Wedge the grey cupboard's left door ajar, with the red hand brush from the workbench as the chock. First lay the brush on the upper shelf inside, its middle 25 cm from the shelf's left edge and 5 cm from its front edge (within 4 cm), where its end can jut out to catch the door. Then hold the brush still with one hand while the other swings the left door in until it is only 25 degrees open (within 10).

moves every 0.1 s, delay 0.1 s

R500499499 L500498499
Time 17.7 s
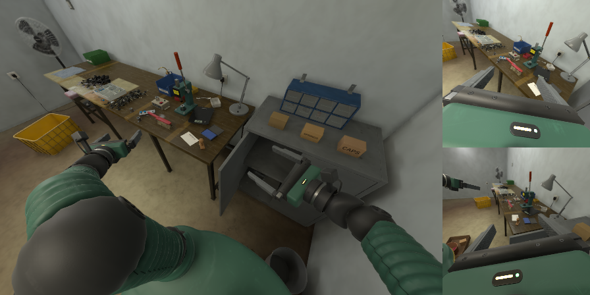C549 R532598325441527576571472565110e543543210 L401605362483534593598500517110e467544259

hold
hold
hold
L501499499
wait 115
L501499498499502500500
L502501497498505500500
L503503496497508500500
L504504495495511500500
L505506493493515500500
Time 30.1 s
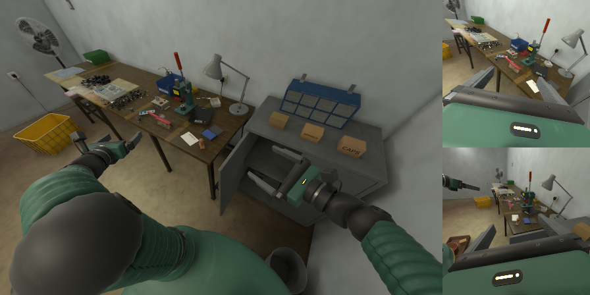C549 R532598325441527576571472565110e543543211 L401606362490536593599501511110e466543261

L505508491492517500500
L505509491492518500500
L506508491492518501500
L506508490492518502500
L506508490492518502500
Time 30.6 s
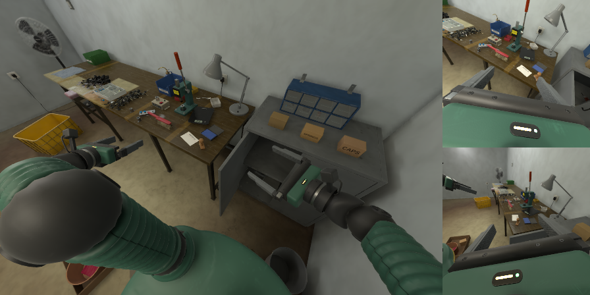C549 R532598325441527576571472565110e543543211 L404611358516549586598501481110e456543268

L506508490492518503500
L505507490492518503500
L505507489493518504500
L505507489493518504500
L505508489493518505500
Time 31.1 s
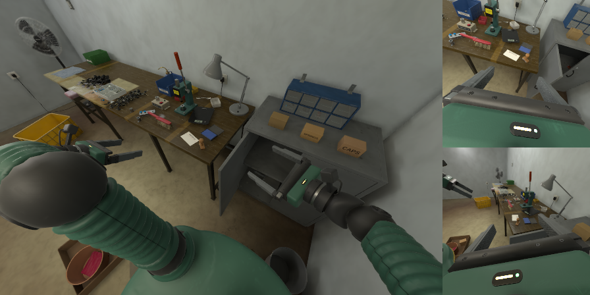C549 R532598325441527576571472565110e543543210 L407615352539562568586501450110e447545276

L504508489493518505500
L504507489494518505500
L504507489494518506500
L504507489495518507500
L503507489495518507500
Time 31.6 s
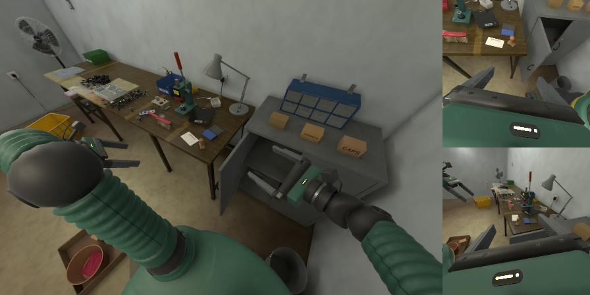C549 R532598324441527576571472565110e543543210 L409620347551573544565500424110e441547283

L502508489496517507500
L502507489496517507500
L502507489496518507500
L502507489497518508500
L501507489498518508500
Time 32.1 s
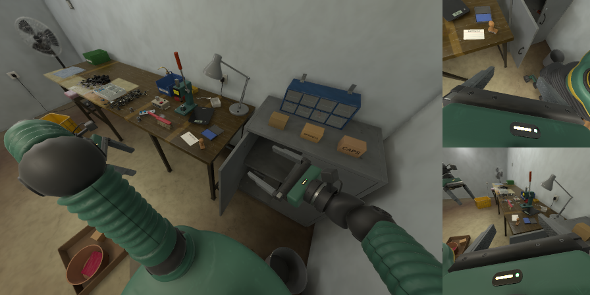C549 R532598324441527576571472565110e543543210 L410625342552583521537500407110e439549287

L501507489498518508500
L501507489498517508500
L501506490499516508500
L501504492500514507500
L500503493500511506500
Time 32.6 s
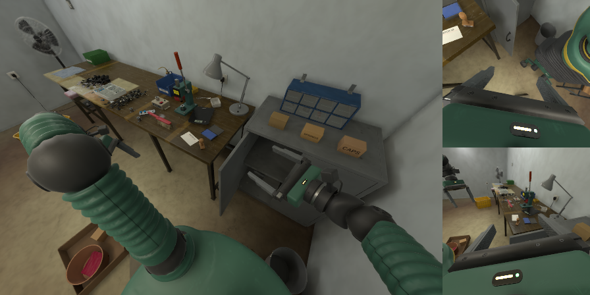C549 R532598324441527576571472565110e543543210 L410630336543590503505501400110e441549288

L500502495499507504500
L500500497499504502500
hold
hold
hold
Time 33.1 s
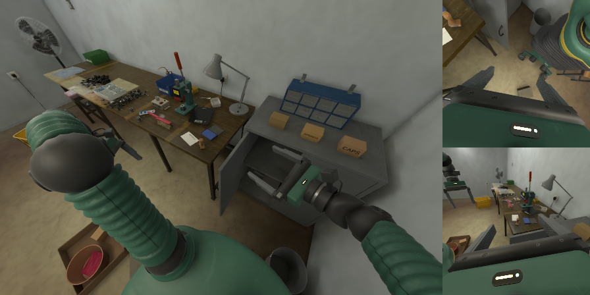C549 R532598324441527576571472565110e543543210 L410631335537593497493500400110e442548288

hold
hold
L501498498e503500502
hold
L501498498
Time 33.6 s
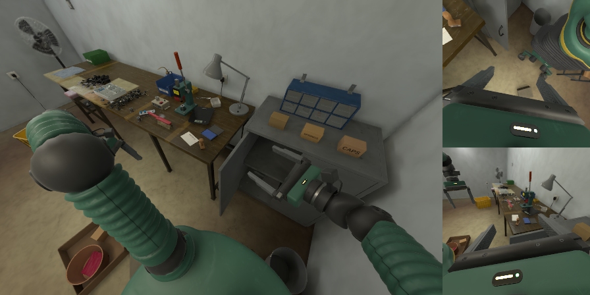C549 R532598324441527576571472565110e543543210 L410631335537593497493500400110e443548288

hold
hold
hold
B501502503
L501498499 B504509512
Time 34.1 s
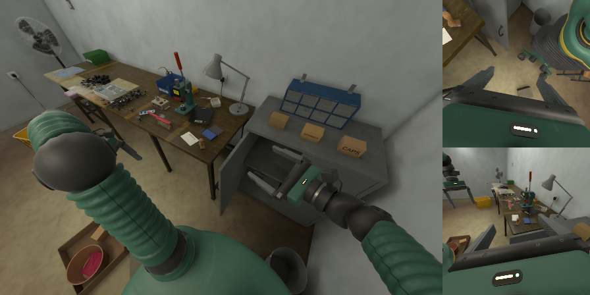C549 R532598324441527576571472565110e543543210 L410631334537593497493500400110e443548288

B507518524
B511527536
B514534547
B516541556
B518546563
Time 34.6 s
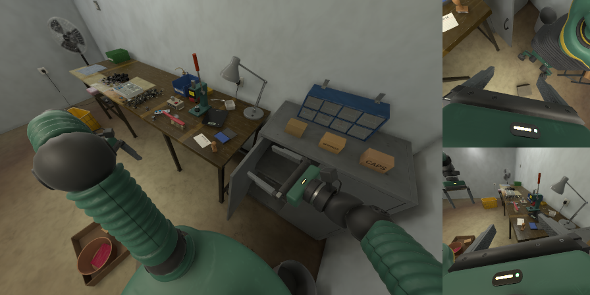C549 R531598325441526576571472565110e541543212 L409630335537593497493500400110e441548290

B519551569
B520553573
B520555575
B520555575
R499498498 B520553573
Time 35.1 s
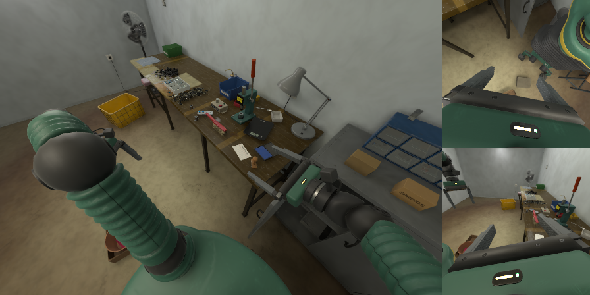C549 R531598325441527576571472565110e542543210 L409631335537593497493500400110e442548288

B519549568
B517545562
B515540555
B513533545
B510525534
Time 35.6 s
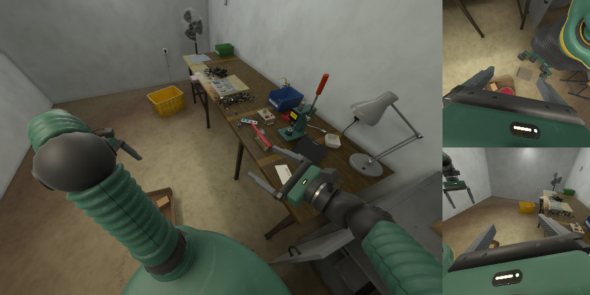C550 R532598324441527576571472565110e543543209 L410631334538593497493499400110e444548287

B507516523
B504508512
B505500510
B513496522
B523494536
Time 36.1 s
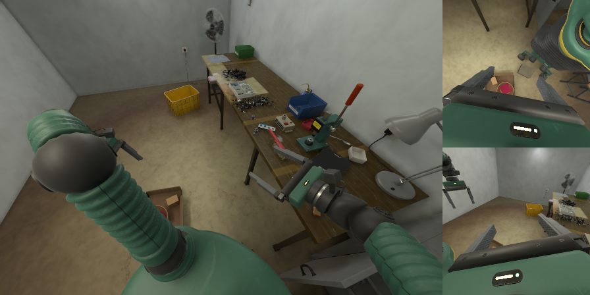C549 R533598324441527576571472565110e545543209 L411631334538593497493500400110e446548286

B527494541
B522495534
B512497518
hold
hold
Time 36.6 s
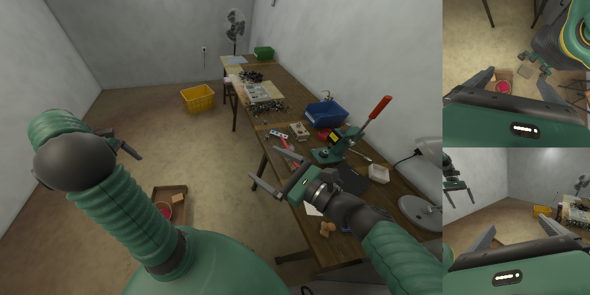C550 R532598324441527576571473565110e541543209 L409631334537593497493499400110e442548287

hold
hold
hold
hold
hold
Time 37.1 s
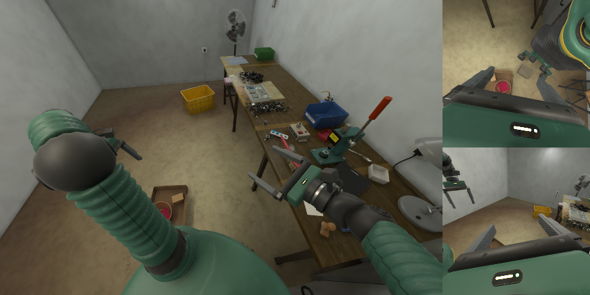C549 R532598324441527576571472565110e543543210 L410631334537593497493500400110e443548288

hold
hold
hold
hold
hold
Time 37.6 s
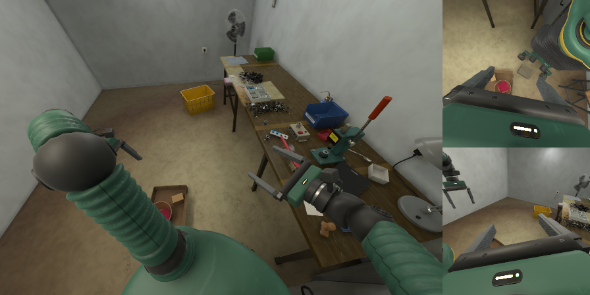C549 R532598324441527576571472565110e543543210 L410631334537593497493500400110e443548288

hold
hold
hold
hold
hold
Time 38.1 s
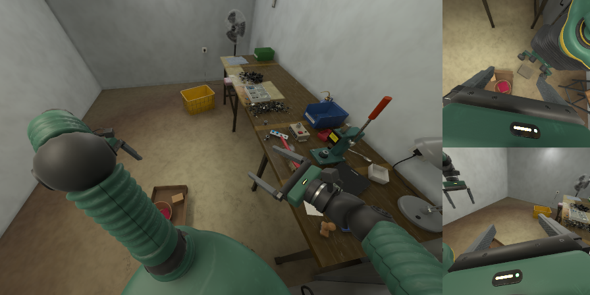C549 R532598324441527576571472565110e543543210 L410631334537593497493500400110e443548288

hold
hold
hold
hold
hold
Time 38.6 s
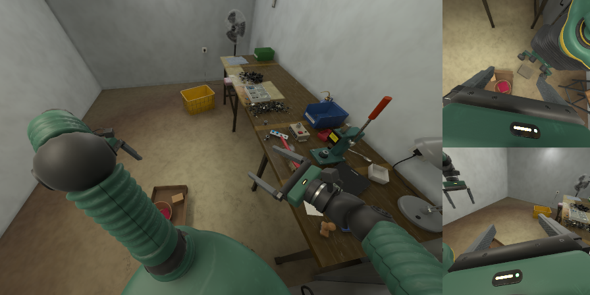C549 R532598324441527576571472565110e543543210 L410631334537593497493500400110e443548288

hold
hold
hold
hold
hold
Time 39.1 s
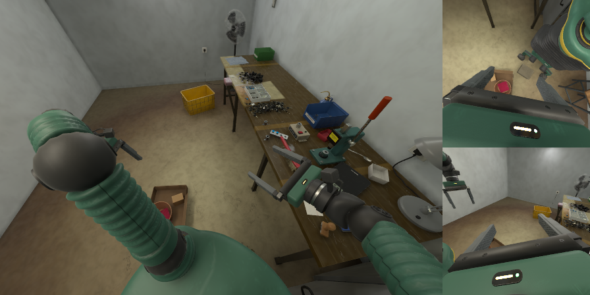C549 R532598324441527576571472565110e543543210 L410631334537593497493500400110e443548288

hold
hold
hold
hold
hold
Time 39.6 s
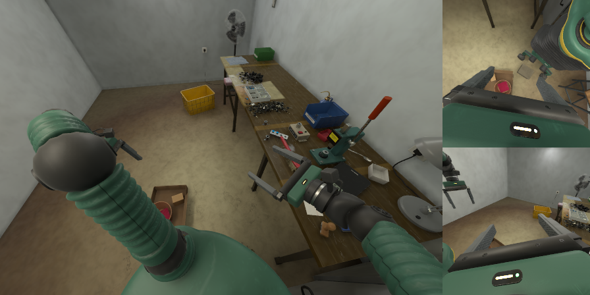C549 R532598324441527576571472565110e543543210 L410631334537593497493500400110e443548288

hold
hold
hold
hold
hold
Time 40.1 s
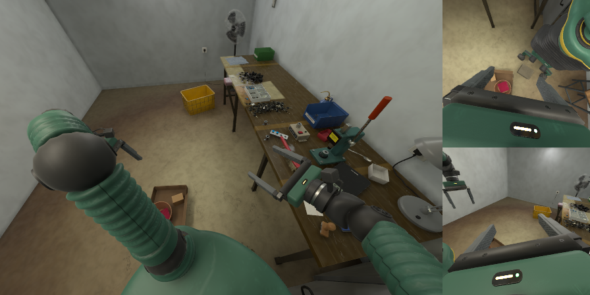C549 R532598324441527576571472565110e543543210 L410631334537593497493500400110e443548288

hold
hold
R505503502499501500500
R511508505498502500500
R520515511497504500500
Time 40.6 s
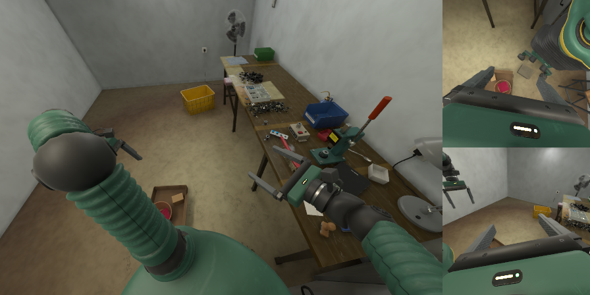C549 R533599325441527576571473565110e543543211 L410631334537593497493500400110e443548288

R527521516495505500500
R534528520494507500500
R540532523493508500500
R542534524492509500500
R542534524492509500500
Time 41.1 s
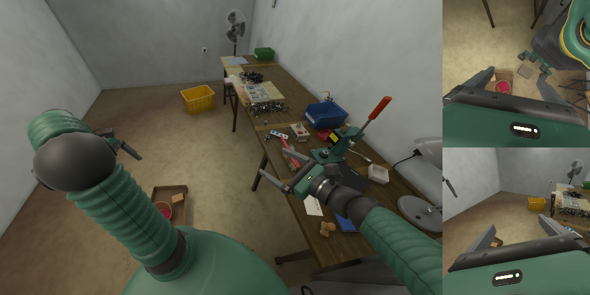C549 R548611334449534579577479560110e551544225 L410631334537593497493500400110e443548288

R541534524493510500500
R541534524493510500500
R542534523493510500500
R542533523493510500466
R542533524493510500500
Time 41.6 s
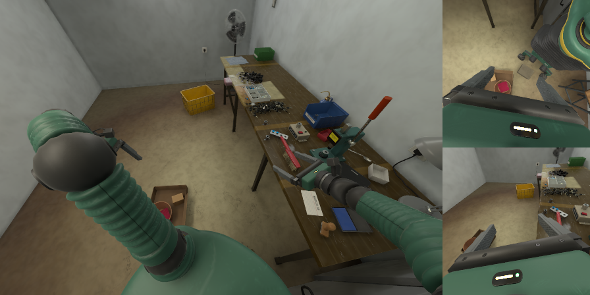C549 R569630348461545580586487549110e562550243 L410631334537593497493500400110e443548288

R541533524493510501500
R541533523493510501500
R542533523493510501500
R542533524493510501500
R541532523493510501500
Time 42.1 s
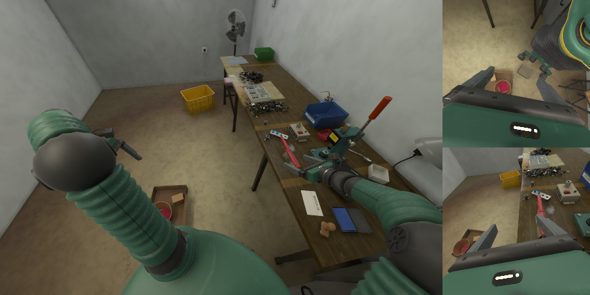C549 R591649361473556579593495535094e572562258 L410631334537593497493500400110e443548288

R537529521494510501500
R530524518495509500500
R522517513497506500500
R515509508498504500500
R508503503
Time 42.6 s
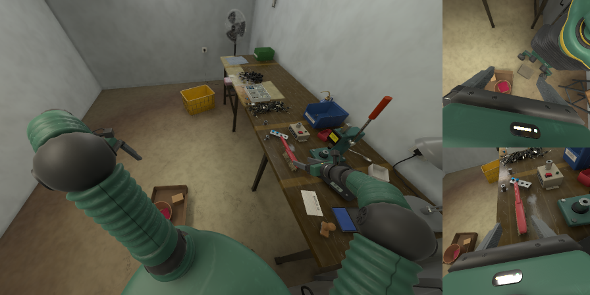C549 R608665371483564575598500522076e578577270 L410631334537593497493500400110e443548288

hold
hold
hold
hold
hold
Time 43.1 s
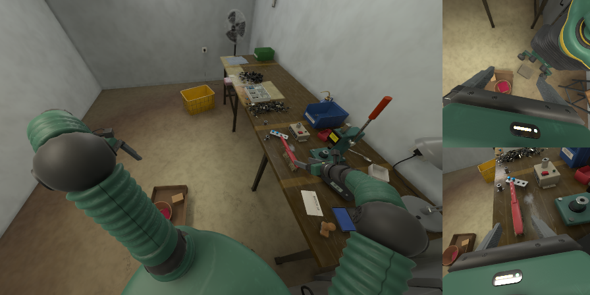C549 R610666372485564575598500520076e579579271 L410631334537593497493500400110e443548288

R501497498
hold
hold
R500498498
hold
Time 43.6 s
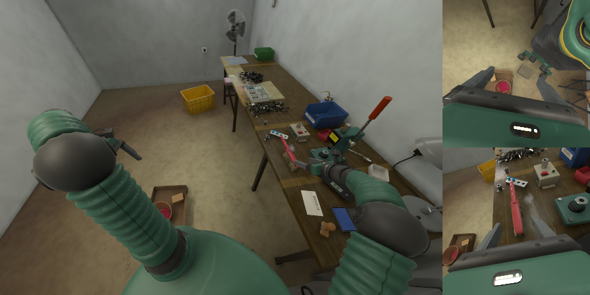C549 R610665372485564575598500520076e579579271 L410631334537593497493500400110e443548288

hold
hold
hold
hold
hold
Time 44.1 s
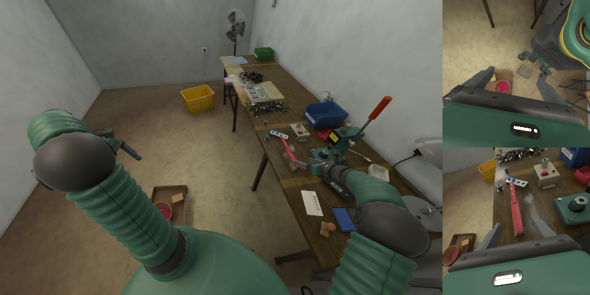C549 R610665372485564575598500520076e578578270 L410631334537593497493500400110e443548288

hold
hold
hold
hold
hold
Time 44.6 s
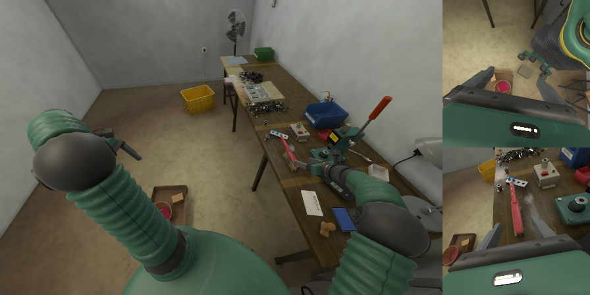C549 R610665372485564575598500520076e578578270 L410631334537593497493500400110e443548288

hold
hold
hold
hold
hold
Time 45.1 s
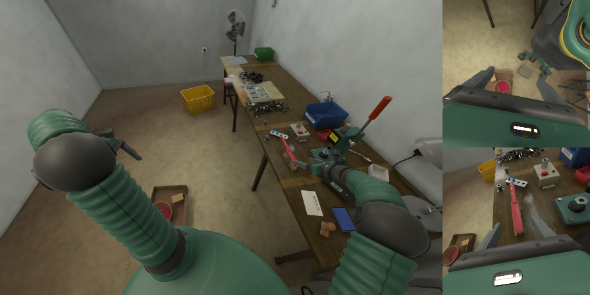C549 R610665372485564575598500520076e578578270 L410631334537593497493500400110e443548288

hold
hold
hold
hold
hold
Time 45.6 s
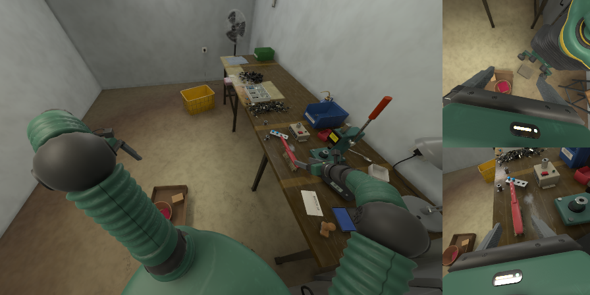C549 R610665372485564575598500520076e578578270 L410631334537593497493500400110e443548288

hold
hold
hold
hold
hold
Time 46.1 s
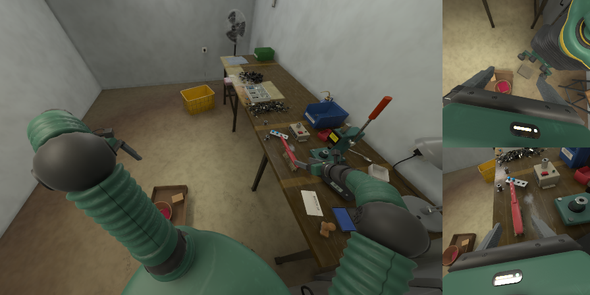C549 R610665372485564575598500520076e578578270 L410631334537593497493500400110e443548288

hold
hold
hold
hold
hold
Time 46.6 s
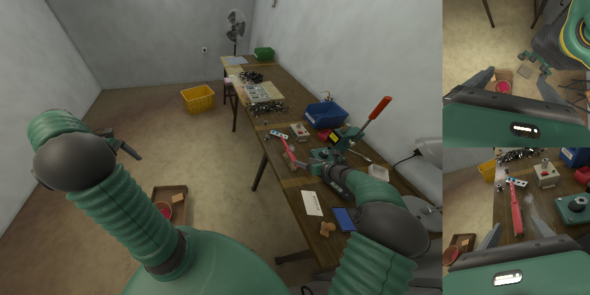C549 R610665372485564575598500520076e578578270 L410631334537593497493500400110e443548288

hold
hold
hold
hold
hold
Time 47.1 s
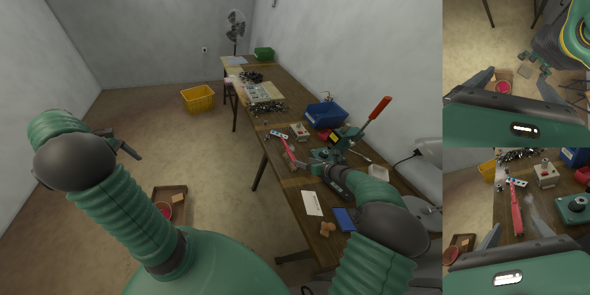C549 R610665372485564575598500520076e578578270 L410631334537593497493500400110e443548288

hold
hold
hold
hold
hold
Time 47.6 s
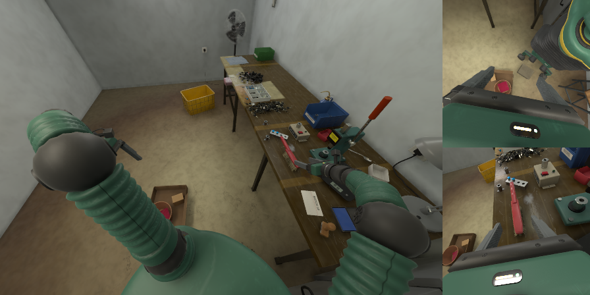C549 R610665372485564575598500520076e578578270 L410631334537593497493500400110e443548288

hold
hold
hold
hold
hold
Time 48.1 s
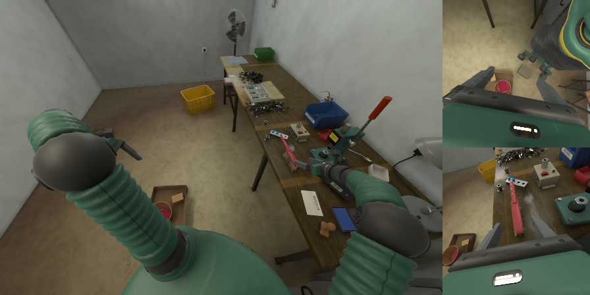C549 R610665372485564575598500520076e578578270 L410631334537593497493500400110e443548288

hold
hold
hold
hold
hold
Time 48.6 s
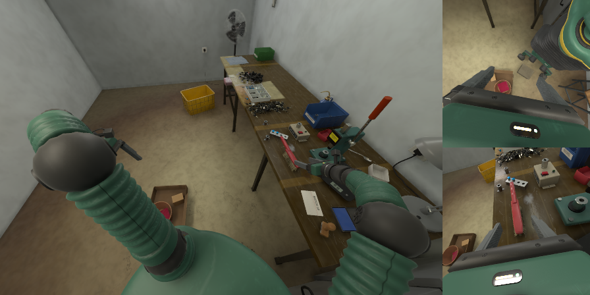C549 R610665372485564575598500520076e578578270 L410631334537593497493500400110e443548288

hold
hold
hold
hold
hold
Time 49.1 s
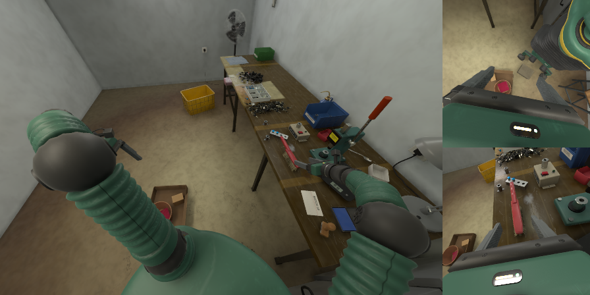C549 R610665372485564575598500520076e578578270 L410631334537593497493500400110e443548288

hold
hold
hold
hold
hold
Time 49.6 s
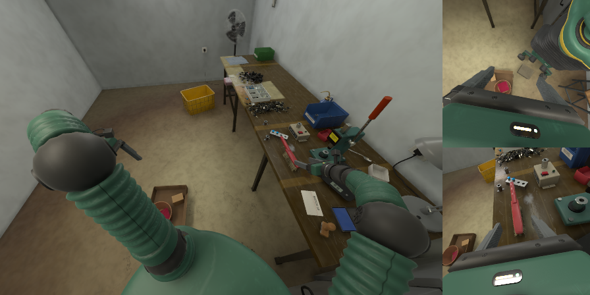C549 R610665372485564575598500520076e578578270 L410631334537593497493500400110e443548288

R500503502
R499509505500501500479
R497517509
R496523513501501500500e500521514
R496527517501501500500
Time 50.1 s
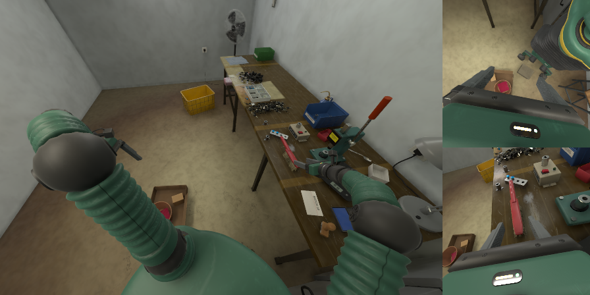C549 R610670375485565575598500519056e579582273 L410631334537593497493500400110e443548288

R496527518500501500500
R496521515
R497514512501501500460
R499507508501501500460 L502498498
R499503504500501500460 L506497498
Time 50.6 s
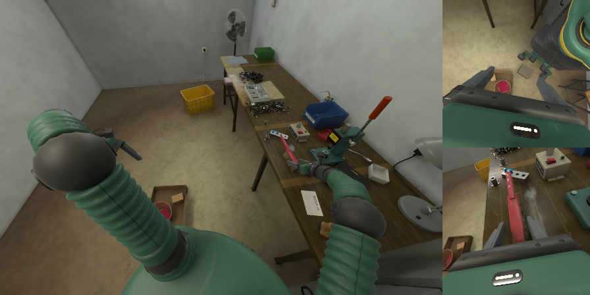C549 R608682383486564575598500518050e579594279 L410631334537593497493500400110e443548287

R499500500500500500464 L514495497500501499500
L522493496500502498500
L532490495500503497500
R501499499 L539488494500503496500
R501495498 L544487493499503495500
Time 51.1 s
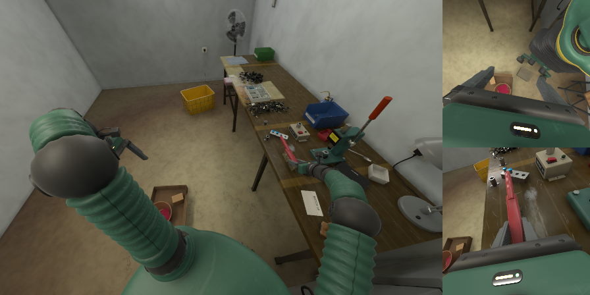C549 R608683384486564575598500518031e579596280 L419629333539592496490500400110e447546284

R501489496 L546487493499504495500
R500477493 L546486493499504495500
R498468489 L545486492500504495500
R495459484501498500500 L545486492500503495500
R491455480500496500500 L545487493499503495500
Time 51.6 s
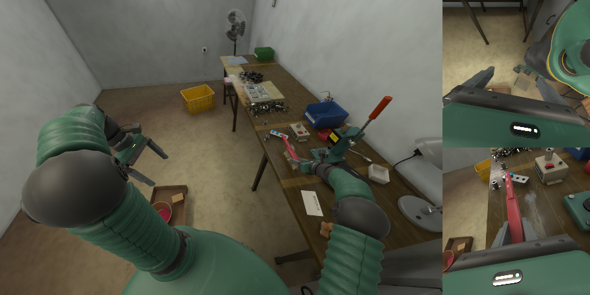C549 R607676382487564575598500518031e578589277 L442622330546588492484500401110e456543273

R487452476500494500500 L546486493499504495500
R482452473500492501500 L546486493499504495500
R479452471500492501500 L545486493499504495500
R478452470500491500500 L545487493499503495500
R477453470500490500500 L545487493499503495500
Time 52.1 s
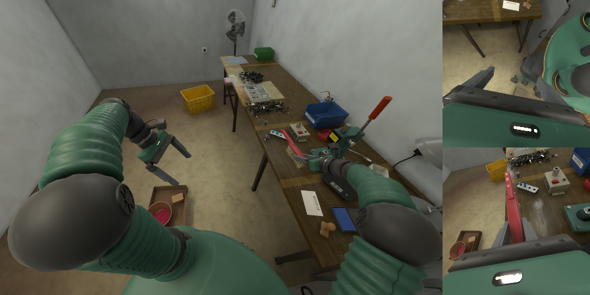C549 R600652370479564574596500528031e572569266 L466616327552585487477499403110e461543265

R476455468500490501500e484474475 L545486493499504495460
R474460466500488501500 L546486493499504495500
R472465464500486500500 L546486493499503494500
R470472460500483500500 L545486494499503494500
R468478457500481501500 L545487494499503495500
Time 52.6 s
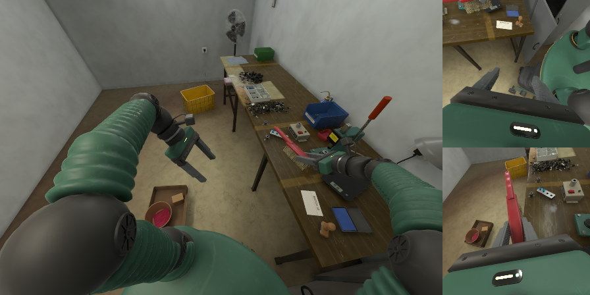C549 R586631353465564568589499546031e564555252 L491610324557580482471499404078e463543260

R466481456500480501500 L546487494499504495500
R466482455500480501500 L546486494499504495500
R466483454500480501500 L545486494499503495500
R467483454499480501500 L544486493499503495500
R468483455499480500500 L543487494499503495500
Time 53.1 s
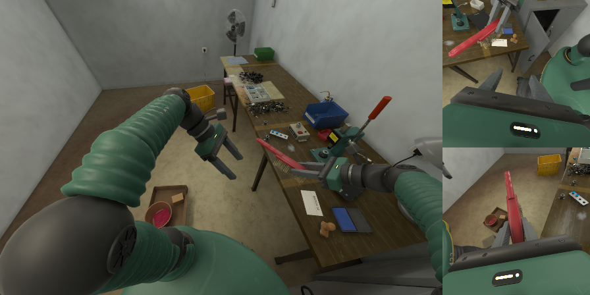C549 R569622330444564552568499574031e560549240 L515604321562575476464499407070e464543260

R471484459500481500500 L540488495499503495500
R476487466500485501500 L532489496499502496500
R482490475500489501500 L524491497499501497500
R489493485500493501500 L514494499500500497500
R495495492500496501500 L506497499
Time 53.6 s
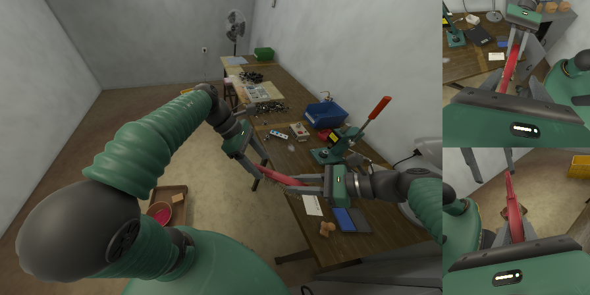C549 R556615312431564534544500590031e555545231 L533599318565571471460499409070e464543265

R498498497
hold
hold
hold
hold
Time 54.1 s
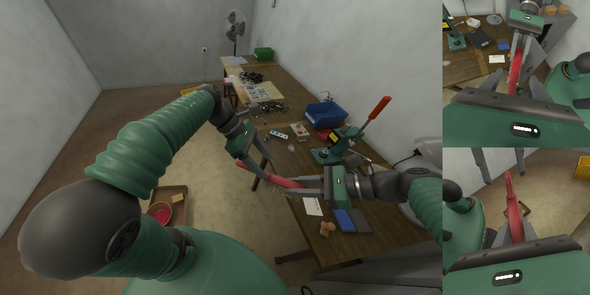C549 R554615310430564531541500591031e555545231 L535598318566569471460500408070e464543264

hold
R499498499 L499498500
L498498500
hold
R499498499 L499499499
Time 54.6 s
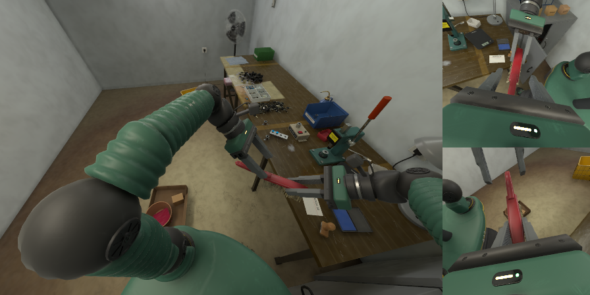C549 R554615310430564531541500591031e555545231 L535598318566569471460500408070e464543265

hold
hold
hold
hold
hold
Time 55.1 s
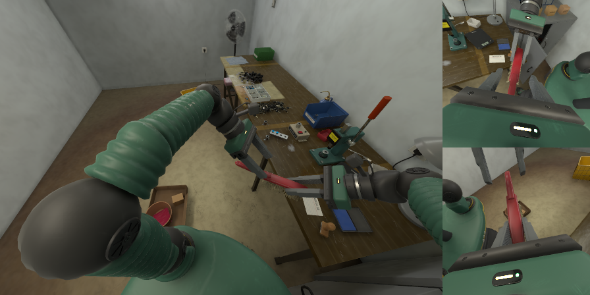C549 R554615310430564531541500591031e555545231 L535598318566569471460500408070e464543265

hold
hold
hold
hold
hold
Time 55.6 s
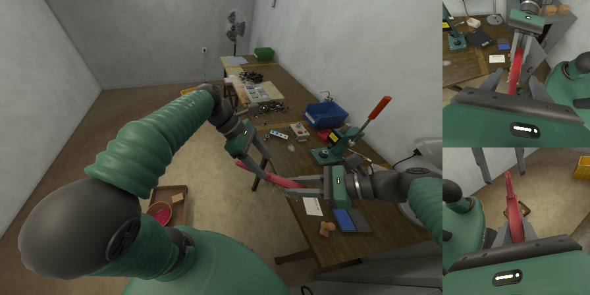C549 R554615310430564531541500591031e555545231 L535598318566569471460500408070e464543265

hold
hold
hold
hold
hold
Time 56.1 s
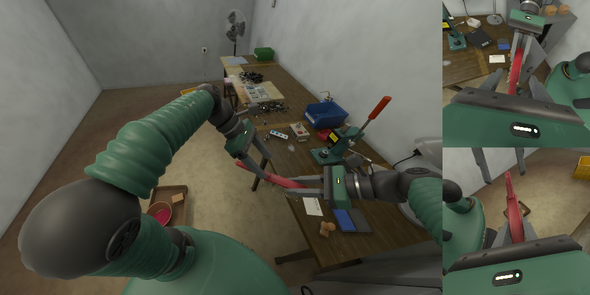C549 R554615310430564531541500591031e555545231 L535598318566569471460500408070e464543265

hold
hold
hold
hold
hold
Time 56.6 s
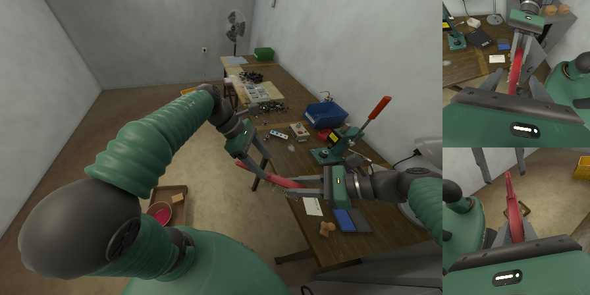C549 R554615310430564531541500591031e555545231 L535598318566569471460500408070e464543265

hold
hold
hold
hold
hold
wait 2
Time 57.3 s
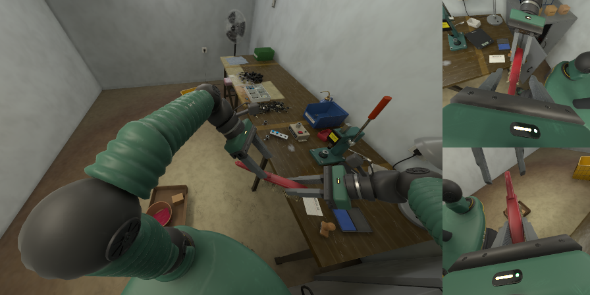C549 R554615310430564531541500591031e555545231 L535598318566569471460500408070e464543265

hold
hold
hold
hold
L502502498
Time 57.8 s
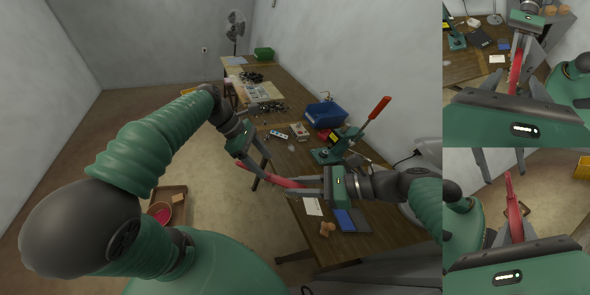C549 R554615310430564531541500591031e555545231 L535598318566569471460500408070e464543265

L505507496500501500485
L509514494
L512519493499501499500
L515521492
L516521492
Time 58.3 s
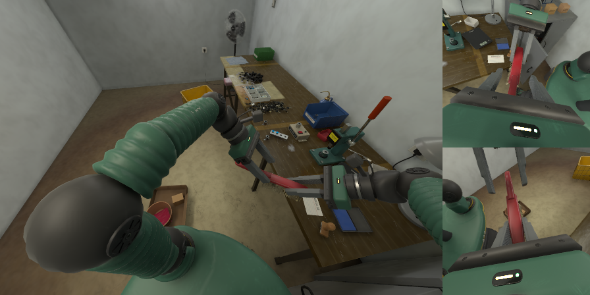C549 R554615310430564531541500591031e555545231 L539604317566569470459500409070e464543266

L514517492
L510512494
L506507496
L503503497
hold
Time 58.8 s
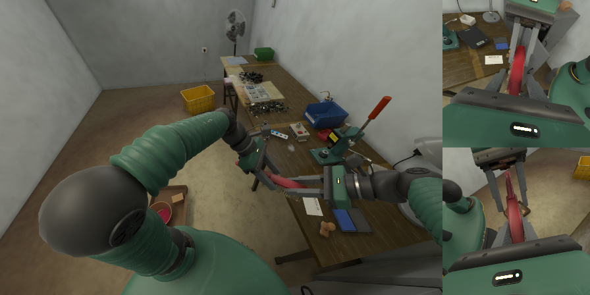C549 R554615310430564531541500591031e555545231 L545613314566569469458500409055e465543269

hold
L499498499500500499460
L499498499500500499460
L499498499500500500460
L499499499500500500467
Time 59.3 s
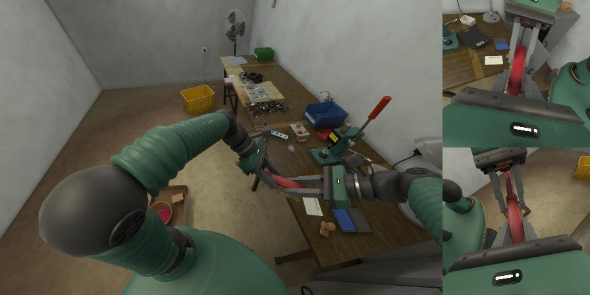C549 R554615310430564531541500591031e555545231 L546613314567568470459500409033e465543269

hold
hold
L499498499
hold
hold
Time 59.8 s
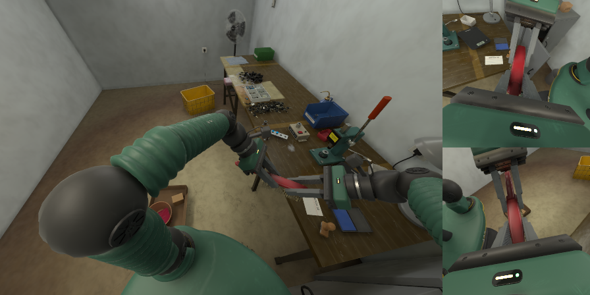C549 R554615310430564531541500591031e555545231 L546613314567568470459500409031e465543269

hold
R499499499500500500539
hold
hold
hold
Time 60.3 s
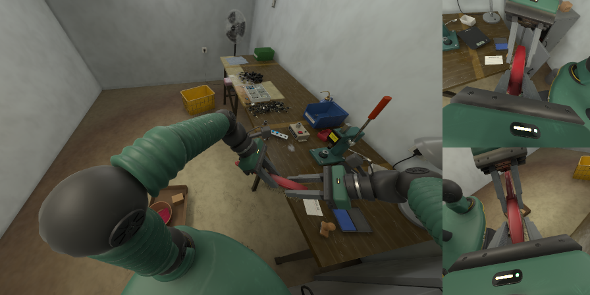C549 R554615310430564531541500591049e555545231 L546613314567568469459500409031e465543269

hold
hold
R500498499
hold
R501497498
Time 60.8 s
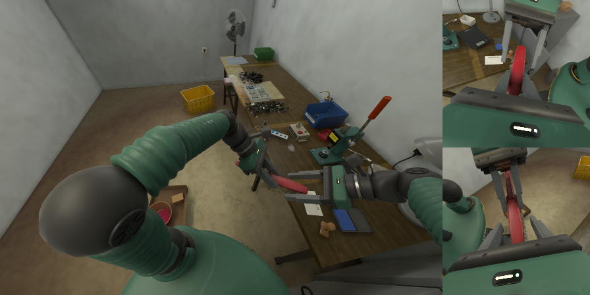C549 R554615310430564531541500591070e555545231 L546613314566568469458500409031e465543269

R505493496
R511488494
R518484489500501500500
R525481485500502500500
R530482478500505500500
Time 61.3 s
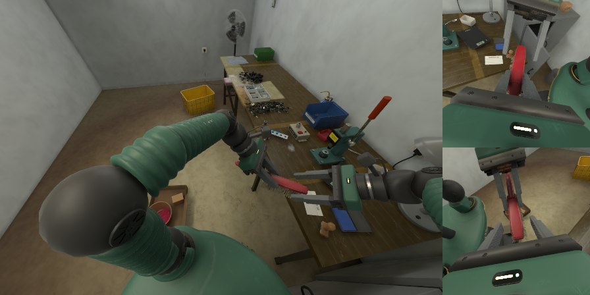C549 R559610307430564532541500591070e556545230 L546613314567568469459500409031e465543269

R534486472500508500500
R535491468500510500500
R534494467500510500500
R527497472500509499500
R520498480500507499500
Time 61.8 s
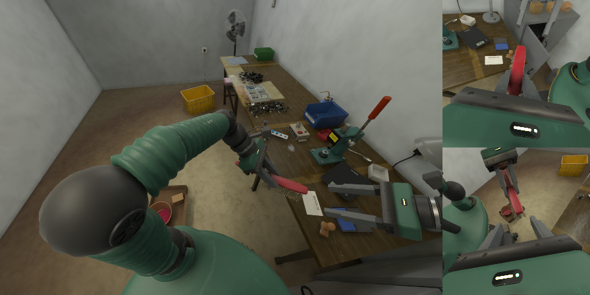C549 R577604294435564542554500584070e556544225 L546613314567568469458500409031e465543269

R510499488499504500500
R504499495
hold
R499498499
hold
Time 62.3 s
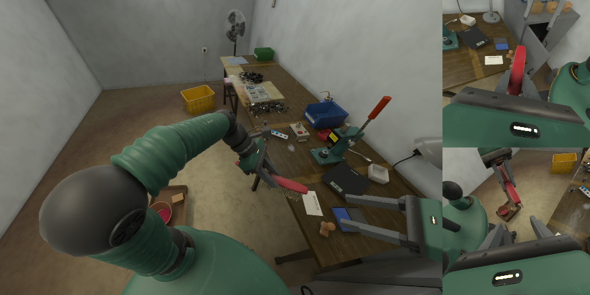C549 R583604288439564546560500580070e556544223 L546613314566568470459500409031e464543269

hold
hold
R499499500
hold
R499499500
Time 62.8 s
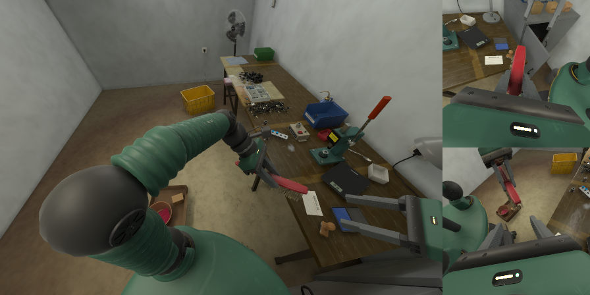C549 R583604288439564545560500580070e556544223 L546613314566568470459500409031e464543269

hold
hold
B498500497
B491503486
B481507468
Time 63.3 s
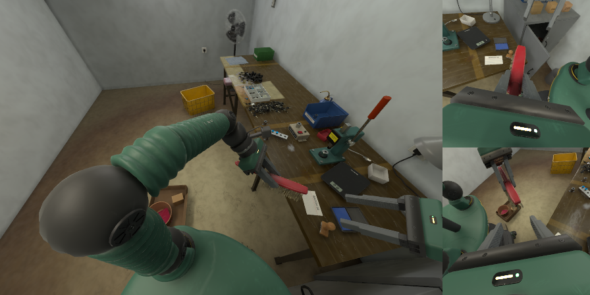C549 R583604288439565545560500580070e556544223 L546613314566568469459500409031e464543269

B473510454
B470510450
B473509456
B481506470
B493501487
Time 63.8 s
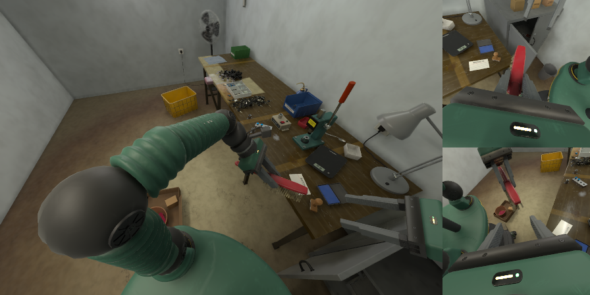C549 R583604288439564546560500580070e556544224 L546613314567568470459500409031e465543270

R501501504500500500500 B500493494
B502483492
B501472486
B501462480
B500453475
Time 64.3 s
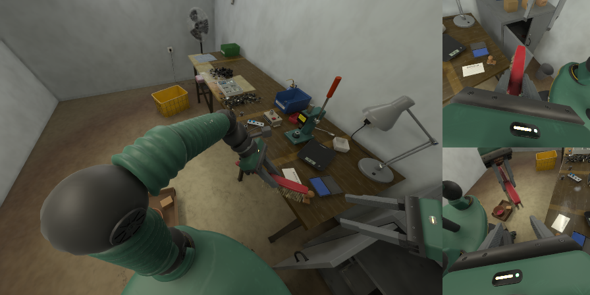C550 R584604287439565545560500580070e559544221 L547613313567568469458499409031e467543267

B500447470
B500442467
B500438465
B500435464
B500435464
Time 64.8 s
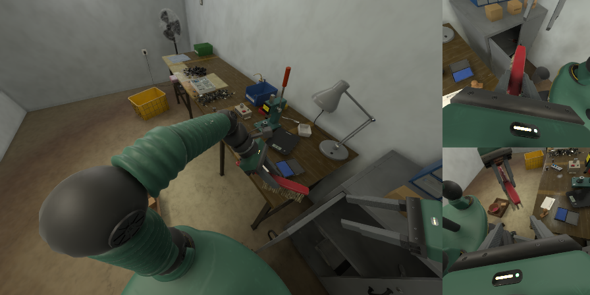C549 R583605287439564546560500580070e557544222 L546613313566568469458500409031e465543268

B499437465
B499439466
B500444468
B501450472
B500458477
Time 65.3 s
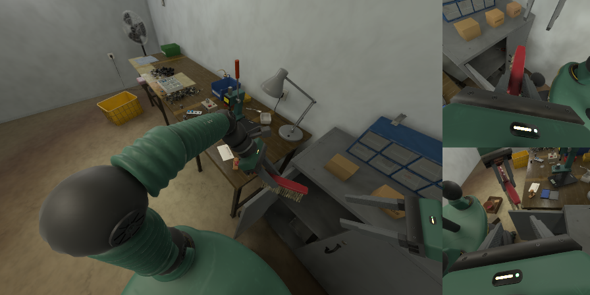C549 R582605288439564546560500580070e555544223 L545613314566568470459500409031e464543269

B500467482
B500477487
B501488492
hold
hold
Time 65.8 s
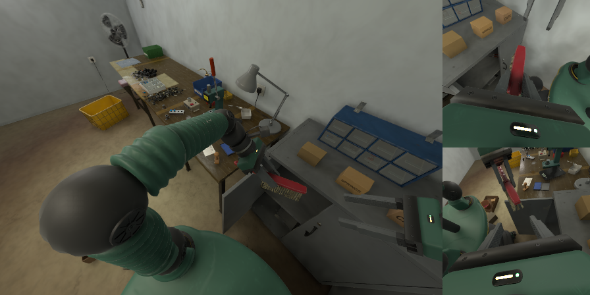C549 R581605289438564546560500580070e553544224 L544613315566569470458500409031e462543271

hold
hold
hold
hold
hold
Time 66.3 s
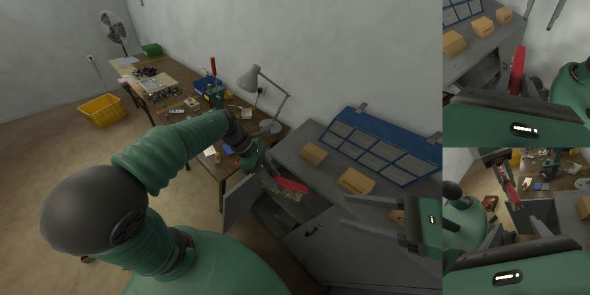C549 R583604288439564546560500580070e556544223 L546613314567568469459500409031e465543269

hold
hold
hold
R499501499 L499502499
R499507499e500508500 L499507499e500508501
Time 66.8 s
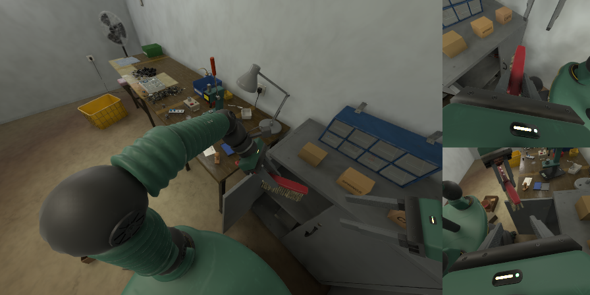C549 R583605288439564546560500580070e556544223 L546613314566568470459500409031e464543269

R499513499e500516500 L499512499e500516500
R499518500e500521500 L499517500e500521500
R499522500e501521501 L499521500e500521501
R499525499e501521501 L499525499e500521502
R499522499e501521501 L499523499e500521501
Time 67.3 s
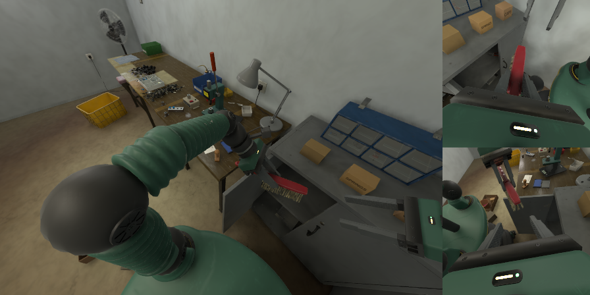C549 R583605288439564546560500580070e556544223 L546614314566568469458500409031e465543269

R499520499e500521501 L499519500e500521500
R499519499e500521500 L499518500e500521500
R499520500e500521500 L499519499e500521500
R499518500e500521500 L499519499e500521500
R499519499e500521500 L499519500e500521500
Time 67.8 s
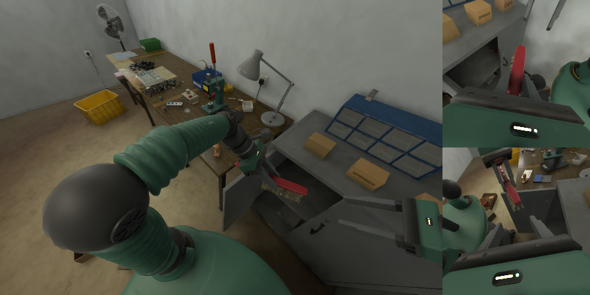C549 R583606288439564546560500580070e556544223 L546615314566568469458500409031e465543270

R499519499e500521500 L498519500e500521500
R499520499e500521501 L498519499e500521500
R499520500e500521501 L499519499e500521500
R499519499e500521500 L499519499e500521501
R499518499e500521500 L499518500e500521500
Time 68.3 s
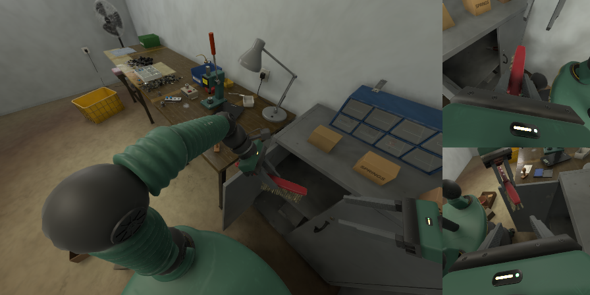C549 R583606288439564546560500580070e556544223 L546615314566568469458500409031e465543269

R499519499e500521500 L499519500e500521501
R499520500e500521500 L499519500e500521501
R499519500e500521500 L499519499e500521500
R499517499e500521500 L499517499e500521499
R499513499e499521499 L499512499e499521498
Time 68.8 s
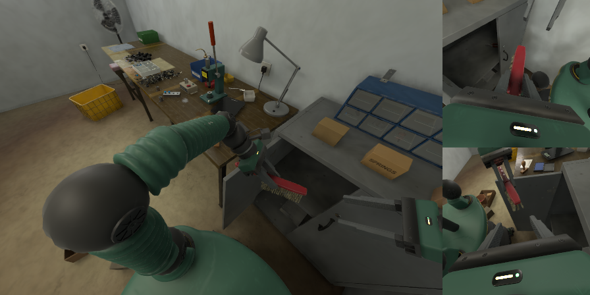C549 R583606288439564546560500580070e556544223 L546615314566568469458500409031e465543270

R499507499e500514499 L499507499e500514499
hold
hold
hold
hold
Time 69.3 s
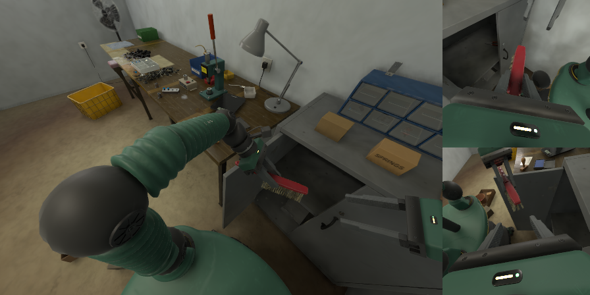C549 R583604288439564546560500580070e556544223 L546613314566568470458500409031e465543269

hold
hold
L499498500
hold
hold
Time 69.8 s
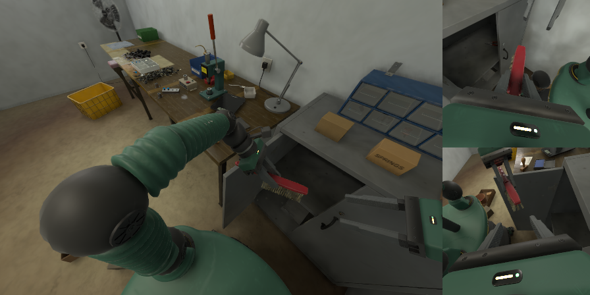C549 R583604288439564546560500580070e556544223 L546613314566568469458500409031e465543269

hold
hold
hold
R500502494502500500500 L504500496500499500500
R501506487503499499500 L511502493500498500500
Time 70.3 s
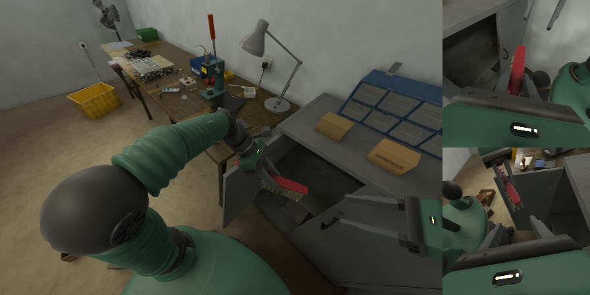C549 R583604288439564546560500580070e556544223 L546613314566568469459500409031e465543269

R504511477506498499500 L519508489501497500500
R505516468509498499500 L524516487501496501500
R507521460511498498500 L528527487501494501500
R508524455512497497500 L531535490501492501500
R508526454513497496500 L532540497501491501500
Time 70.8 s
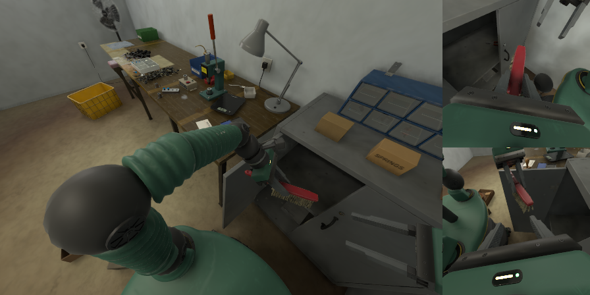C549 R585612275439559553558488581070e556544220 L557621309567569474464500407031e466543270

R508527457513497496500 L531542504501491502500
R509529467513498495500 L531543512501490503500
R510532480514498495490 L531542518501489503500
R511535495516498494500 L531542521501488503500
R513537506517499492500 L531542522501488503500
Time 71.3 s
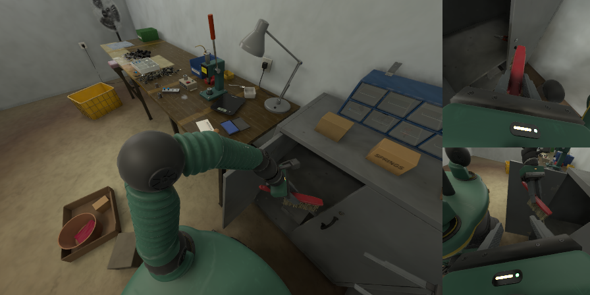C549 R590628256441548565553463576065e569547223 L574644312567573486481500402031e474547290

R513538514517500491500 L531540522501488503500
R513538517516500490500 L532538522501487502500
R513538518516501490500e541531511 L533536522501487501500
R513537518517501489500 L533533522501488500500
R513537519516502489500 L534531523501488499500
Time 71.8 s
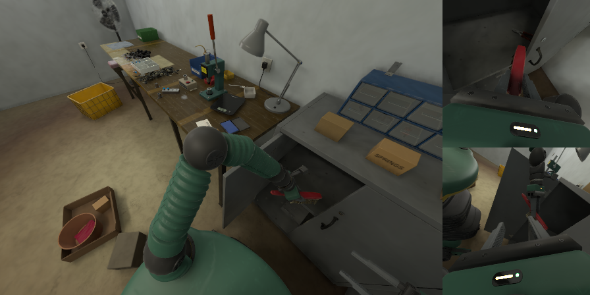C549 R597648263447534578545434560060e592561228 L591666323565576501503500400031e492561306

R513536518516503488500 L535530523501487498500
R513536518515504488500 L534529522501487498500
R513535517515504487500 L533528521501488498500
R513535517515505487500 L532527519501488497500
R513534517514505487500e522545497 L530526517501487497500
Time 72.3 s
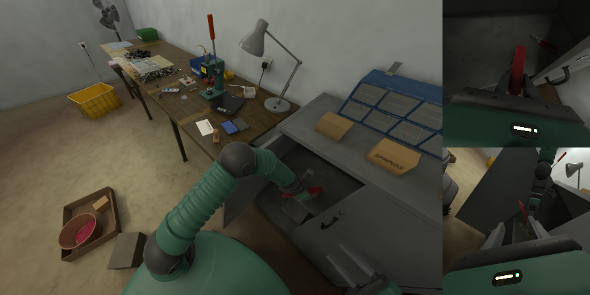C549 R605669273456519588530411535060e610582228 L609683334564575516524500403031e510578309

R512534517513505486500e518546497 L526524515502486497500
R512533516513506486500e515546495 L524522512502487496500
R512531514512506487500e512545493 L521520510502488496500
R510527513510506488500e508540495 L518517509502489497500
R507520510507505491500 L514513507502491497500
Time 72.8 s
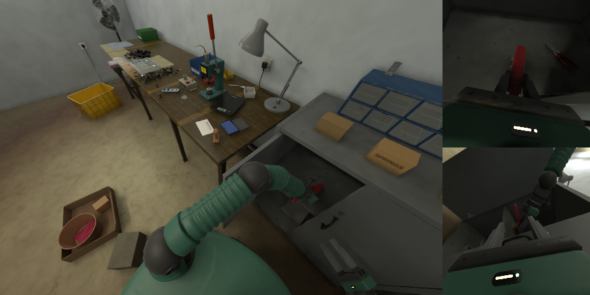C549 R611687281467505594510401508060e620607225 L623698342562572532546500411031e523597307

R505513507505503494500 L509508505502494498500
R503506503 L504502503501497499500
R500501501500501499500 L500499500
R499498500500501499500 L499497500
hold
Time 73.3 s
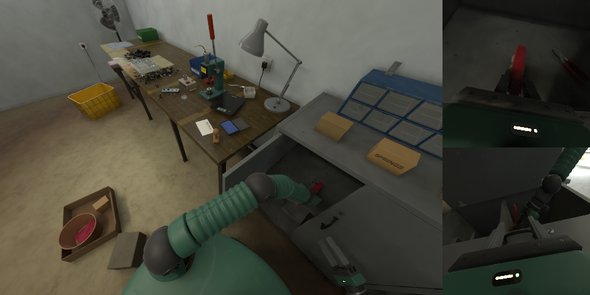C549 R614695285472500596501400500060e621617224 L628702344560570539554500416031e527605304

L499498500
hold
hold
hold
L498497500
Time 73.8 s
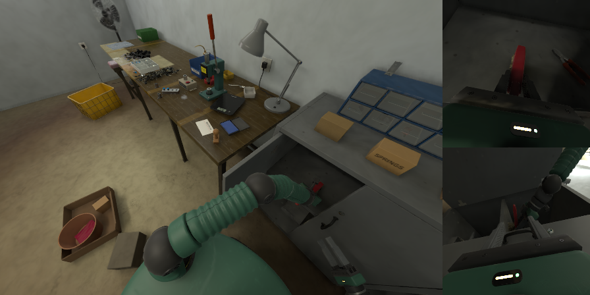C549 R614695285472500596500400500060e621617224 L628702344560570539554500416031e527605304

R500497500
hold
hold
L499497499
Le499502503
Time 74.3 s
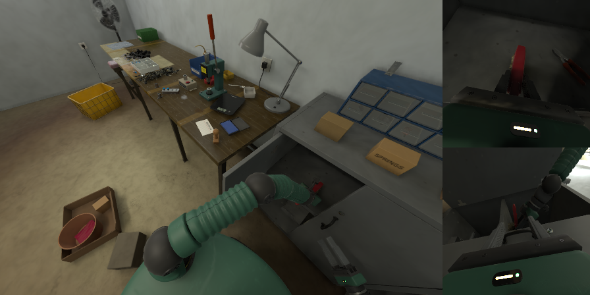C549 R614694285472500596500400500060e621617224 L628702344560570539554500416031e527605304

hold
hold
L499498500
L499500500
L499503500
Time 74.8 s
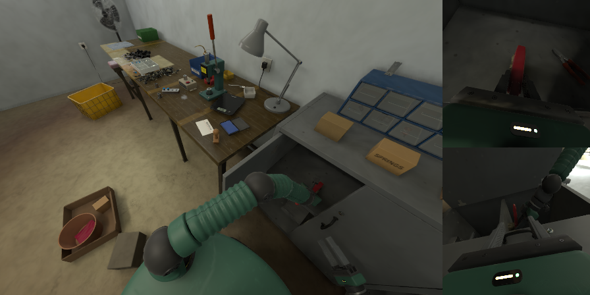C549 R614694285472500596500400500060e621617224 L628702344560570539554500416031e527606305

L498504499
L498504499
L499503499
L499503500
L498504499
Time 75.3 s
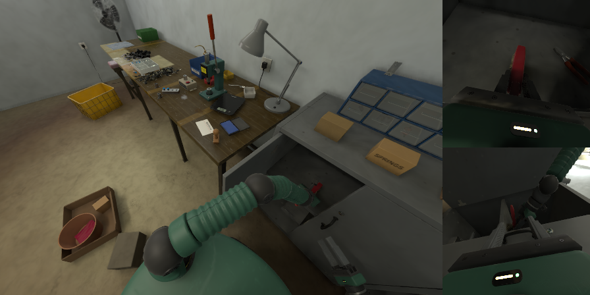C549 R614694285472500596500400500060e621617224 L628705344560569539554500416031e527608305

L497506499e499508504
L497498499499500500500e501499499
L496497499499500501500e501496497
hold
hold
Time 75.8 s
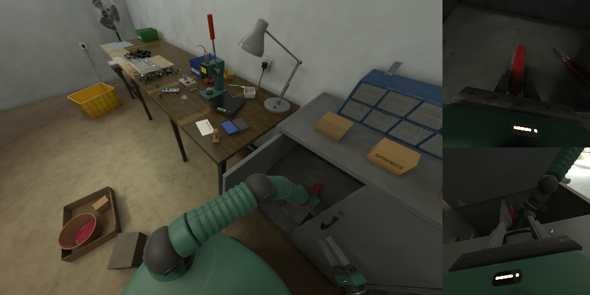C549 R614694285472500596500400500060e621617224 L628705344561569539554500416031e527608305

hold
hold
L498498499499500500533
hold
L498498499
L498498499
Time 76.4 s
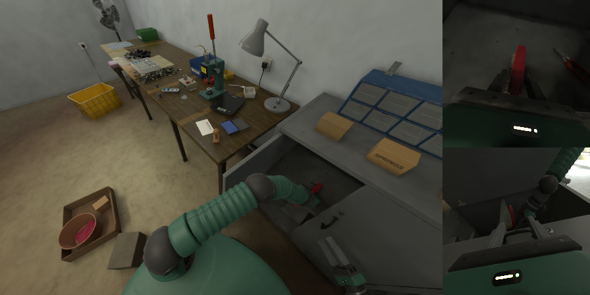C549 R614694285472500596500400500060e621617224 L628705344560569539554500416056e527608305

hold
hold
hold
hold
L498498499
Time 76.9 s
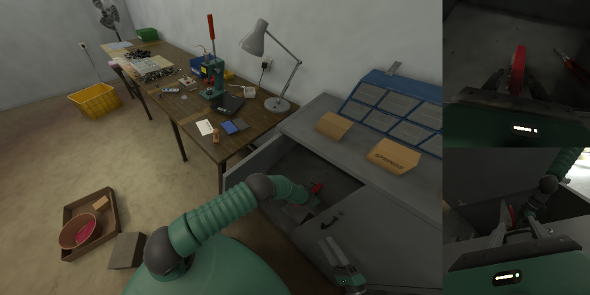C549 R614694285472500596500400500060e621617224 L628705344560570539554500416064e527608305

L496496498
L492491496
L487485492
L481478488
L474472486500502501500
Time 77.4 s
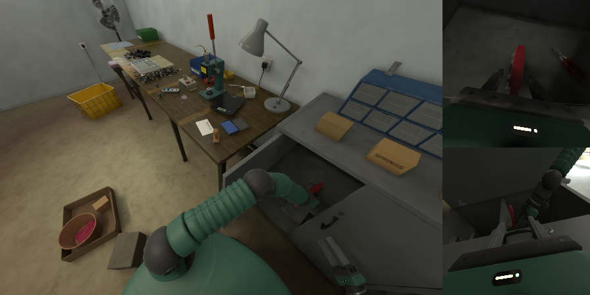C549 R614694285472500596500400500060e621617224 L624701341561569539554500416064e525603306

L469466484500505501500
L465463484500508501500
L463461484499512501500
L462460485499515501500
L461460485499516502500
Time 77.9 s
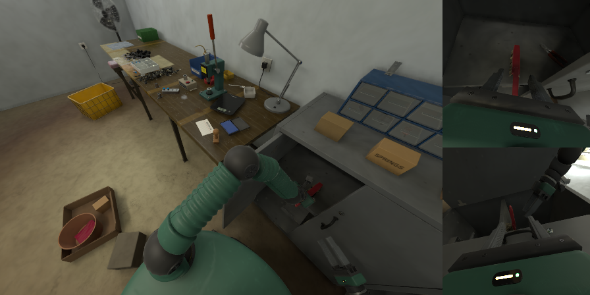C549 R614694285472500596500400500060e621617224 L608682333565570530542500409064e511580310

L460459485499517502500
R499498501500500500485 L460458485499517502460e448468503
R497499505500501500500 L460458486499515501460
R495500510500502500500 L462457487499514500460
R492501516500504500500 L462456488499513500460
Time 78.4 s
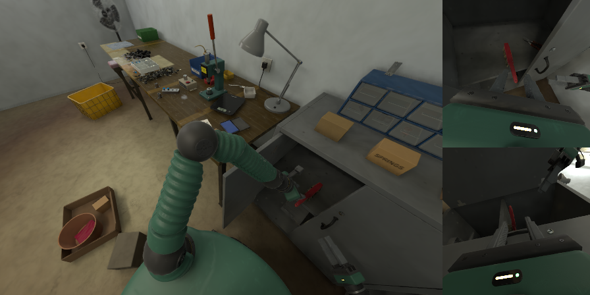C549 R614694286473499596500400499045e621617224 L588661326569571511515501401035e485562312

R490502522499505499500 L463455489499511500472
R488503527499505499500 L463454490499509499500e462476465
R488504527500505500500 L466457491499508499500e467480463
R489503523500505500500 L473465492499506499500e477486466
R492502519499504500500 L478472494499505499500e486490469
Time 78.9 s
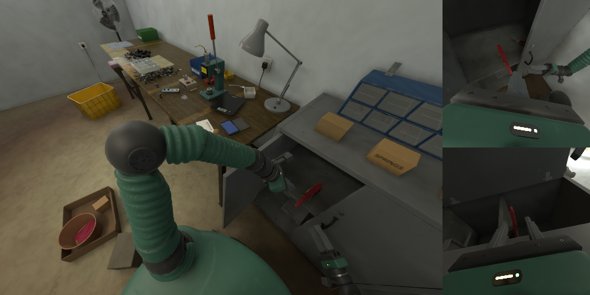C549 R609697299481499598500400499045e621619229 L569639321570571499499500400000e463548296

R493501517499504500500 L481473494499505498500e490492471
R493501515500503500500 L481473494499505498500e488494475
R493501514500503500500 L481475494499505499500e482498486
R494501513500503500500 L481475495499504499500e474501495
R494500512 L481474495500504498500e470503498
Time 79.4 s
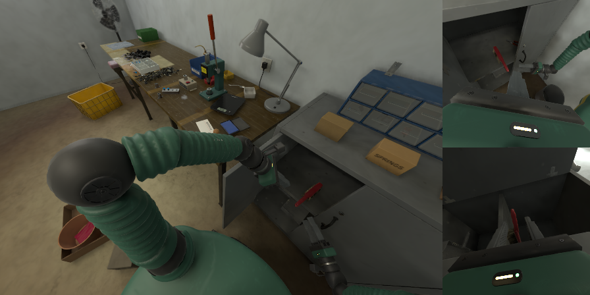C549 R605698308487500599500400500045e620620233 L559627318571570493491500400000e455544282

R494500511500502499500 L475470496500505498500
R494500511499503499500 L467465497499507498500
R496500508 L460465502499508498500
R498499504500501500500 L456470509499508499500
R499499501 L453477515499508499500
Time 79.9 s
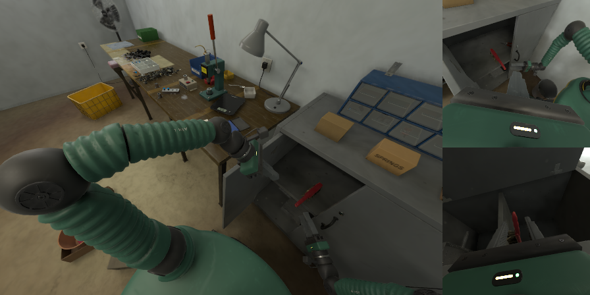C549 R603699313491500600499400500045e620622235 L544612318572568486481500402000e436548280

L451482521499508498500
L450486525499508498500e489506503
L450489528499508499500e506497500
L454492529500507499500e518492504
L459495530500507499500e521493512
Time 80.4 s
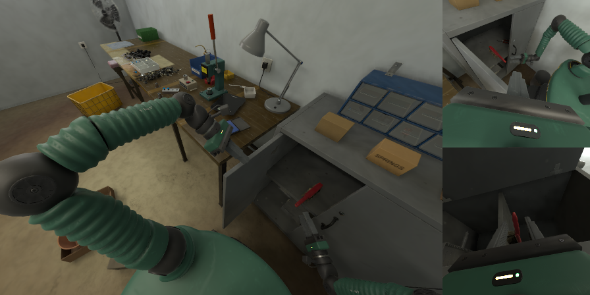C549 R603699313491500600500400500045e620622235 L518604330571566476468499405000e428552281

L466503527500506499500e517497518
L474514522500505499500e510502521
L483526514e508503518
L491536507e510501514
L497538502e510500512
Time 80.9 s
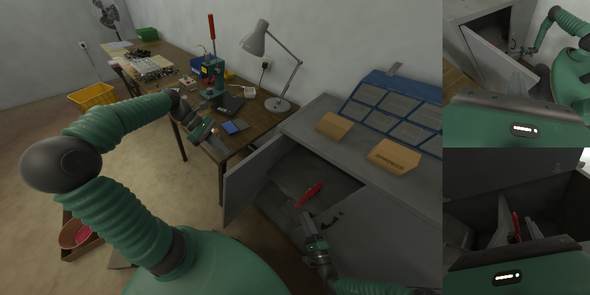C549 R603699313491500600500400500045e620622235 L505612341570564469460499408000e434551288

L499535500e503502512
L499527500e499504510
L499518499e500503507
L499510499e502502504
Le502500502
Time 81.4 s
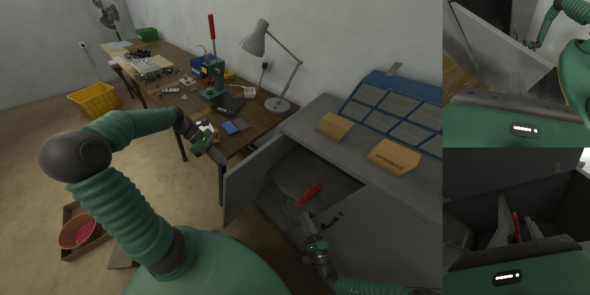C549 R603699313491500600500400500045e620622235 L504628341570564469460500408000e436552294

hold
L500498500500501500500
hold
L500499499500500500500
hold
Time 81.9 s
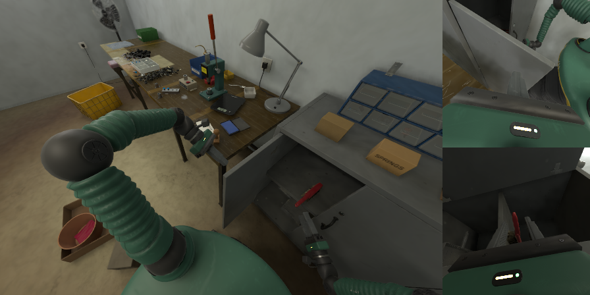C549 R603699313491500600500400500045e620622235 L504629342570564469460499409000e436552295

L499498499
R499499501
R499499505500499500500
R498500510
R496500516500498500500
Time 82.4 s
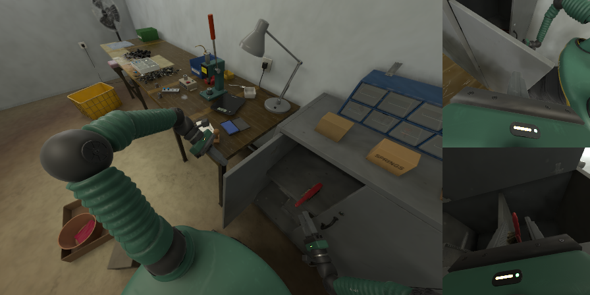C549 R603699314490500600500400500045e620622235 L504628342570565469460500408000e436552294

R495500520
R496501522500498500500 L500499499
R496500522 L501499498
R497499519 L502499497
R497499515500500500495 L504498495
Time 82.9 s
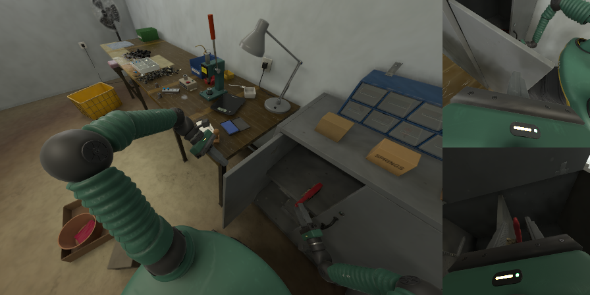C549 R601700325487500599500400500045e618624241 L504629341570565469460500408000e436552294

R499498510 L505498493
R499499505500500500495 L506499492
R499499502 L506499492
R499498501500500500495 L505498493
R500498500 L504498494
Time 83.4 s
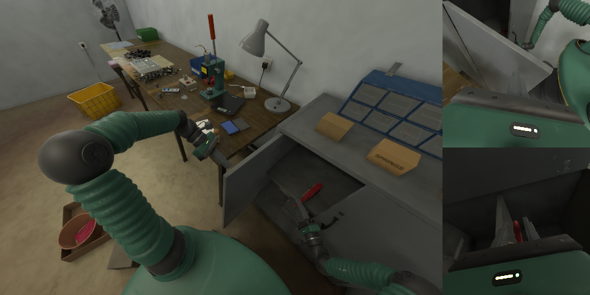C549 R601701329487500599500400500030e617625243 L508629338570565469460500408000e438551292

R500498499500500500495 L502499496501500500500
hold
R500498499500500500495
hold
R500499500500500500495
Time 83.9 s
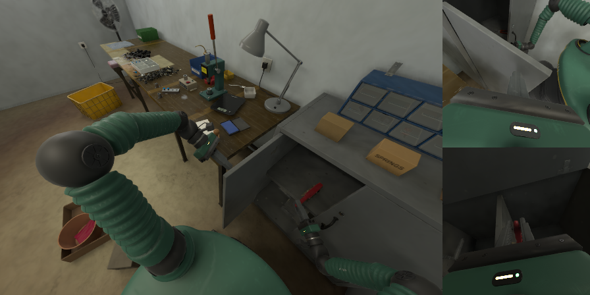C549 R601700329487500599500400500021e617625243 L508629337570565470460500408000e439550291

hold
R499498500500500500495
R499497500500500500504
hold
R500498499501500499500
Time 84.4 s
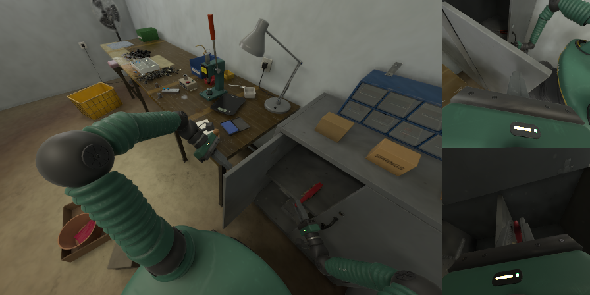C549 R601700330487501599501400501021e617624243 L508629337570565470460500408000e439550291

hold
L500499499
hold
L500499499
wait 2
Le503500501
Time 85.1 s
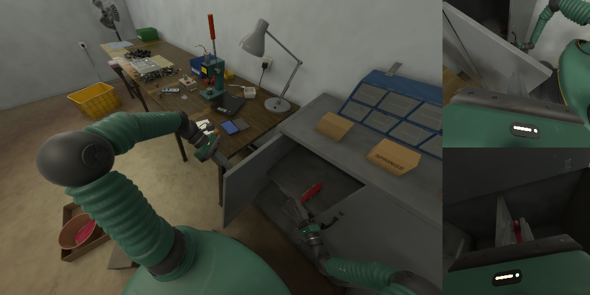C549 R601701329487500599501400501020e617625243 L509629337570565470460500408000e439550291

Le513497500
Le520495499
Le522495499
Le520496500
Le517497500
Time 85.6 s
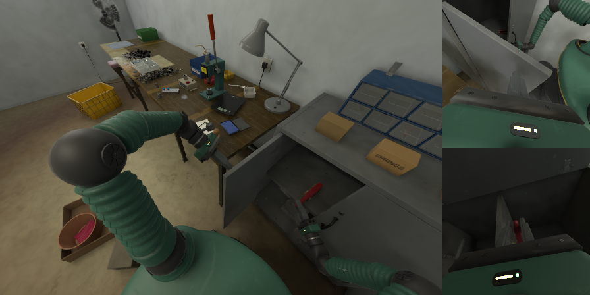C549 R601700329487500599501400501020e617624243 L509629337570565470460500408000e446548290

Le515498500
Le514499501
Le513499501
Le511500501
Le510500501
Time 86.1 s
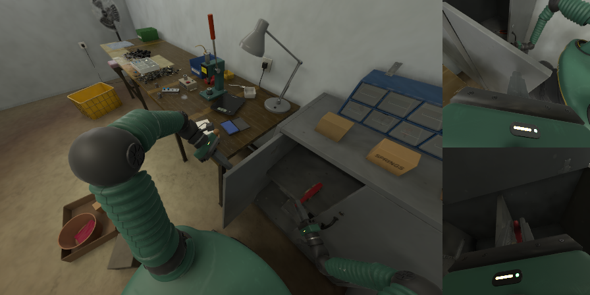C549 R601700329487500599501400501020e617624243 L509629337570565470460500408000e454546289

L500499499
L501499497e506500500
L502499495
L504498493500500499500
L506498491
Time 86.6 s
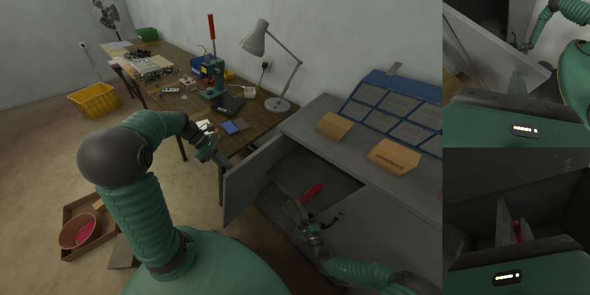C549 R601700329487500599501400501020e617624243 L509629336570565470460500408000e458546288

L508498489499499500500
L512498486499499500500
L515499483500498500500
L518499480
L521498478500498500500
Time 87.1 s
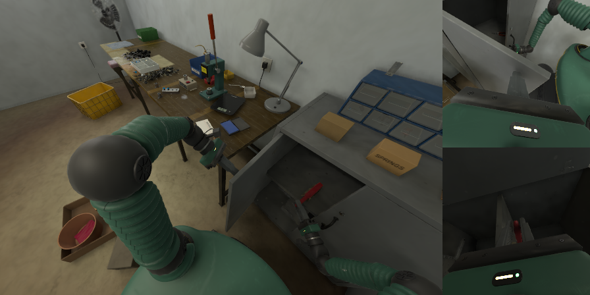C549 R601700329487500599501400501020e617624243 L516629329571564471462500408000e460545283

L524498479500497500500
L526499478500497500500
L528499479500497499500
L529498480500497499500
L530498483500497500500
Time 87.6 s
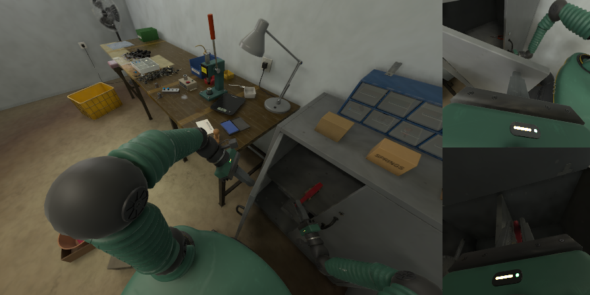C549 R601700329487500599501400501020e617624243 L530629318572564474467500406000e463543272

L531498484500497500500
L531498486500497499500
L531498488500497499500
L531498490500497500500
L531498492501497500500
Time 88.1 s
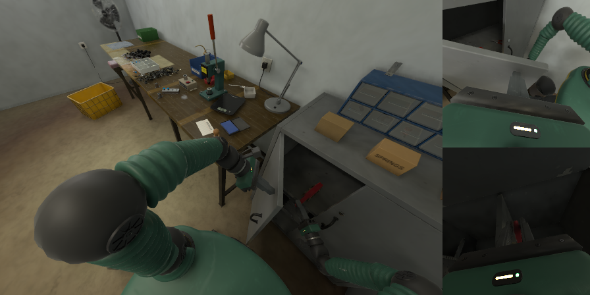C549 R601700329487500599501400501020e617624243 L547629310573564478472499404000e464543268

L529498494501497499500
L528498495500497499500
L526499497500497499500
L525498499500497499500
L523498499500497500500
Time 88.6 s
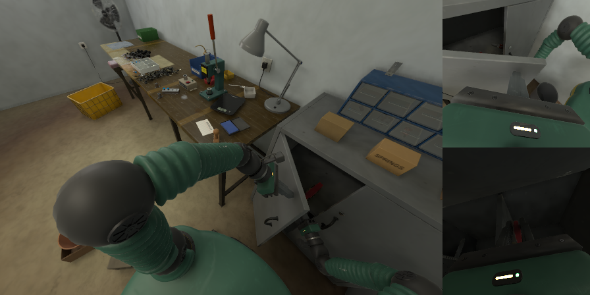C549 R600700329487500599501400501020e617624243 L563629308575564482476500403000e466543271

L521498500
L518498501501498499500
L516498502
L514498501500498499500
L513498501
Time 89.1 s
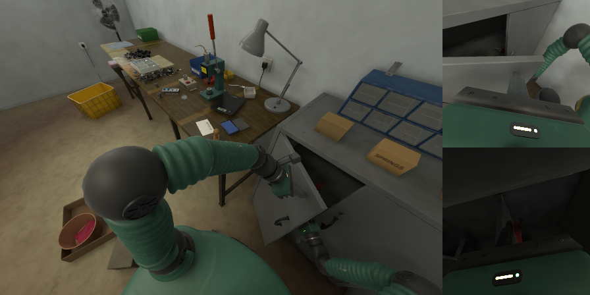C549 R600700329487500599501400500020e617624243 L574629308575564484480500402000e468544277

L511498501500499500500
L509498501
L506498501500499500500
L504498501
L502498500
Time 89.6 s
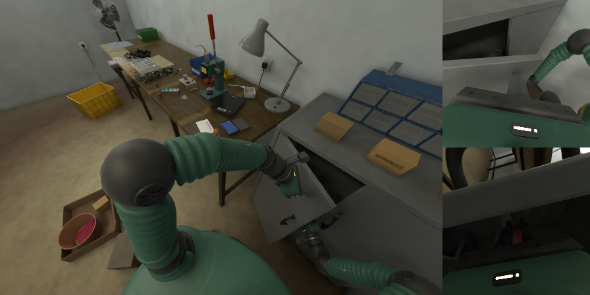C549 R600700329487500599501400501020e617624243 L579628309575564486482499402000e470545281

L501499500
hold
L499498500
hold
hold
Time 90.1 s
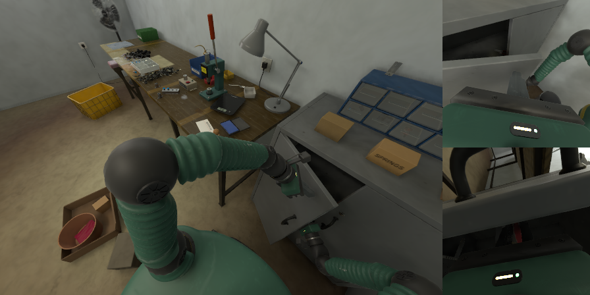C549 R600700329487500599501400501020e617624243 L580628309575564486482500402000e471545282

hold
hold
hold
L498498500
hold
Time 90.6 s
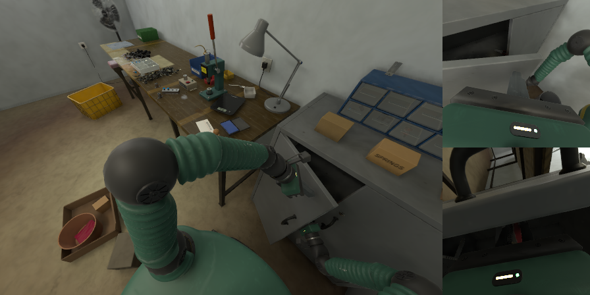C549 R600700329487500599501400500020e617624243 L580628309575564486482500402000e471545282

hold
hold
hold
hold
R499498500501500499532 L498499500
L495498499
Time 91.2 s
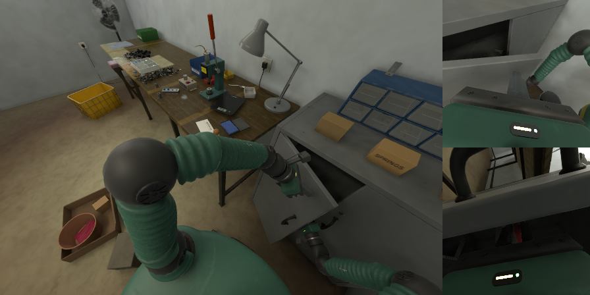C549 R600700329487500599501400500021e617624243 L580628309575564486482500402000e471545282

L492497499
L487495498
R499498499 L481494498
R499498497 L476492498
R500498494 L473490498500500500540
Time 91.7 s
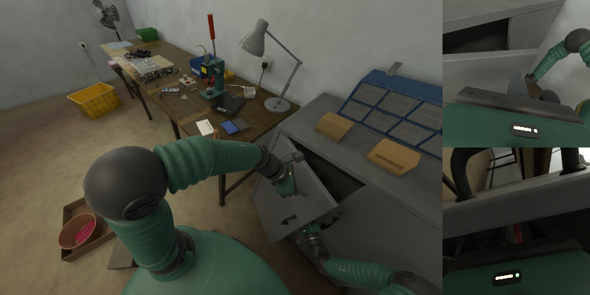C549 R600700329487500599500400500052e617625243 L573627308575564486482500402000e469544277

R501498489e501498498 L472488498500500500540
R502498483 L471487498500500500540
R503498476 L469485499500500500540
R503499470 L469484500500500500540
R503498464 L469483501500500500540
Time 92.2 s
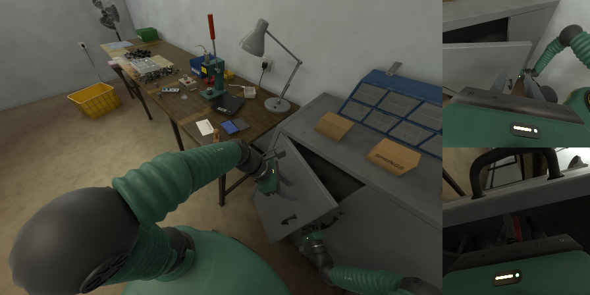C549 R602700320487500599500400500052e618623240 L558620308576564487483500402050e464543262

R505497461500500500540 L470483501500501500540
R505493458500500500540 L473484501500501501538
R505489456500500500540 L478487501
R505485455500499500537e504486480 L485491500e493500497
R505481456e502483481 L491495500499500500500e491499503
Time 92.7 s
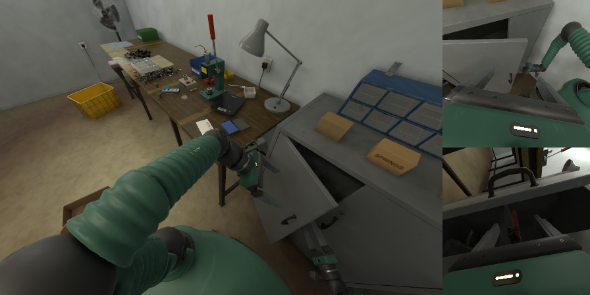C549 R604697299488500599500400500095e621620229 L545613309575564487482501402110e462545251

R504481463e501485482 L495498501e494499504
R503484471501500500500e501487484
R502489482e500494492
R500493491e500497496
hold
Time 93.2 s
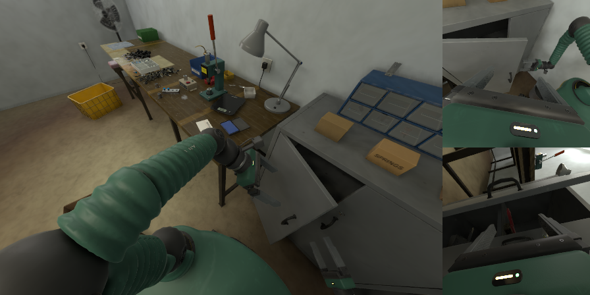C549 R606690283487500599500400500110e622613221 L544613309575564486482500402110e459544252

hold
hold
hold
hold
hold
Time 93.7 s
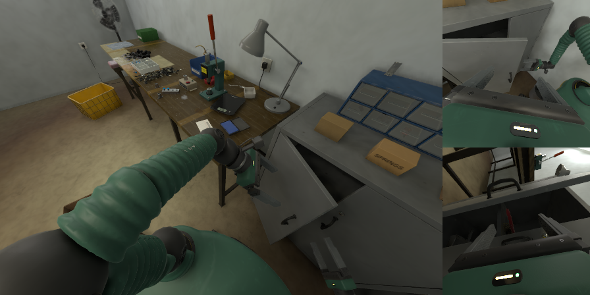C549 R606690283487500599500400500110e622612221 L544613309575564486482500402110e459544252

hold
hold
hold
hold
hold
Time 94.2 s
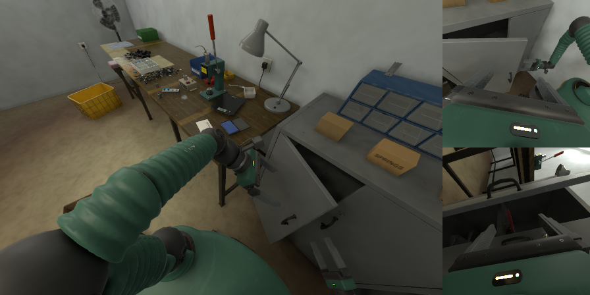C549 R606690283487500599500400500110e622613221 L544613309575564486482500402110e459544252

hold
hold
hold
hold
hold
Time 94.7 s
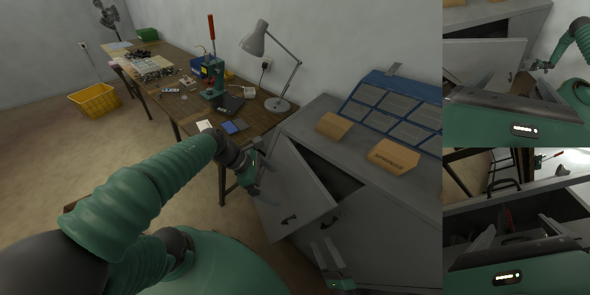C549 R606690283487500599500400500110e622613221 L544613309575564486482500402110e459544252

done
